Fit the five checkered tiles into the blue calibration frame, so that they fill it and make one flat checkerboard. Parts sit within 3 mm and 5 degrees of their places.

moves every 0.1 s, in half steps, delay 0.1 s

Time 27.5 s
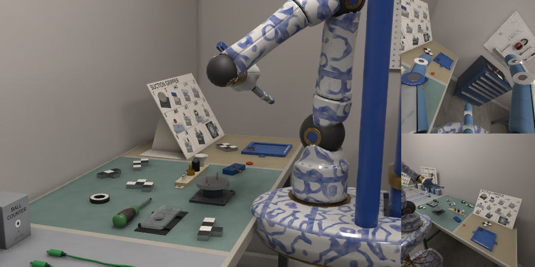C512 R536536600539516591592484464142t500418647i571541647m429541647e582484550

hold
R500504500
R500516500e500518500
R500532500e502536499
R500546500e498544501
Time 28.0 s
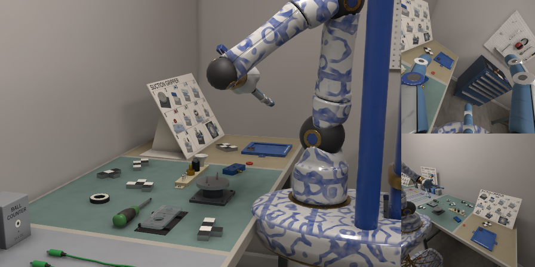C512 R536540600539516591592484463142t500418647i571541647m429541647e581488551

R500554500e492542507
R500548500e495542504
R500542500e500542500
R500542500e500542500
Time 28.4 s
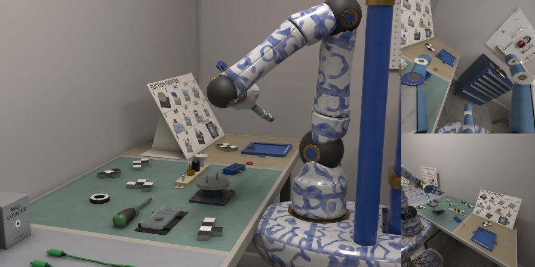C512 R536551600539516591592484463142t500418647i571541647m429541647e580497551

R501542502e500542500
R501538502e503542497
R500528500e510544493
Re508528493
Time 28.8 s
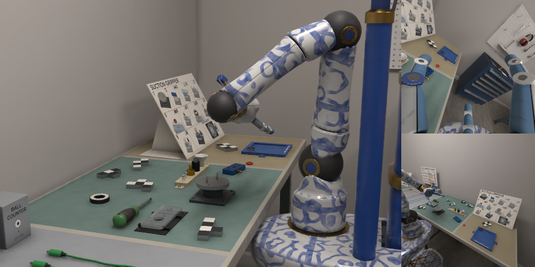C512 R536559600539516591592484463142t500418647i571541647m429541647e581506551

R500502500
hold
hold
hold
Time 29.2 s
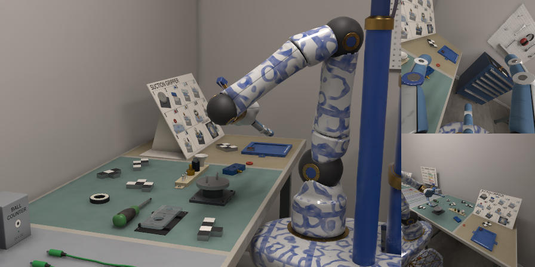C512 R536559600539516591592484463142t500418647i571541647m429541647e582507551

hold
B505493500
B514481500
B522470501
B525467501
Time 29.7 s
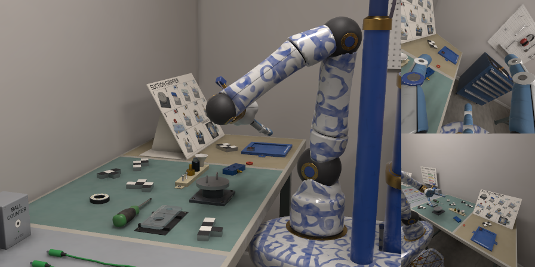C512 R534559606539516591592484464142t500418647i571541647m429541647e579507559

B522471500
B514482500
hold
hold
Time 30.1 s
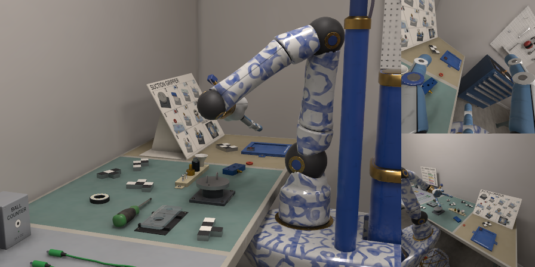C512 R530559619539516591592484464142t500418647i571541647m429541647e576507569

hold
hold
hold
hold
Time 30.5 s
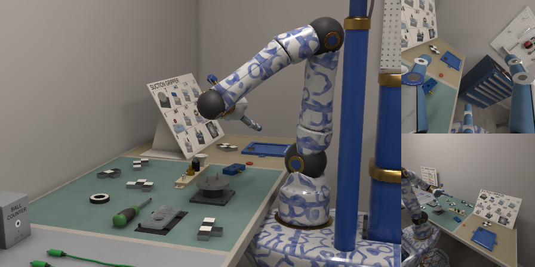C512 R530559618539516591592484464142t500418647i571541647m429541647e576507569

R494506500497502509500t500505500i495497500m505497500
R485514500494506521500t500511500i491495500m509495500
R475522499491510532500t500512500i490494500m510494500
R466530500488514541500t500510500i491495500m509495500
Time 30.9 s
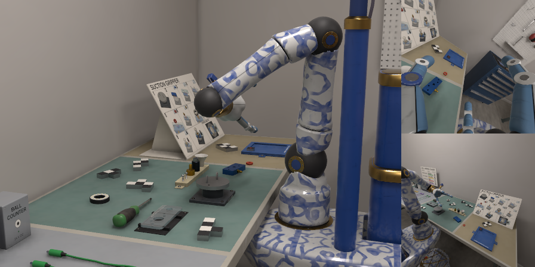C512 R526563618540527588591498459125t500429647i561535647m439535647e573507571

R460534498486518548500t500507500i491495500m509495500
R456534495484522551500t500505500i491495500m509495500
R454530493486526550500t500505500i491495500m509495500
R454530493486528550500t500506500i491495500m509495500
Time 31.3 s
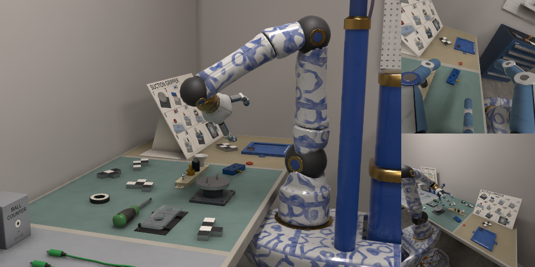C512 R518570616541548578580522444107t500436647i552530647m448530647e567506576

R452528494487530548500t500507500i491494500m509494500
R451526492487532546500t500508500i491494500m509494500
R449526491488534543500t500508500i490494500m510494500
R449524491488536543500t500508500i490494500m510494500
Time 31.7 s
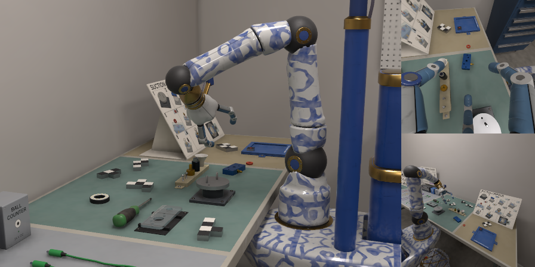C512 R506577614538570561549541423082t500446647i540523647m460523647e560506583

R447522491488538541500t500508500i490494500m510494500
R447520491489540539500t500508500i490494500m510494500
R445518492488542537500t500510500i495497500m505497500
R443516492490542536500t500512500i495498500m505498500
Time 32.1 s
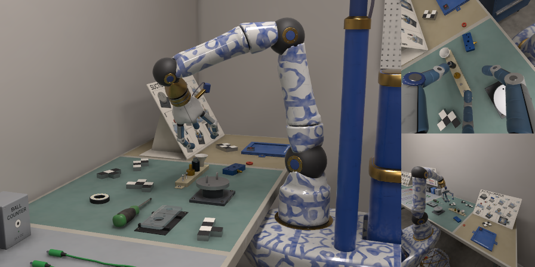C512 R494582611532584544509543410060t500457647i531517647m469517647e554508589

R442514495490544535500t500512500
R442512495489546533500t500507498i488494496m512494496
R443510497488546531500t500502500i499499500m501499500
R441510499488548531500t500502500
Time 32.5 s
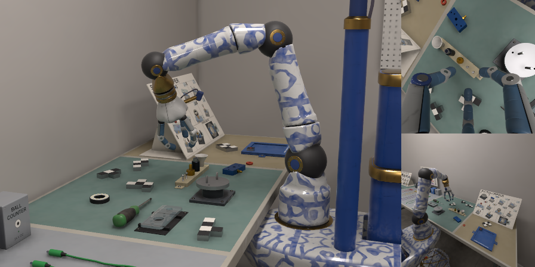C512 R483584610525592529473535410044t500466646i524514645m476514645e547510596

R439510500488548529500
R439508500487550527500
R440514502489550526500i501501500m499501500
R440522504489550524500
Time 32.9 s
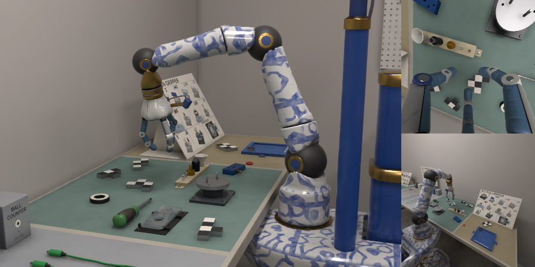C512 R468588609513598512432518429049t500467647i528516647m472516647e541513600

R441536506488546522500
R445546506489544520500
R456546507490536516500e478518525
R464538507491528513500
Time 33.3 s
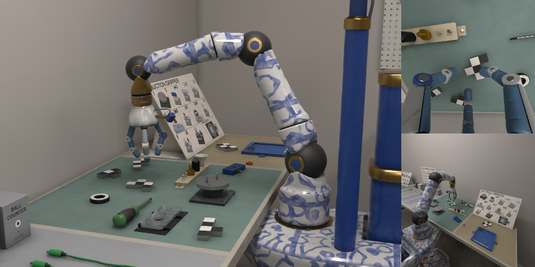C512 R457596610504600503414505450050t500467647i528516647m472517647e535517606

R476526505495520510500
R485514500497512505500
R494506500
hold
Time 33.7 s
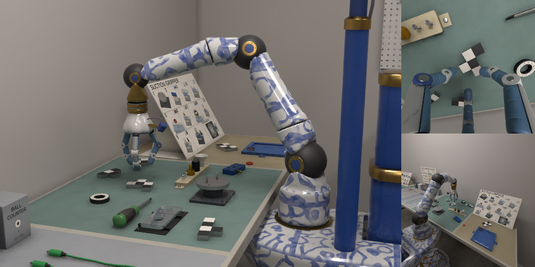C512 R454600610501600500409501459050t500467647i528516647m472517647e533519607

R502498499501500502500
hold
hold
hold
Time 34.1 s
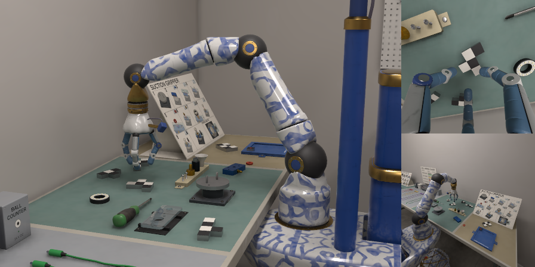C512 R454599610500600500409500459050t500467647i528516647m472517647e534518607

R501516496
R501534491
R501544489500502500500
R503544491
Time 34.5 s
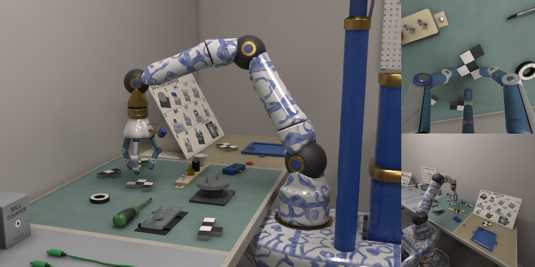C512 R454606609500600500409500459050t500467647i528516647m472517647e532519607

R503540495
R501536498
R500526500
R500514500
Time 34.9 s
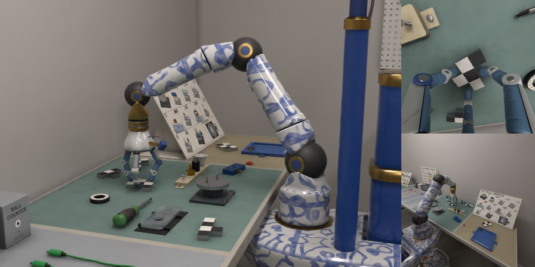C512 R454613608500600500408500460050t500467647i528516647m472517647e530520608

R500506500
hold
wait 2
Rt500506500i495497500m505497500
Rt500510500
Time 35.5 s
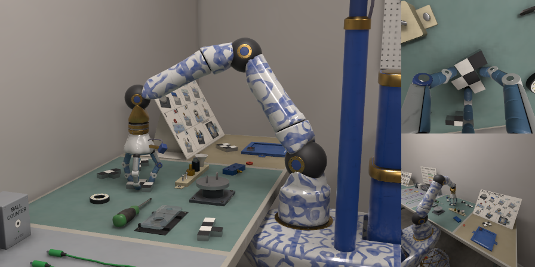C512 R454614608500600500408500460050t500467647i528516647m472516647e530521608

Rt500505500
Rt500506500i495497500m505497500
Rt500501500i497498500m503498500
Rt500506498i493496497m507496497
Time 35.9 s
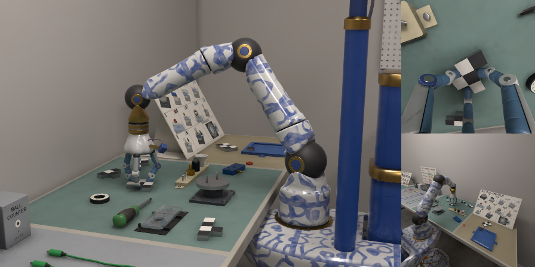C512 R454614608500600500408500460035t500476647i523514647m478513647e530521608

Rt500509496i489493494m510494495
Ri488493494
R500496500t500510496i487492494m510496496
R500488500
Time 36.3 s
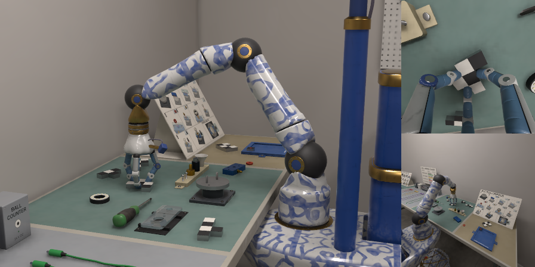C512 R454614608500600500408500460031t500478646i522513646m480510645e530521608

R500480500
R502474499i488491494
R502476499
Rt500510496i486490493m511496495
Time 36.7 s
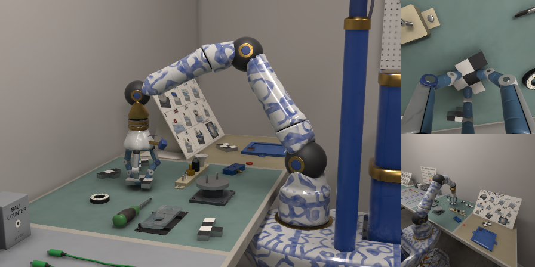C512 R454609608500600500408500460030t500478646i522513646m481510645e532519607

Rt500512495i484489492m513495494
Rt500513494i482487490m515494493
R500498500
R500486500
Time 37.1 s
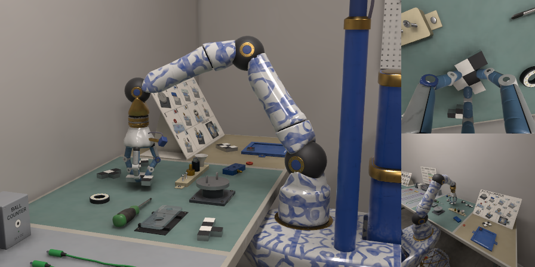C512 R454609608500600500408500460029t500479646i522513646m481510645e532519607

R502464499
R519442509500502500500
R551428522
R581438538499504498500
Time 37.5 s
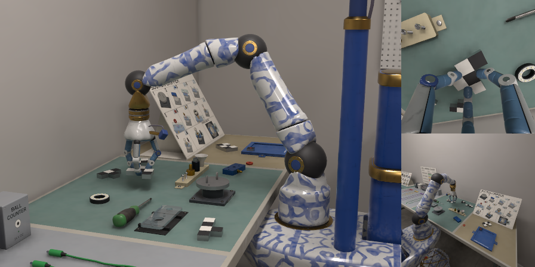C512 R459598610499600500408500461029t500479646i522513646m481510645e539515604

R603464548499504498500
R611486556499504498500m514495494
R615496561499504498500
R615500567499506498500
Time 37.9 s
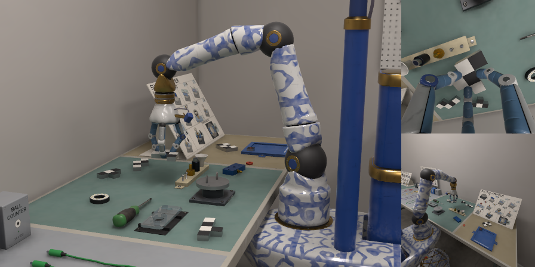C512 R479593620499600500407499463029t500479645i522513646m482511645e556508595

R613500570499506498500
R610498571501506496500
R607498576501506496500
R606500580499506498500
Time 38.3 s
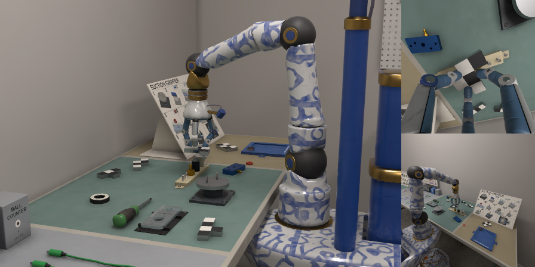C512 R502593635500600500406500467029t500479645i522513646m482511645e564506586

R604500581499506498500
R601500584501506498500
R598500589501506498500
R598500593501508496500
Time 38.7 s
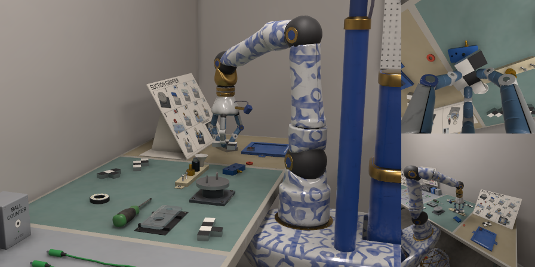C512 R523593652499600500404499471029t500479645i522513646m482511645e566506587

R594500597501508496500
R588500596501506498500
R587500599501506498500i481487490m514496495
R584500602501506498500e513514576
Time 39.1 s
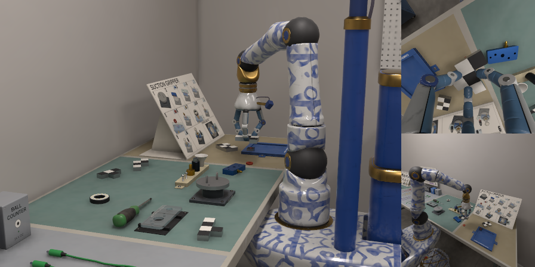C512 R543593673500600499403500476029t500479645i522513646m482511645e566508600

R580500603502504499500
R578504606502504499500
R571512602501504498500
R557526589501504498500
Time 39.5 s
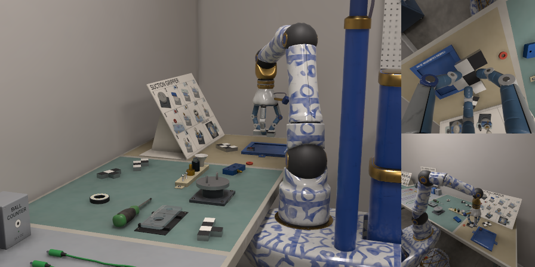C512 R561594698500600499402500480029t500479645i522513646m482511645e570514618

R541542565
R524546539
R509536516
R501522504
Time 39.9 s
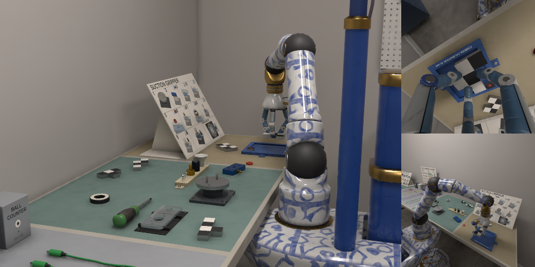C512 R567602707501600499402500480029t500479645i522513646m482511645e572519628

R500510500502502499500
hold
hold
hold
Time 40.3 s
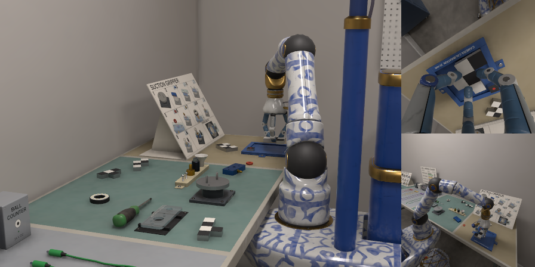C512 R567604707501600500402501481029t500479645i522513646m482511645e572519628

hold
R495510504501502502500
R491522505499506504500
R493526504t501512495m513496495
R496522501501502502500
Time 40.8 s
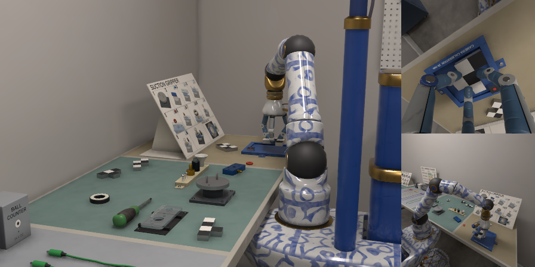C512 R566607708499600500401499484029t500479645i522513646m482511645e572520630

R500518500
R500512500
R500510500
R499508498
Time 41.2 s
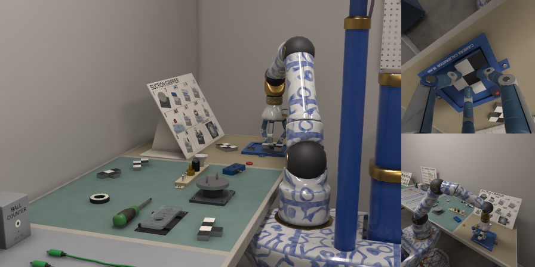C512 R566611708499600500401499484029t500479645i522513646m482511645e572520630

R500508500
R500508500
R501506498
R503504495
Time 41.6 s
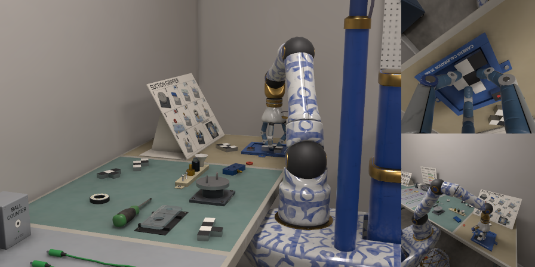C512 R566613707499600500401499484029t500479645i522513646m482511645e572521631

hold
R501502498t501509496i485490493m509497497
Rt500503499i495497498m503499499
R500500500t500499500i501500500m499500500
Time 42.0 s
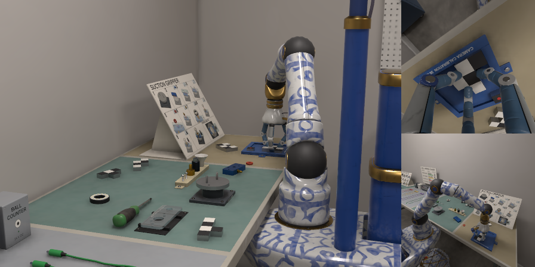C512 R566613707499600500401499484030t500478646i523513646m481511646e572520630

Rt500499500i501500500m499501500
Rt500498500i501500500m498501500
Rt500498500i501501500m498502500
Rt500496500i503502500m497502500
hold
Rt500497500
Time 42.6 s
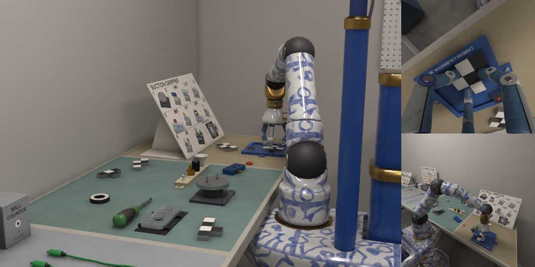C512 R566613707499600500401499484039t500474646i526515647m478513646e572521631

Rt500498500i499500500m498501500
Rt500498501m497501501
hold
Rt500498501
Rt500499500m499501500
hold
R500496500
R499476498
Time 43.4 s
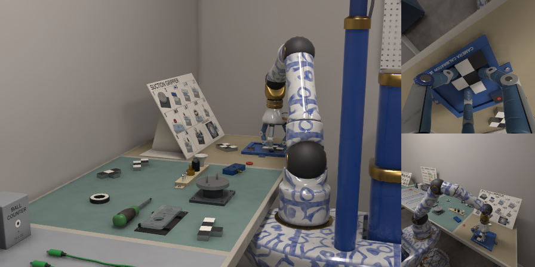C512 R566613707499600500401499484043t500470647i526515646m474515646e572521631

R499452496502502501500t500499500i501500500m499500500
R490424488511504501500
R477404478521508502500
R451414456531510505500
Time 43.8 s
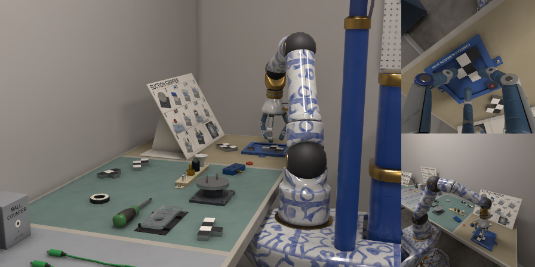C512 R562596704498599512401499488045t500469647i526515647m474515646e571514620

R429440440536512510500
R412468431538512515500
R406490431537512520500
R402500434533512527500
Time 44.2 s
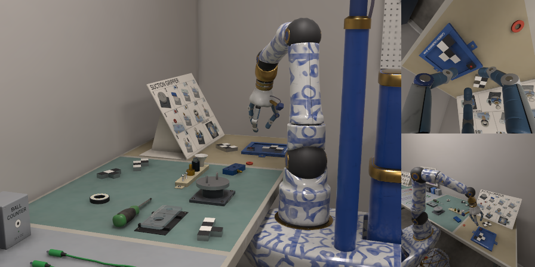C512 R546590692491593537400492496045t500469647i527515647m473515646e568506593

R401502436531510532500
R398502441526510536500
R398502446519508540500
R393502451505508538500
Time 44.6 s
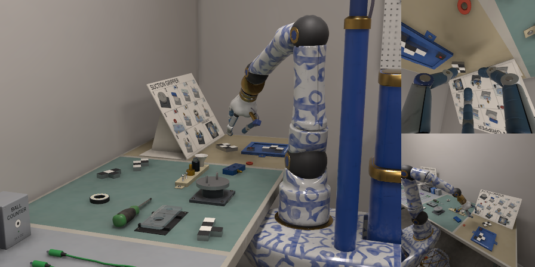C512 R521590678471577556407464501045t500469647i527515647m473515646e569506576

R388500455492508534500
R381498461481506527500
R379498466472506519500
R379500472462508507500
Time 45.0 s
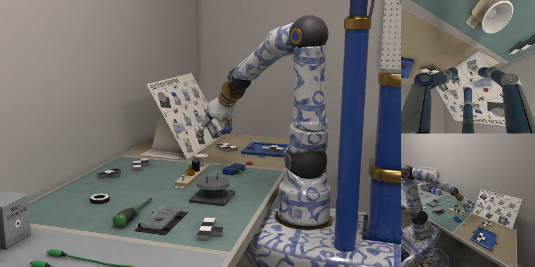C512 R499590671461578549414451511045t500469647i527515647m473515646e567506579

R382500478457510496500
R382498484457512488500
R379496489459512483500
R379498495463514480500
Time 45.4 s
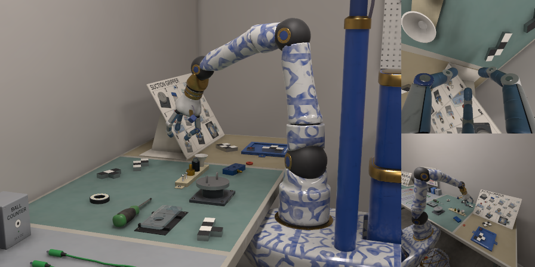C512 R474590665472592525412464532045t500469647i527515647m473515646e557510605

R380502497468514476500
R385516500472512475500
R396534501475512474500
R427554501483510478500
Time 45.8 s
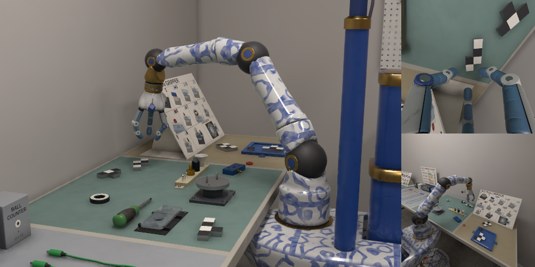C512 R450593664492600505412491546045t500469647i527515647m473515646e529530626

R458562500489506485500
R482548503495502491500
R495532504
R501514502
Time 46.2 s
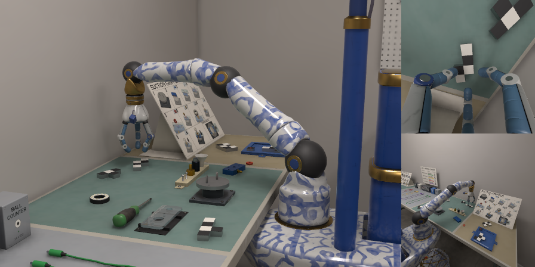C512 R445604664501600500413501549045t500469647i527515647m473515646e518542629

hold
R500500500
hold
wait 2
R498518499500502500500
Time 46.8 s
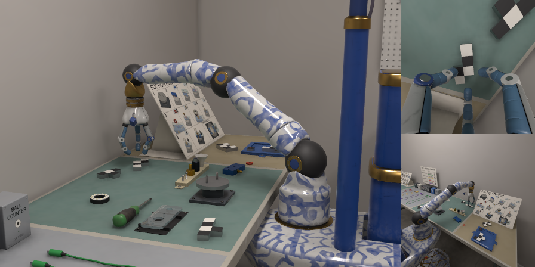C512 R445604664500600500413500548045t500469647i527515647m473515646e518542629

R497534497
R499542498
R500538500
R500526500
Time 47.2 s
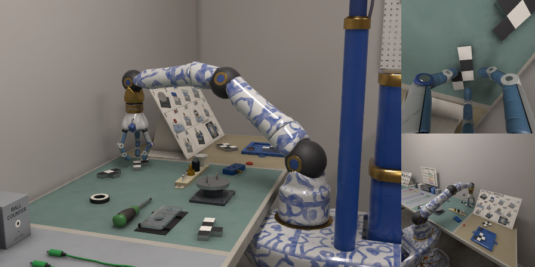C512 R445612664500600500413500549045t500469647i527515647m473515646e518543630

R500516500
hold
R500502500
hold
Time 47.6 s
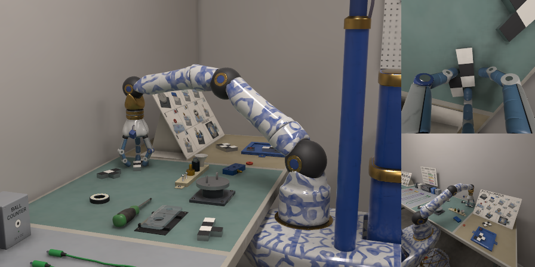C512 R445614664500600500413500549045t500469647i527515647m473515646e518543630

hold
Rt500506500i495497500m505498500
Rt500511500i491495500m509495500
Rt500504499i495497499m505497499
Rt500508496i489494495m511493495
Rt500511494i486492492m515491492
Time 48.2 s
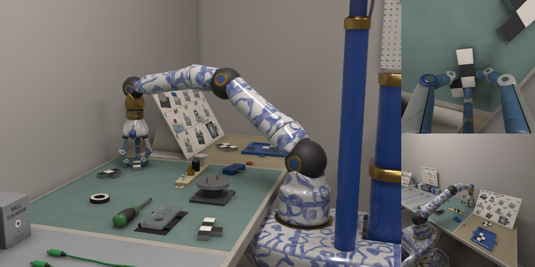C512 R445614664500600500413500549032t500475647i520511646m479512647e518543630

Ri488493494m513492493
R500494500t500512496i489493495m513491494
R500488500i489493495e504502505
R500480500i488493495
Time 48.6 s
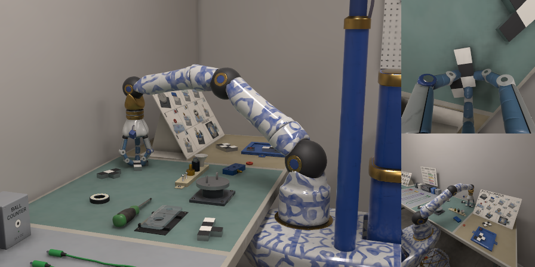C512 R444614664500600500413500549028t500477645i517510644m481512645e519543631

R500474500t500513495i488493494m513490493
R501476498i487492493m514490492
Rt500514494m514489492
hold
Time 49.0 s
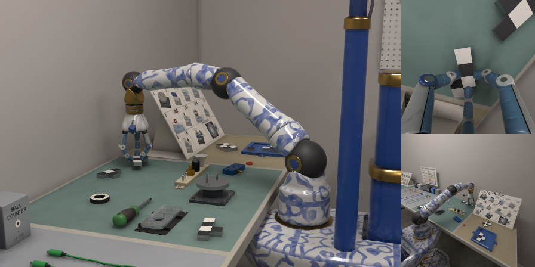C512 R445609664500600500413500549027t500477646i517510644m481512645e519543630

hold
R500476500
R502450499500498500500
R506418498500492500500
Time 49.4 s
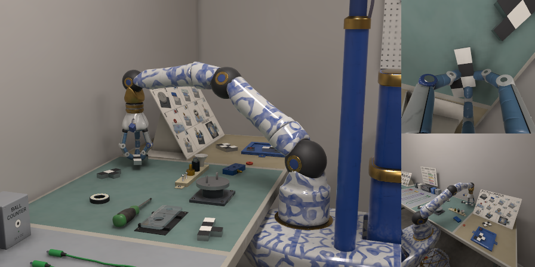C512 R445604664500600500413500549027t500477646i517510644m481511645e519542629

R515398495500488500500
R546406488499484498500
R581426484501480498500
R606458484501478498500
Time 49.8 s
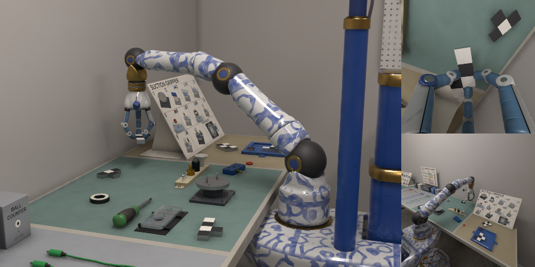C512 R451587662500600501408500540027t500477646i517510644m481511645e527532626

R621484484501476496500
R625498491499474496500i488491493m513488492e607432465
R627500499499474496500e597446460
R626502509498474494500
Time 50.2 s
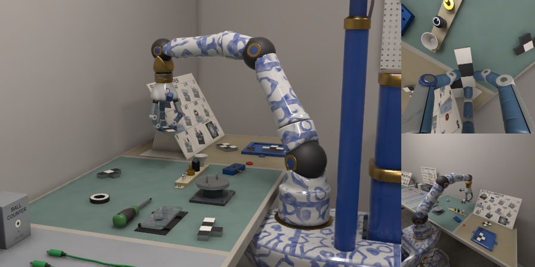C512 R476583660501600502403500523027t500477646i517510644m481511645e550516618

R626500516500472494500
R623500527500470494500
R622500536498470494500
R617500546498470494500
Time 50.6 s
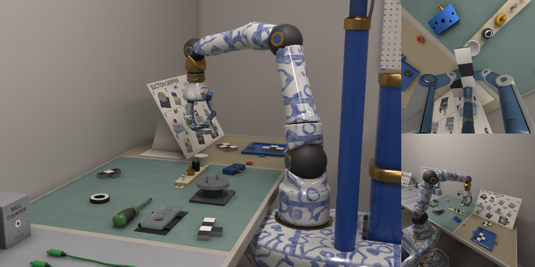C512 R506584665503600503400503499027t500477646i517509644m481511645e562510607

R615500555500470494500
R610500565500472494500
R604500573498472494500
R597500579499474496500
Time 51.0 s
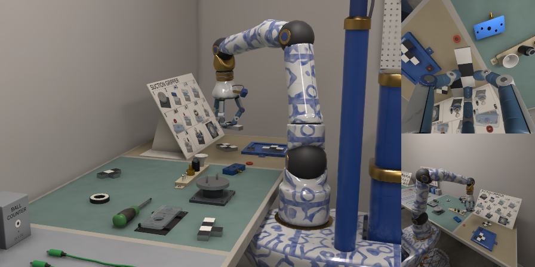C512 R526583677504600503402505480027t500477646i517509644m481511645e567510607

R593500585501476496500i489490494m513488493e529516548
R586508589501476496500
R578524589501478496500
R555556569501480496500
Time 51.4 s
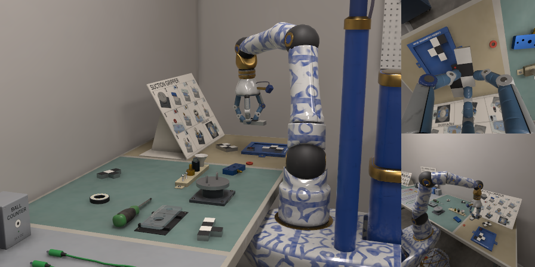C512 R548586697506600503409506460027t500476646i517509644m481511645e573514619

R532586544501482498500
R515588523503488497500
R504576507504492499500
R498552501502496499500
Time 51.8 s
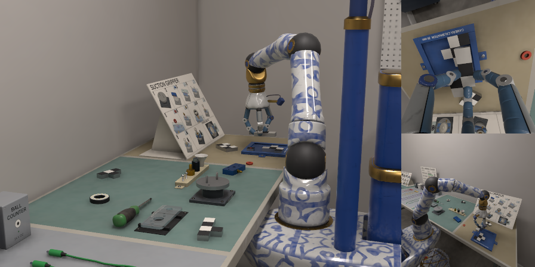C512 R552603703507600504413508451027t500476646i517509644m481511645e575518627

R498532499
R499514498
R499504498
hold
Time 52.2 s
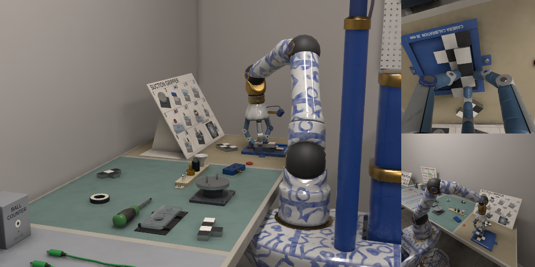C512 R552608703507600504413508451027t500476646i517509644m481511645e575519628

hold
hold
R498502501502498499500
R498506499502496499500m512487493
R498508499
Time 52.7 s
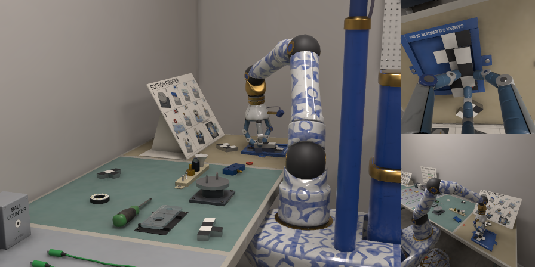C512 R552609703507600505414509449027t500476646i517509644m481510645e575519628

R498508499
R498506499
R495502497
R498500499499500504500
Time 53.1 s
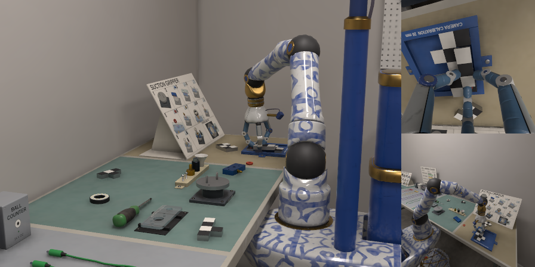C512 R551610703507600505414508449027t500476646i517508644m481510645e575519628

R500500500498500507500
R500500500498500507500
R501500502497500505500
R502500501497498505500
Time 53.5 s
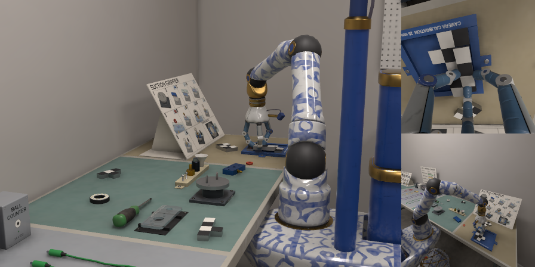C512 R551610703502600503414503449027t500475646i517508644m481510645e577520628

R502500501
R502500501
hold
hold
hold
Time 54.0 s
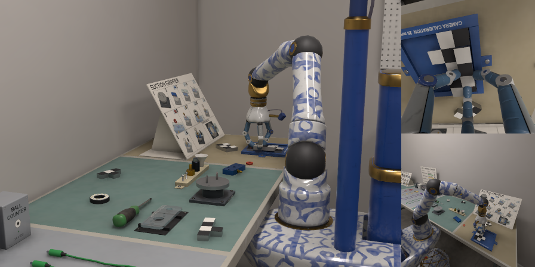C512 R552610703501600503414502449027t500476646i517508644m481509645e577520629

hold
Ri490491494m511488493
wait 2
Rt500508497i495495497m506494497
Rt500501500i499500500m501500500
Rt500499500i501500500m499500500
Rt500499500i501501500m498501500
Rt500499500i501501500
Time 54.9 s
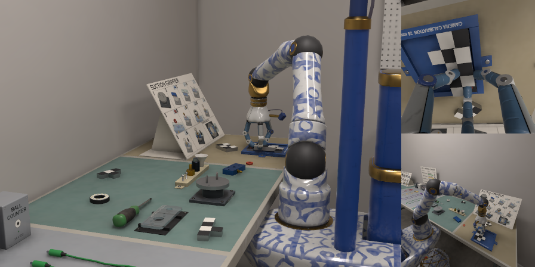C512 R552610703501600503414502449031t500473647i519509645m480510646e577520629

Rt500500499
hold
Rt500501500i501500500
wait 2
R499478498
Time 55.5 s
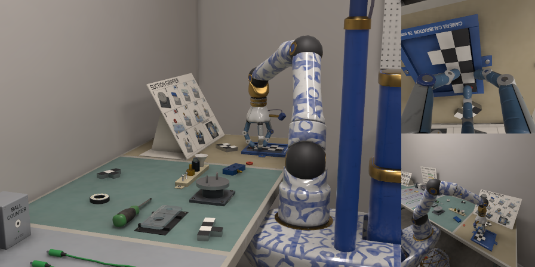C512 R552610703501600503414503448031t500474647i519510645m479511645e577520629

R494452495t500498500i501501500m498501500
R473432479t500494500i507505501m493504501
R448426459500498500500t500494500i508506501m493505501
R425446439500496500500t500495500e478476456
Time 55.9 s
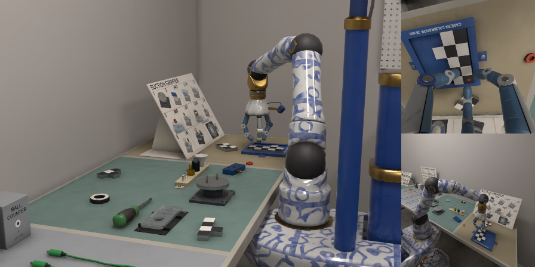C512 R548599700501600504414503448039t500471647i522512645m476512646e574516622

R410472425498494501500i504503501e476478457
R405488416e473480458
R406496412498496501500m499501500e473482458
R411500406498494501500e474484458
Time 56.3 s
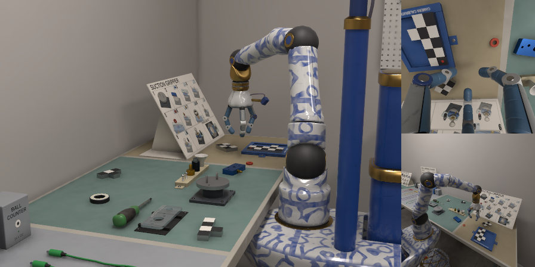C512 R526594681501600503416503445049t500467647i528516646m472516646e569511612

R414500405498494501500
R417500400498494501500
R422500396498494501500
R427500393498494501500
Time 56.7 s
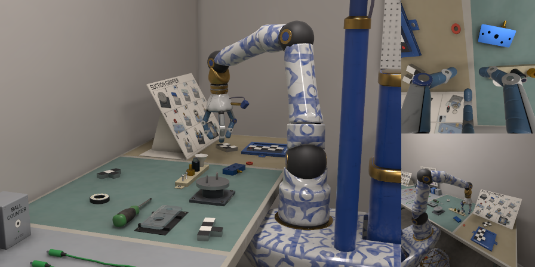C512 R509594660502600503419503442049t500467647i528516646m471516646e564508603

R433502391498492501500
R438502387497492503500
R446500385497494503500
R453498381496494501500
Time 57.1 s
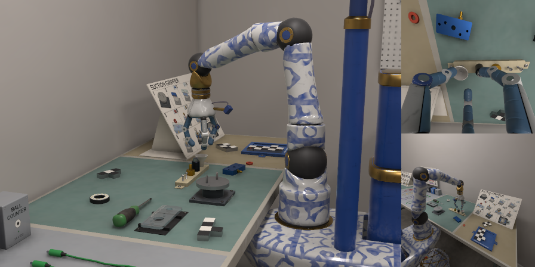C512 R496594636501600503422502438049t500467647i528516646m471516646e562507593

R458500377498492501500
R466500376498492501500
R474500374496494501500
R480500374496494501500
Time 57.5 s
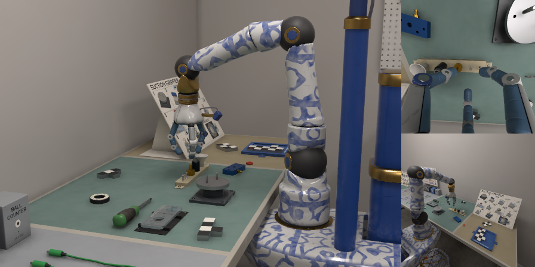C512 R489594612501600503425502434049t500467647i528516646m471516646e562506583

R489500374496492501500e509500453
R496500371496492501500e512502450
R502500370498494501500e513504454
R508500370498494501500e517504459
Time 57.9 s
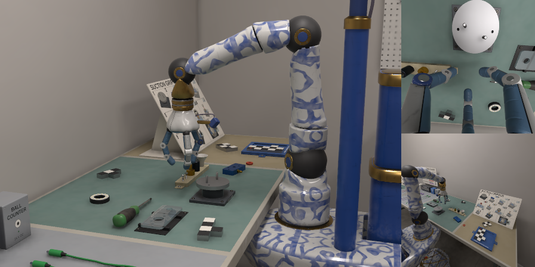C512 R487594585500600502428502430049t500467647i528516646m471516646e565507573

R513500373496494501500e518504463
R520500375496494501500e519506465
R524498373496494499500e519506465
R530498374496494499500
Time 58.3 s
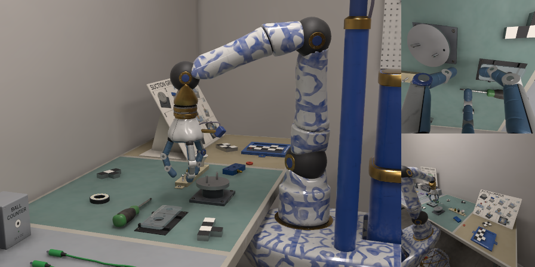C512 R491594558500600502431501427049t500467647i528516646m471516646e569508564

R535502374496494501500
R538510379
R537518390498496499500e508510466
R529532418498496499500e495506483
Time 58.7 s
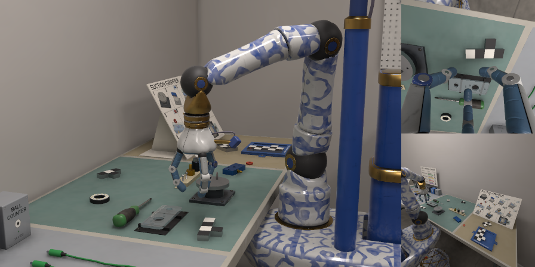C512 R499595532500600501434501425049t500467647i528516646m471516646e573510556

R519542446e486502494
R510538472e488502495
R503528489
R499514498
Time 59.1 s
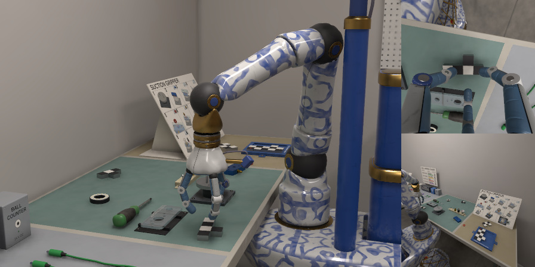C512 R503604521500600501435501424049t500467647i528516646m471516646e571511553

hold
hold
hold
hold
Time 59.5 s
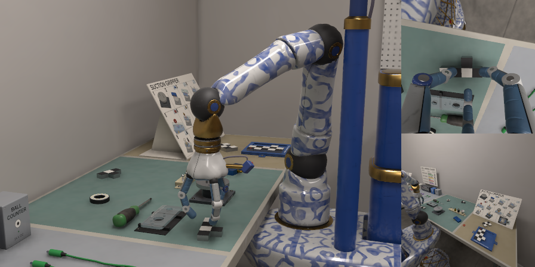C512 R503604521500600500435500424049t500467647i528516646m471516646e571511553

R503514503e494498506
R506530505
R504534505
R501532502e491502492
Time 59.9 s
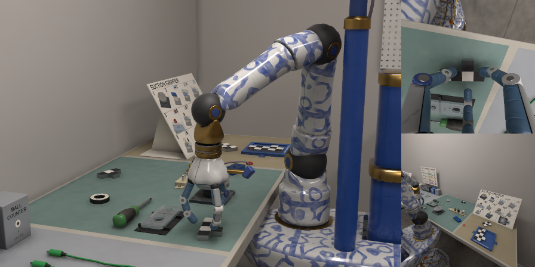C512 R503609522500600500435500424049t500467647i528516646m471516646e570511553

R501524502
R500512500
R502504499
hold
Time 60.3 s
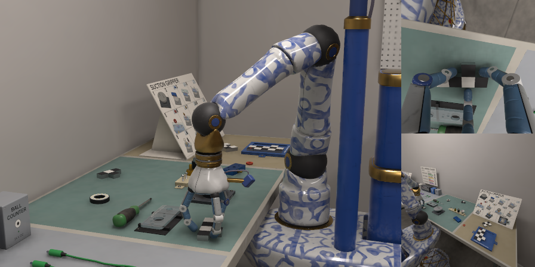C512 R503613522500600500435500424049t500467647i528516646m471516646e569512552

hold
R500500500
Rt500503500i498499500m502499500
Rt500508500i493496500m507496500
Rt500501500i498499500m502499500
Rt500506498i492496497m508496497
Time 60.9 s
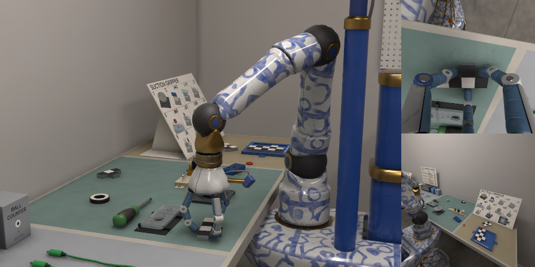C512 R503613522500600500435500424040t500472647i524514646m475514647e569512552

Rt500504500i497499500m503499500
Rt500504500i497498500m503498500
Rt500503501i503502501m498501501
Rt500502499i497499499m503498499
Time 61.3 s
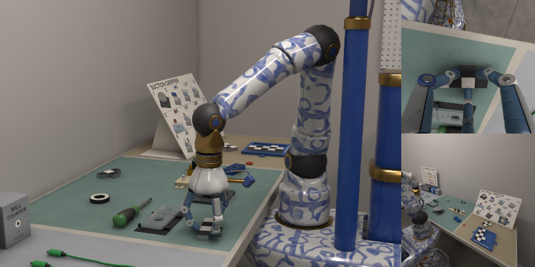C512 R504613522500600500435500424036t500475647i522513646m476514646e569512552

Rt500508497i490495496m511494496
Rt500509495i487493494m514492494
Rt500507497i491495496m511494495
R500492500t500507497i490495496m512493495
R500484500
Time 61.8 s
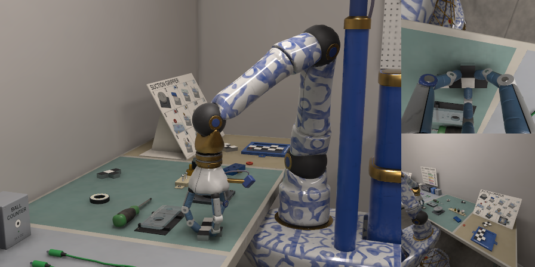C512 R503613522500600500435500424030t500478645i519510645m478513646e569512552

R500476500i490496496
R498474501
R500482500t500508497i489496495m513493494
R500492500t500509496i487495494m515491493
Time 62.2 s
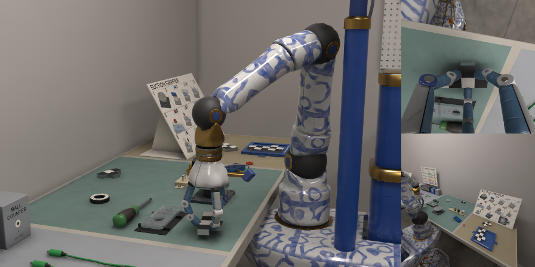C512 R503608522500600500435500424030t500478645i519510645m478513646e569511555

Rt500511496i486494494m517490492
Rt500511495i485493493m518490491
R500496500
R496476501500502500500
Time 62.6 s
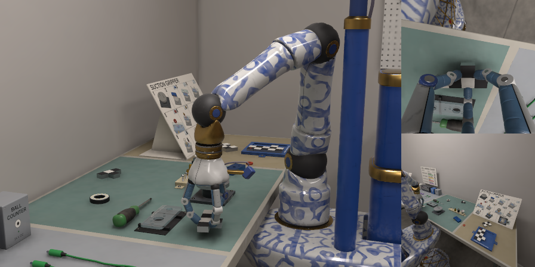C512 R503608522500600500435500424030t500478645i519510645m478512646e569511555

R486454502500506500500
R467430508500520500500
R448418522500532500500
R445432552500542500500e483498507
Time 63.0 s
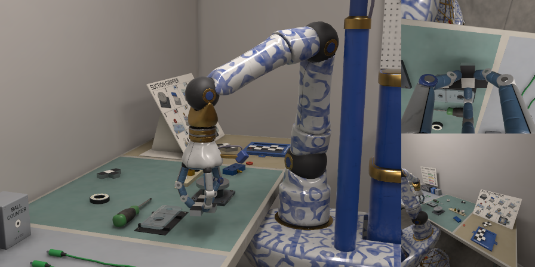C512 R497594524500600500425500434030t500478645i519510645m478513646e568510556

R451456580500548500500
R462474595500552500500
R472486601501554502500
R483492601501554502500
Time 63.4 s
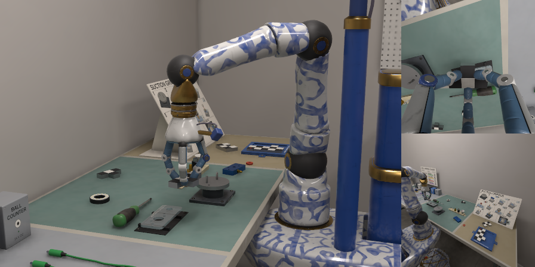C512 R488588546500600499404500471029t500478645i519510645m478513646e566509561

R489494600502556501500i485494493
R494496598502556499500e506502492
R500496596502556499500e505504484
R505496597502556501500e503504482
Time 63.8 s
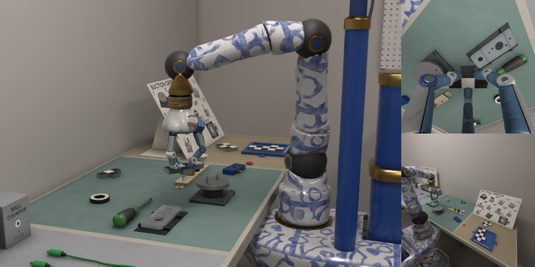C512 R487587564500600499400500507029t500478645i519510645m478513646e567508562

R509496598502556501500e499504484
R515496598502554499500e496504487
R521496602502554499500e493504490
R529496602500554500500e491502492
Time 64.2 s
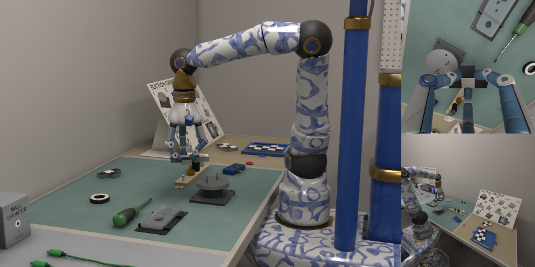C512 R490586586500600500411500546029t500478645i519510645m478513646e566509560

R536496604500552500500e491502497
R544496608502546501500
R551498612502540499500
R557498612502526499500t500510496i484495493m518489491
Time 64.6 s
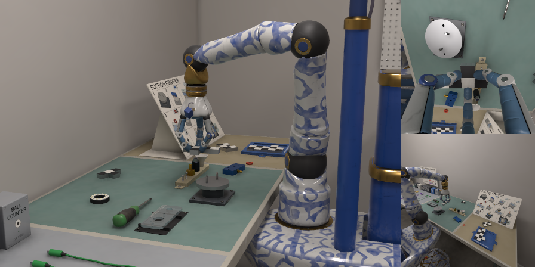C512 R500586612499600499434500576029t500478645i519510645m478513646e564509562

R560498613504512499500e493492531
R562500613e493492544
R560502615e497490557
R561504617e500492569
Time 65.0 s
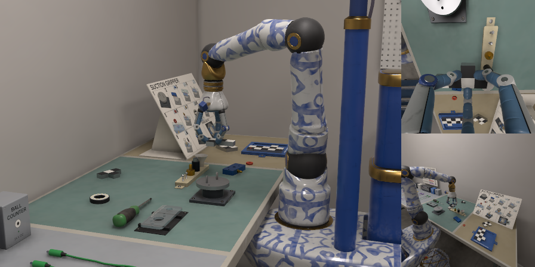C512 R513586636499600500437500578029t500478645i518510645m478512646e563507571

R562506615e504494574
R564506614e509498579
R564506612
R566506612
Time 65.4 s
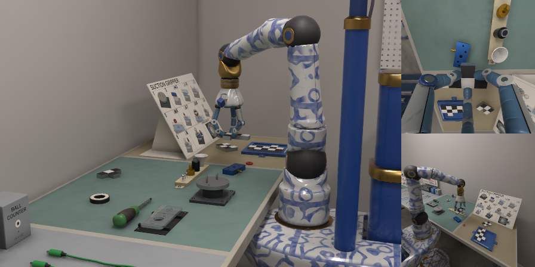C512 R525588657499600500437500578029t500478645i518510645m478512646e565506588

R567506611
R571508610
R573510609e531520587
R573512607501500498500
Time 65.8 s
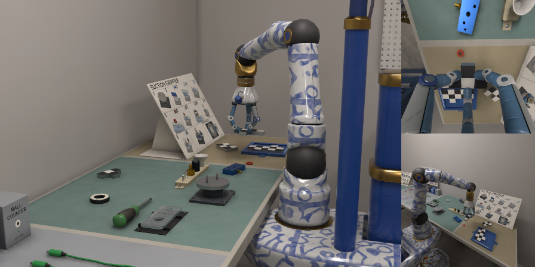C512 R541590681499600500437500578029t500478645i518510645m478512646e570509606

R573514607
R565520610
R557528612
R541536613
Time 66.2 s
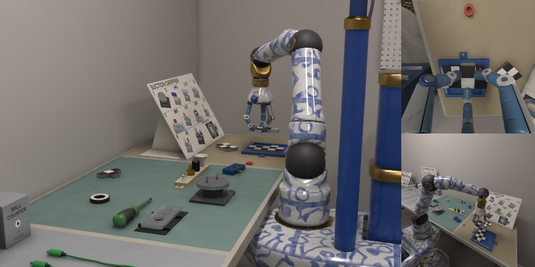C512 R555594704499600499437500578029t500478645i518510645m477512646e576518626

R525544608
R511548591
R504546568
R500538540
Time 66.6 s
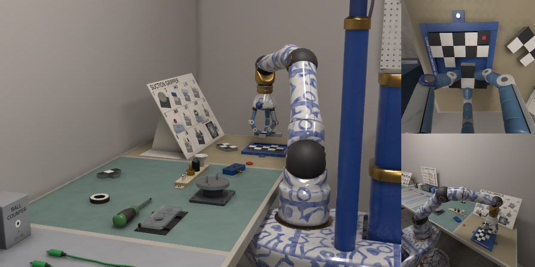C512 R559604723500600499437501578029t500478645i518510645m477512646e576532644

R498526520
R496512507
hold
hold
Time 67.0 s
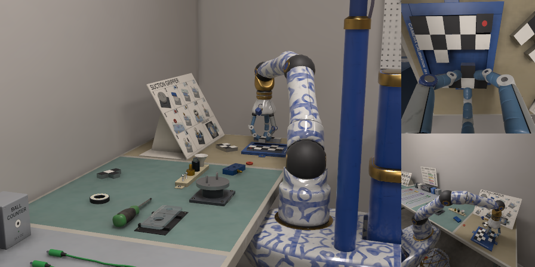C512 R559608726500600500437500578029t500478645i518510645m477512646e576535646

hold
Rm519491491
hold
hold
R500504500499496498500
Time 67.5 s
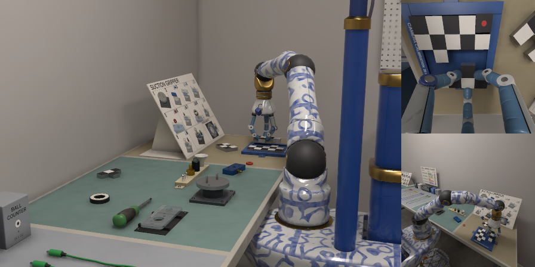C512 R559608726500600500437500578029t500478645i518510645m478512646e576535646

R500510500499494496500
R498512501
R500510500
R500508500
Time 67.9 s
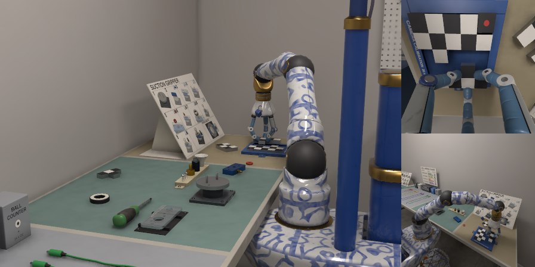C512 R559610726501600500435501576029t500478645i518510645m478512646e576535647

R500508500
R500508500
R500508500e509502501
R499504502e507504502
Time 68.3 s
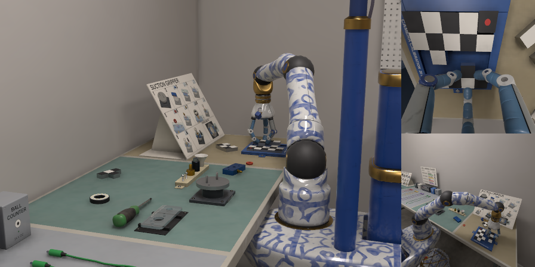C512 R559612726501600500435501576029t500478645i518510645m478512646e576536647

R497500503
R499498502
Rt499508497i489496495m515493493
Rt500503499i496499499m505497498
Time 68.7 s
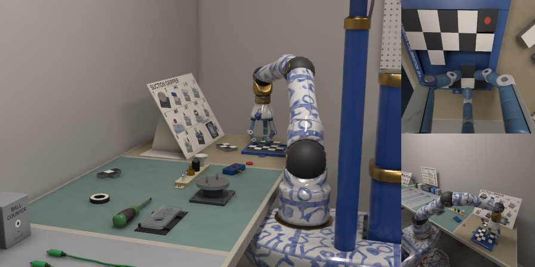C512 R559612726501600500435501576029t500478645i518510645m478512646e576537648

Rt500499500i501500500m500501500
Rt500499500i501501500m499501500
Rt500498500i502501500m499501500
Rt500498500i502501500m499501500
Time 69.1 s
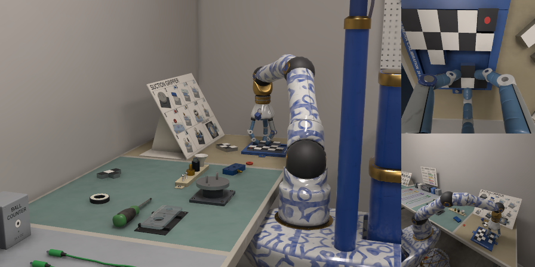C512 R559612726501600500435501576033t500476646i520511645m476513646e576537648

Ri502501500m498501500
Ri501501500m499501500
R500500500m500500499
Rt500498500i503502501m500501500
Rt500497500
Rt500497501i503502501
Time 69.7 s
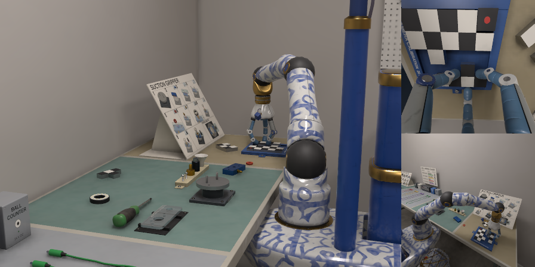C512 R559612726501600500435501576040t500472646i524513646m475515646e576537648

Rt500498501i502502501
Rt500498501
hold
R500496500i501501500
R500476500
R497450497502498501500t500497500i503502500m497501501
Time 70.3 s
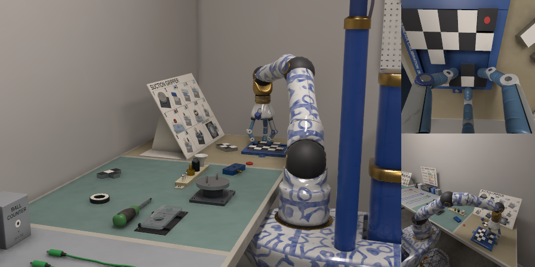C512 R559610726501600500435501576043t500470647i525515646m475515646e576536647

R490422486513494500500m497502501
R479406471523488501500i503501500
R458418444532484503500
R441446422537482505500
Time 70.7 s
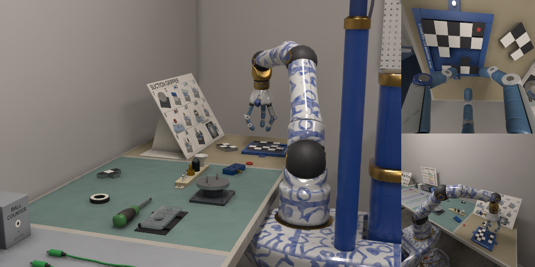C512 R553593721500599516429488570049t500467647i528516646m472516647e576522632

R429472411538482507500
R424492408538480509500
R418502410537476512500
R417502413537474512500
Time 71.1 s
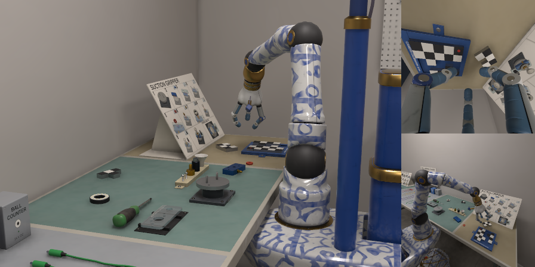C512 R535589700487588547421463548049t500467647i529516646m472517647e570508602

R415504415533474513500
R412504416527474515500
R408502419518472511500
R405500420509470508500e491502449
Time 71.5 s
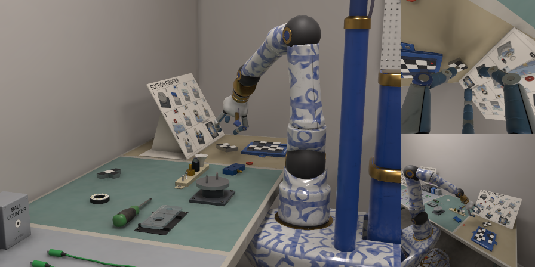C512 R518590685473577558418450527049t500467647i529516646m472517647e564506580

R397500423499468504500e498502471
R394500426497466503500e501502491
R393502430497466503500
R389500431496466501500
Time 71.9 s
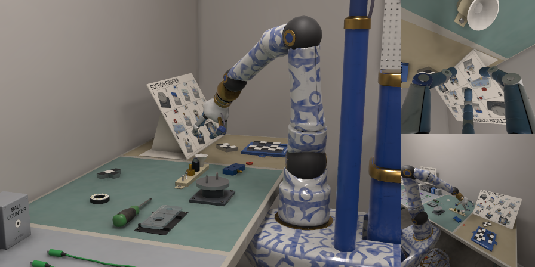C512 R496590669459575551415448508049t500467647i529516646m472517647e564506575

R386500435493468498500
R385502437489468493500
R391500445483472484500
R396496454478474477500
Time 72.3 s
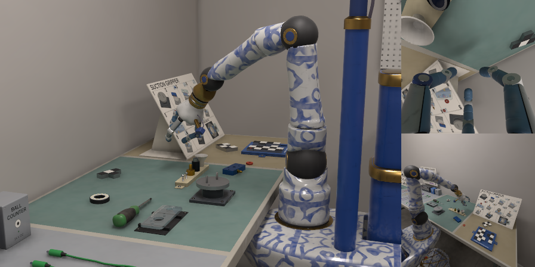C512 R473590654454582535412454492050t500467647i529516646m472517647e563506589

R394492461479478471500
R390496461480478469500
R385500460481478466500
R387502459481480466500
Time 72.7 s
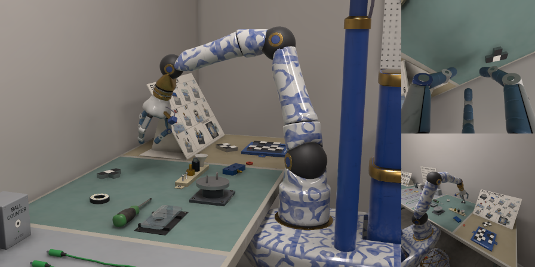C512 R450589645471594515405474482050t500467647i529516646m472517647e547517619

R395512463483484465500
R402526467486486469500
R423542475490488474500
R449556484492490480500
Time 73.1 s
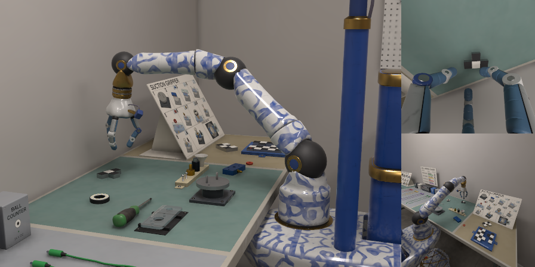C512 R429597637496600501404497472050t500467647i529516646m472517647e514541622

R474552491496492487500
R491538497
R498522501
hold
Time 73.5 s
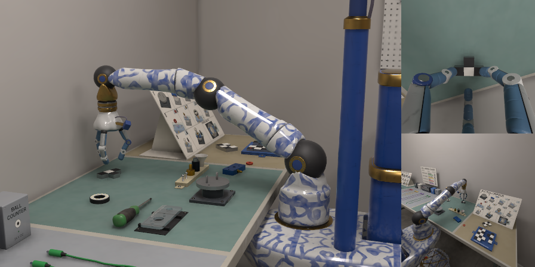C512 R427604636500600500405500469050t500467647i529516646m472517647e507549621

hold
hold
hold
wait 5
R498516499
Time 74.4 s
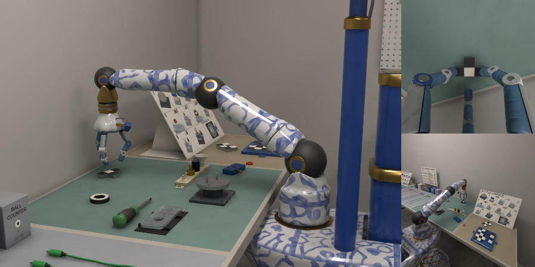C512 R427604636500600500405500469050t500467647i529516646m472517647e507549621

R498534499
R499542498
R499538498
R499528498
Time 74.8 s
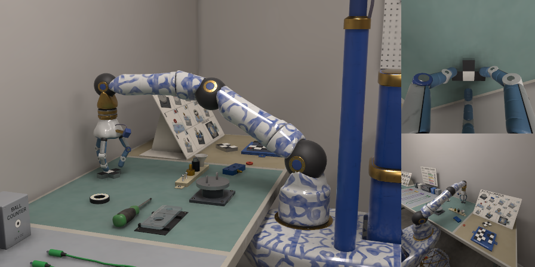C512 R427611636500600500405500470050t500467647i529516646m472517647e507550622

R500516500
R500506500
hold
hold
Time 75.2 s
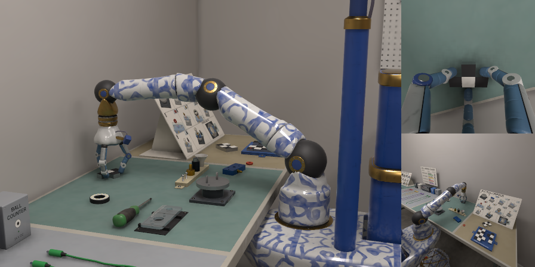C512 R427614636500600500405500470050t500467647i529516646m472517647e507550623

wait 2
R501500498t500503500i498499500m503498500
Rt500508500i493496500m505497500
Rt500505500i491495500
Rt500505500i496498500m505497500
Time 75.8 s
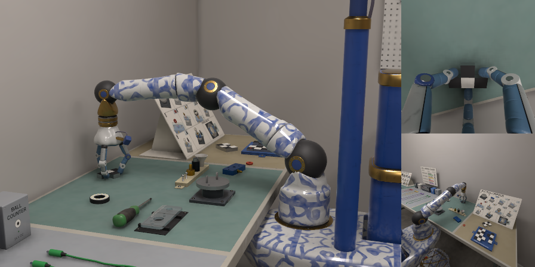C512 R427614636500600500405500470039t500473647i524514647m476515647e508550623

Rt500504500i496498500m505497500
Rt500504499i496498499m505497498
Rt500508497i490495496m510494495
Rt500508496i489494495m512493494
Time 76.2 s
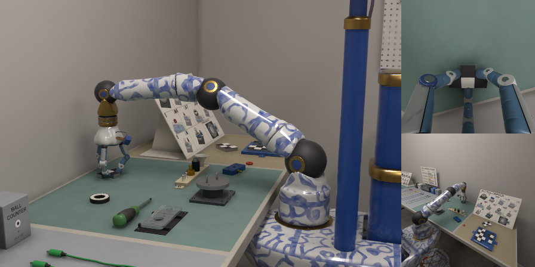C512 R427614636500600500405500470032t500477646i520510646m478513647e508550623

R500498500t500509496i489494494m513492493
R500490500i490496495m513492494
R502484499
R502478499i490497496
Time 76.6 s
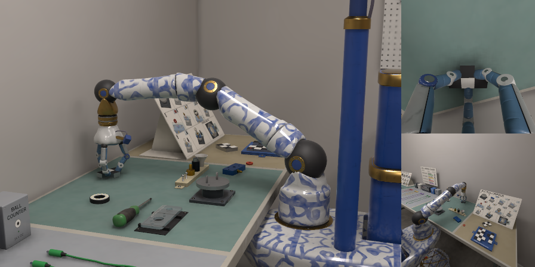C512 R427612636500600500405500470030t500477645i519509645m479513646e508550623

R500474500
R500480500t500509496i488496495m514490493
Rt500511496i486495494m516489492
R500498500t500512495i484494493m518488491
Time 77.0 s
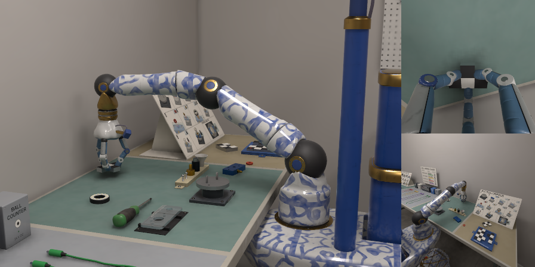C512 R427609636500600500405500469030t500478645i519510645m478513646e508549622

hold
R500496500i485494493
R502476499500502500500
R508454498500504500500
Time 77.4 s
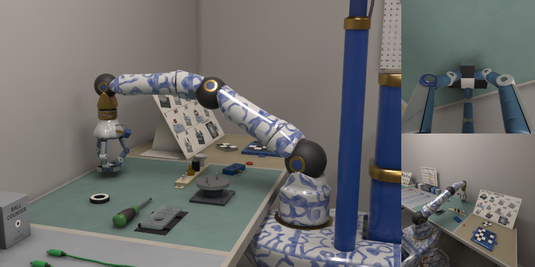C512 R427607636500600500405500470029t500478645i519510645m478513646e507549621

R533438492500514500500
R565432488500524500500
R594446486500532500500e598408514
R612470482498536501500e613408507
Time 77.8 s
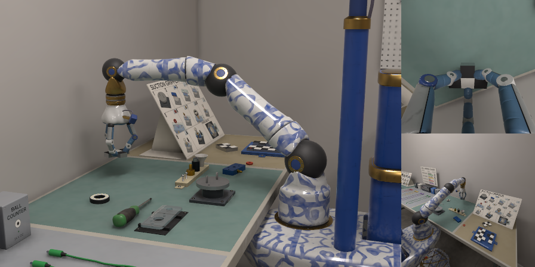C512 R442594633499600501401499489029t500478645i519510645m478513646e520534622

R619488485498540499500e615414488
R620496488499542498500e608424469
R617500493499544498500
R616500498498546499500i485495494
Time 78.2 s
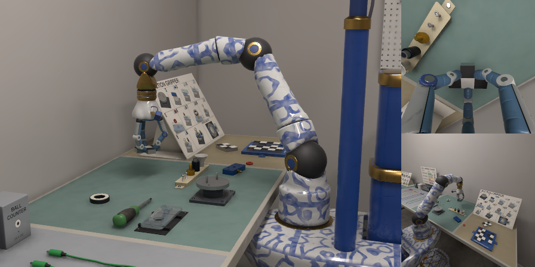C512 R464593631499600501401499516029t500478645i519510645m478513646e544517616

R612500505498548499500
R610500510498548499500
R609500515499548498500
R606498518499550498500
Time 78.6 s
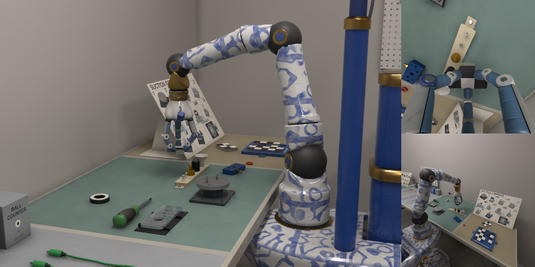C512 R488593633499600501413499549029t500478645i518510645m478512646e559508598

R604498525499550498500
R602500532500550500500
R601500536500552500500
R596498540499552498500
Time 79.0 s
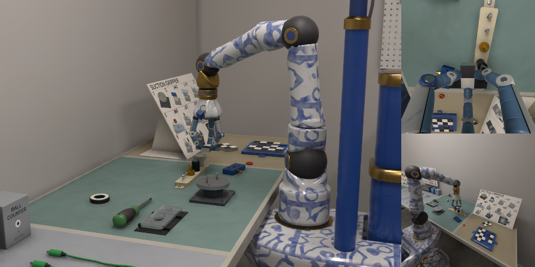C512 R512593640499600501441498581029t500478645i518510645m478512646e564506582

R594500547499552498500
R591500552500552500500
R588498557500550500500
R584498562500550500500
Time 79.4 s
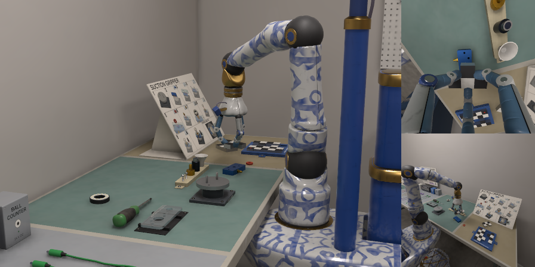C512 R531593651499600501475499597029t500478645i518510645m478512646e565506579

R582500569501552498500i485496493m519489490
R579500572501550498500
R576500577502550499500
R573500582502550499500
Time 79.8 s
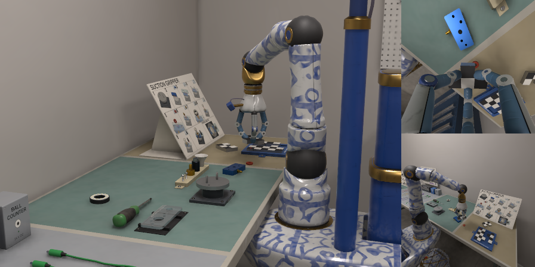C512 R546593665499600501509499600029t500478645i518510645m478513646e567506589

R568498586502548499500
R564498591502546499500
R562500594502546499500e532518582
R560500599502544501500
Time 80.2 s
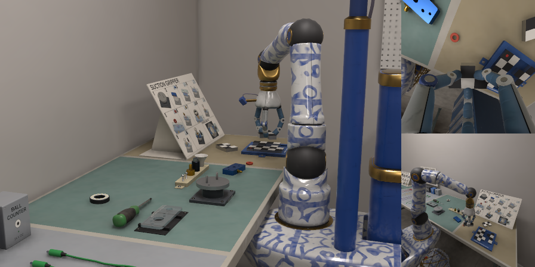C512 R561593687500600501546499589029t500478645i518510645m478513646e572509605

R557502604502542501500
R549506606502540499500
R544520604502536499500
R538534595502532501500
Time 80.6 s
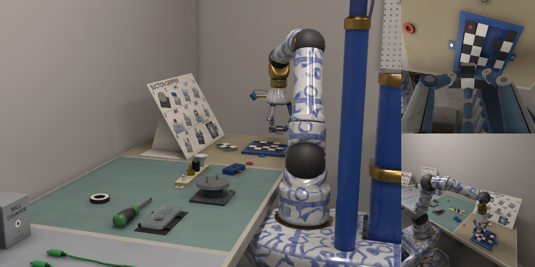C512 R571595706499600501567500574029t500478645i518510645m478513646e578518625

R525548570504526499500
R515556541504518499500
R505546517
R500530506502504499500
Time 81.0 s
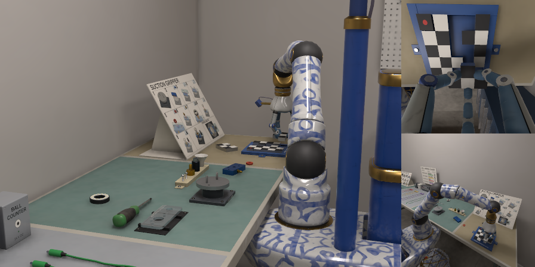C512 R575606716499600501577500564029t500478645i518510645m478513646e579525635

R498514501
hold
R500500500
hold
hold
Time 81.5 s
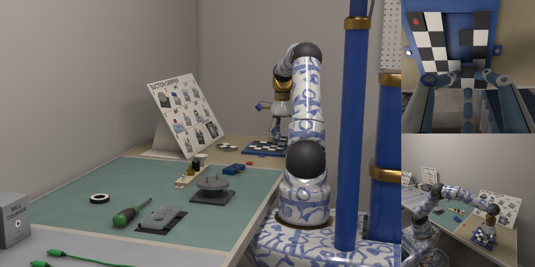C512 R575608716500600502577499563029t500478645i518510645m478513646e579525636

hold
R500504500500496500500
R498510501498494501500
R498510501
R500508500
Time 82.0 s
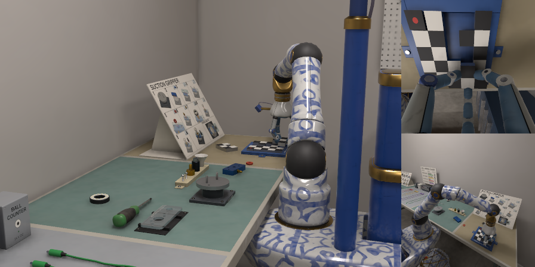C512 R575609716500600501576500565029t500478645i518510645m478513646e579526637

R499504498
R499502496
R499500496498500499500
R499500498496500499500
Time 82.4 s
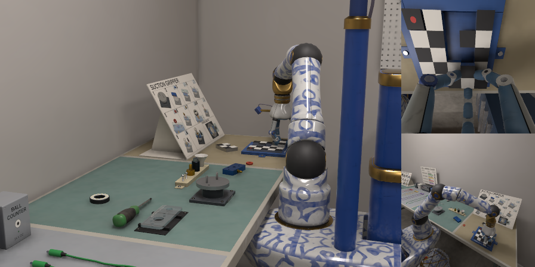C512 R574610716500600501576500565029t500478645i518510645m478513646e579526637

R501502502496500499500
R499502502496500499500
R496500501
R496500499
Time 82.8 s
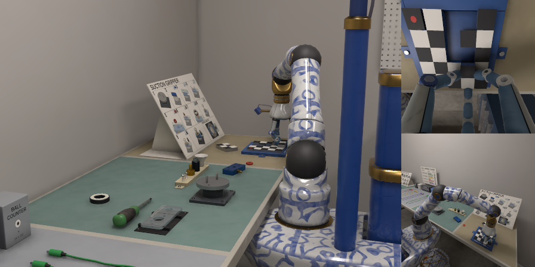C512 R574611716500600498576501565029t500478645i518510645m478513646e578527638

hold
hold
hold
hold
Rt499511495i486496494m520489490
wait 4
R498500499t499508497i490497496m515492493
Rt500503499i496499499m505497498
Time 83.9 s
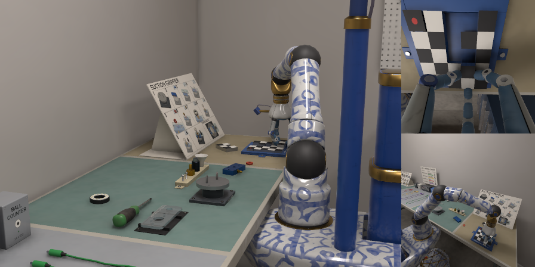C512 R574611716500600498576501565029t500478645i518511645m478513646e578527638

Rt500499500i501500500m499500500
Rt500499500i501501500m499500500
Rt500498500i502501500m499501500
Rt500497500i502501500m499501500
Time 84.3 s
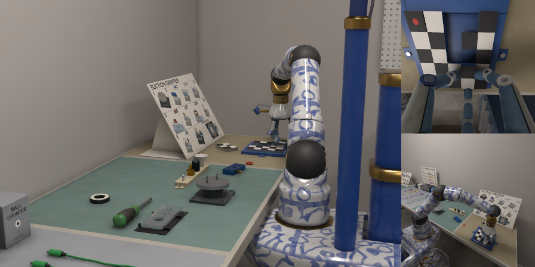C512 R574611716500600498576501565033t500477645i519511645m476514647e578527638

Rt500496500i503502500m498501500
Ri503502500m499501500
Ri503502501
Rm501500500
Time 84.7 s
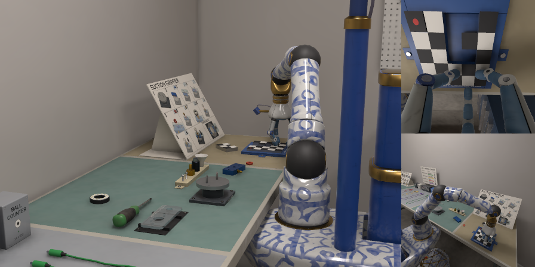C512 R574611716500600498576501565038t500473645i522513645m475515647e578527638

Rt500499500i502501501
Rt500501500
Rt500501500
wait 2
R500478500
R496454499500502500500
R474430497500510500500t500498501i502501501m499500500e492490488
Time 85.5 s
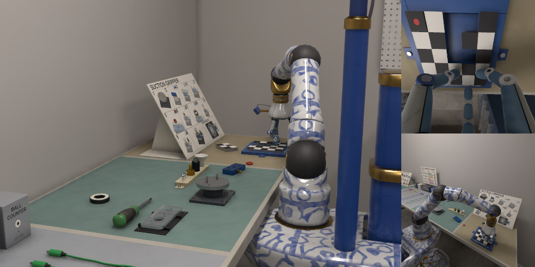C512 R574607716500600498576501565039t500474645i523514646m475515647e578526637

R446422496500518500500
R415440495502524499500t500497501i502501500
R391470494502530499500i502501500
R381488495502532501500
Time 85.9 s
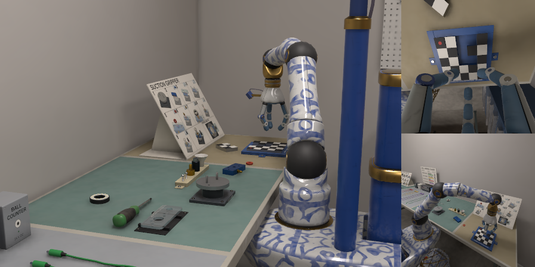C512 R560594715501600499584500554042t500471646i525514646m474515647e571524635

R379498495501532502500
R381508495501530502500
R392520495502526501500
R419532495502520501500
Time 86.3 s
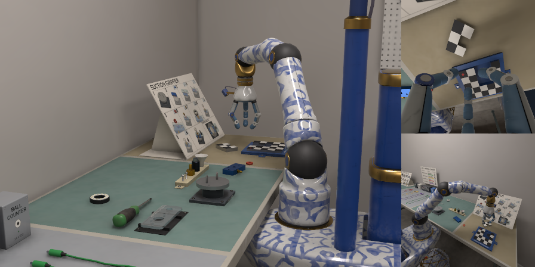C512 R534595714500600499595500533043t500471646i526515646m474515647e559527637

R449544497501514502500e483512512
R477540499e496508507
R494528500502502499500e501504504
R498514501e501502502
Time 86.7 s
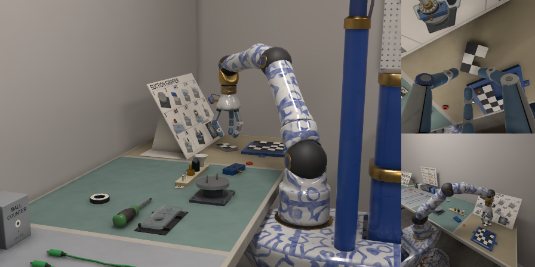C512 R525603713500600500597500524043t500471646i526515646m474515647e557529639

hold
hold
hold
hold
R498518499
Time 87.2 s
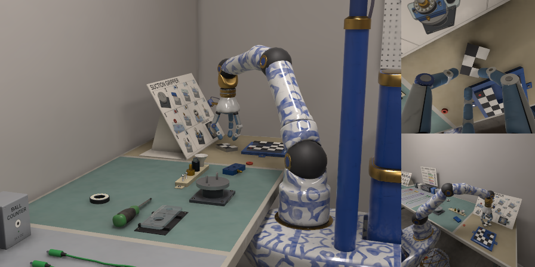C512 R524604714500600500597499524043t500471646i526515646m474515647e557529639

R498536499500502500500
R498542499
R498538499
R498528501
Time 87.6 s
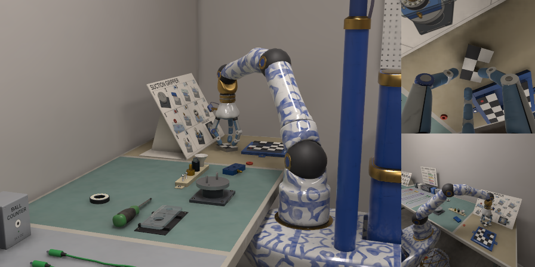C512 R524611713501600500597499523043t500471646i526515646m474515647e556530640

R500518500
hold
R500502500
hold
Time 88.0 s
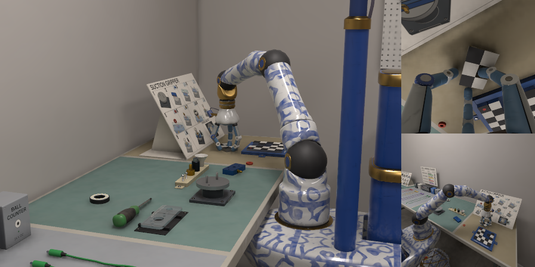C512 R524614713500600500597499523043t500471646i526515646m474515647e556531641

hold
Rt500502500i498499500m503498500
Rt500508500i493496500m507496500
Rt500501500i499499500m502499500
Rt500506498i492495497m508495497
Rt500503500i498498500m503498500
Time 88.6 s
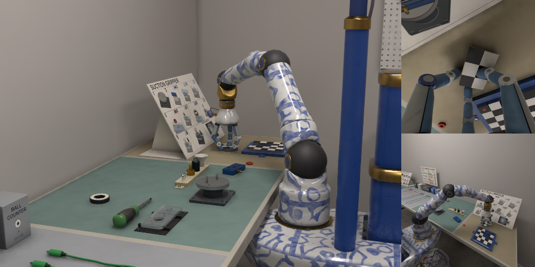C512 R524614713500600500597499523035t500475646i522513646m478513647e556531641

Ri497498500m504498500
Rt500499500i499500500m502500500
Rt500505497i491495496m509495495
Rt500511494i484491492m516491491
Rt500513494i483490491m518490490
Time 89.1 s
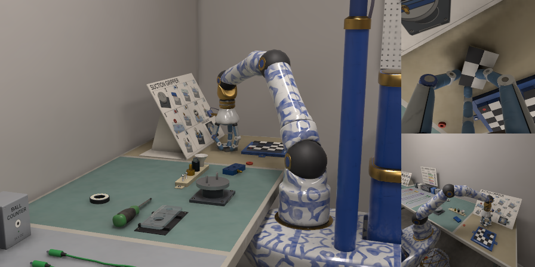C512 R524614713500600500597499523029t500477646i520511646m481510646e556531641

R500498500
R500492500m516492492
R500484500
R499476498
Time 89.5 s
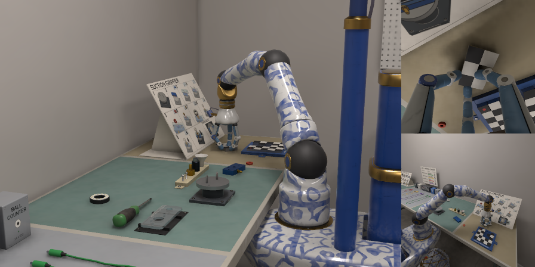C512 R524614713500600500597499523027t500478645i519511645m482510645e556530641

R500474500
R500480500
hold
hold
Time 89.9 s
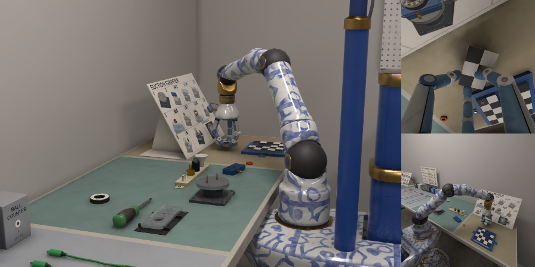C512 R524609713501600500597499523027t500478645i519511645m482510645e556530640

hold
R502478499501498502500
R506456498501494502500
R525436499501482502500
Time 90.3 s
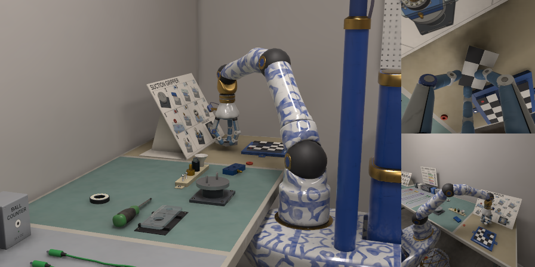C512 R524605713500600501597500525027t500478645i519511645m482510645e557528639

R547430502502470501500
R572446503504460501500
R589470502504454501500
R595490504504452501500
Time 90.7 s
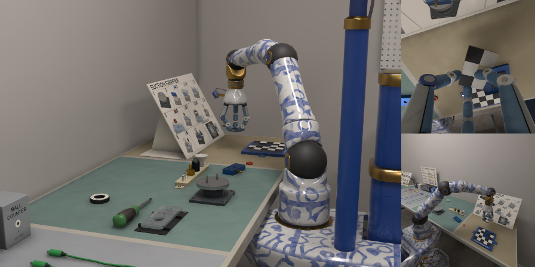C512 R538594714498600503586500551027t500478645i519511645m482510645e564523634

R595502504504452501500e556486485
R589520504504454501500
R581538505504458501500
R553550503504468501500
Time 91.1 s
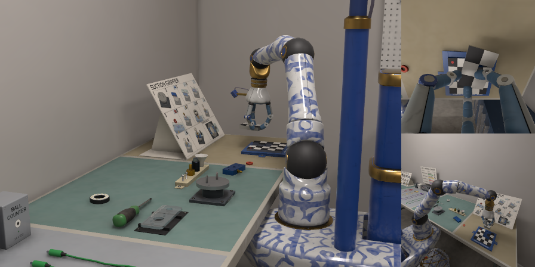C512 R555597715495600506567499574027t500478645i519511645m482510645e575522632

R528552502504478501500
R511542501502488499500
R504526501i483491491m516493492
R500512500
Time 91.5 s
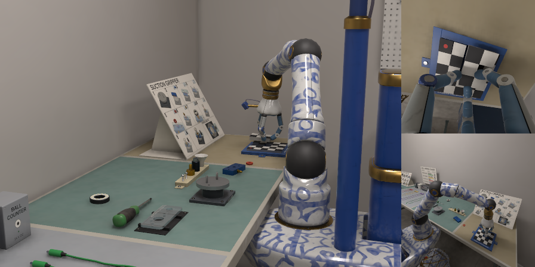C512 R561607715494600507556498583027t500478645i519511645m482510645e577523633

hold
hold
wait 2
R499504498502502499500
R501508496
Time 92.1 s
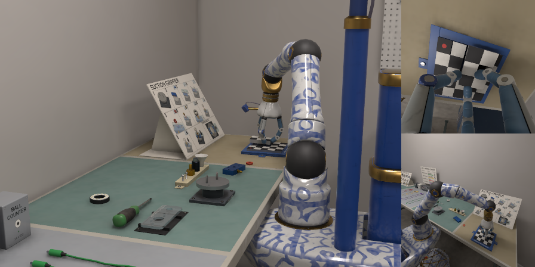C512 R561608715494600507556498583027t500478645i519511645m482510645e577522633

R501508498
R502506499
R501504498
R501500496500502500500
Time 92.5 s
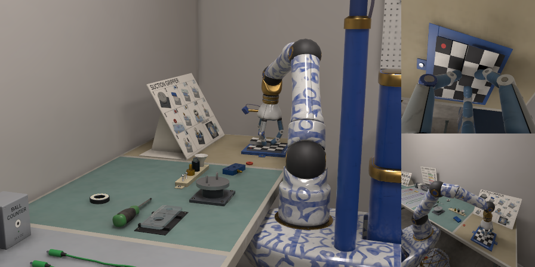C512 R561610714494600507557497582027t500478645i519511645m482510645e577522633

R501500498498502499500
R500500500493500498500
R498500501493500496500
R498500501493500496500
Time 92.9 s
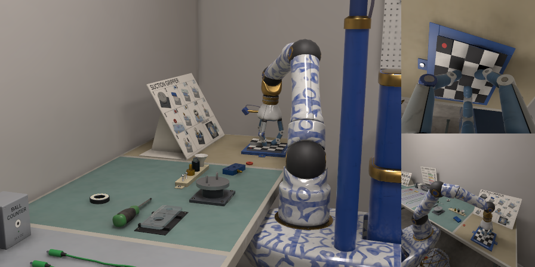C512 R561610714496600504557499582027t500478645i519511645m482510645e577523634

R500500500
hold
R502500499
hold
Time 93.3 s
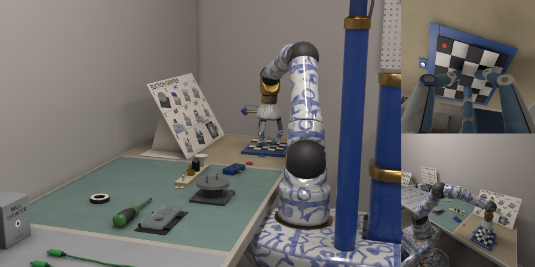C512 R561610714497600502557500582027t500478645i519511645m482510645e576524635

R500500500
hold
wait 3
R500500500t500506498i491495496m509497497
Rt500499500i499500500m501500500
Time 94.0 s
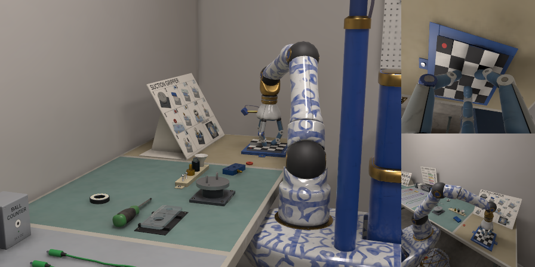C512 R561610714497600502557500582027t500478645i519511645m482510645e576524635

Ri501500500m499500500
Rt500499500i501500500m499501500
hold
Ri501501500m497502500
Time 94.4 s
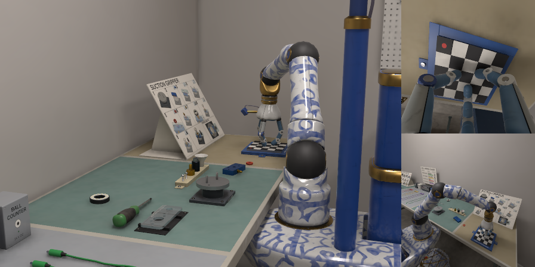C512 R561610714497600502557500582030t500477645i521511646m481511645e576524635

Rt500499500
R500496500
R500488500
R500486500t500499501i501501501m499501501
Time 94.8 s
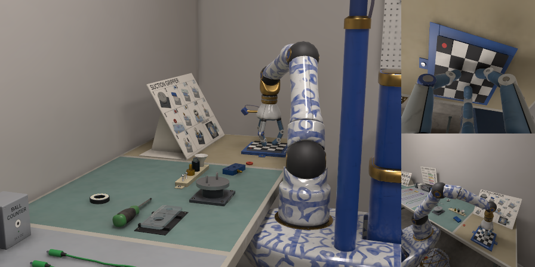C512 R561609714497600502557500582033t500476645i522512646m478512645e576524635

Rt500498501
Rt500498501i501501501m499501501
hold
Ri500501500
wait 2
R499480498
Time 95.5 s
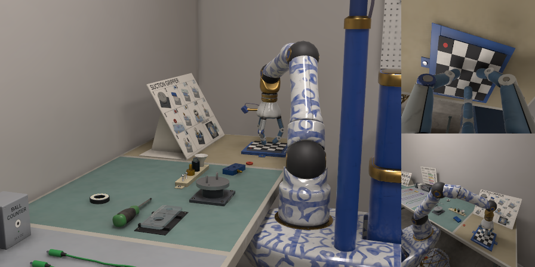C512 R561608714497600502557500582037t500474646i523513647m477513647e576524635

R499458498502500499500t500497500i503501500m497501500
R501438491517500501500t500491500i508504500m492504500
R501426483532500503500t500486500i512507500m488507500
R502424466543500504500t500487500i511507500m489507500
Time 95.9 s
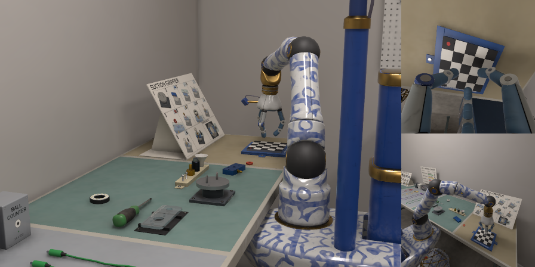C512 R561596713496599514557491582051t500466646i529516647m471516647e575517625

R502432453549498504500
R501440443547498504500
R502444437541500504500
R504454444532500503500
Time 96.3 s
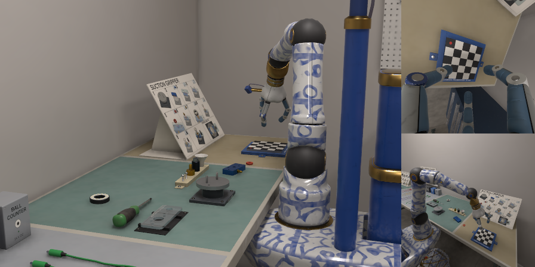C512 R562583703494588547558465574067t500458646i536521647m464521647e570506594

R505462455523500501500
R503474468513500500500
R500482479506500500500
R500492492
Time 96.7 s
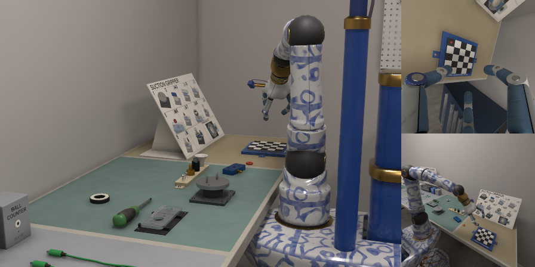C512 R563576695493581558558456568068t500458646i536521647m464521647e566506579

hold
hold
hold
hold
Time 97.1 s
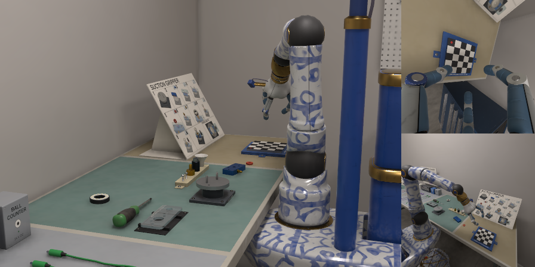C512 R563576695493581558558456569068t500458646i536521647m464521647e566506579

hold
hold
hold
hold
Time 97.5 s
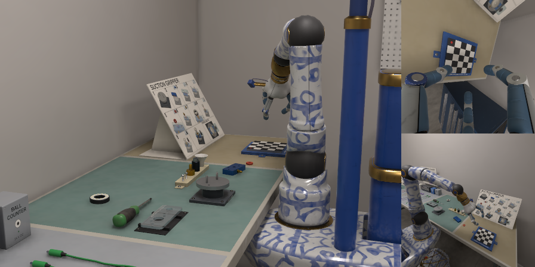C512 R563576695493581558558456569068t500458646i536521647m464521647e566506579

hold
hold
hold
hold
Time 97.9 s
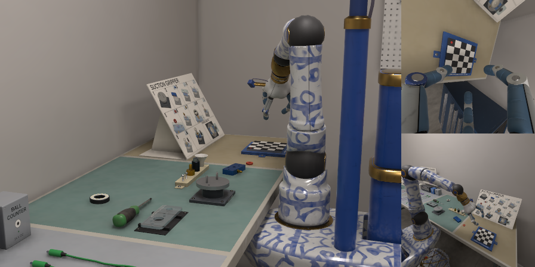C512 R563576695493581558558456569068t500458646i536521647m464521647e566506579

done
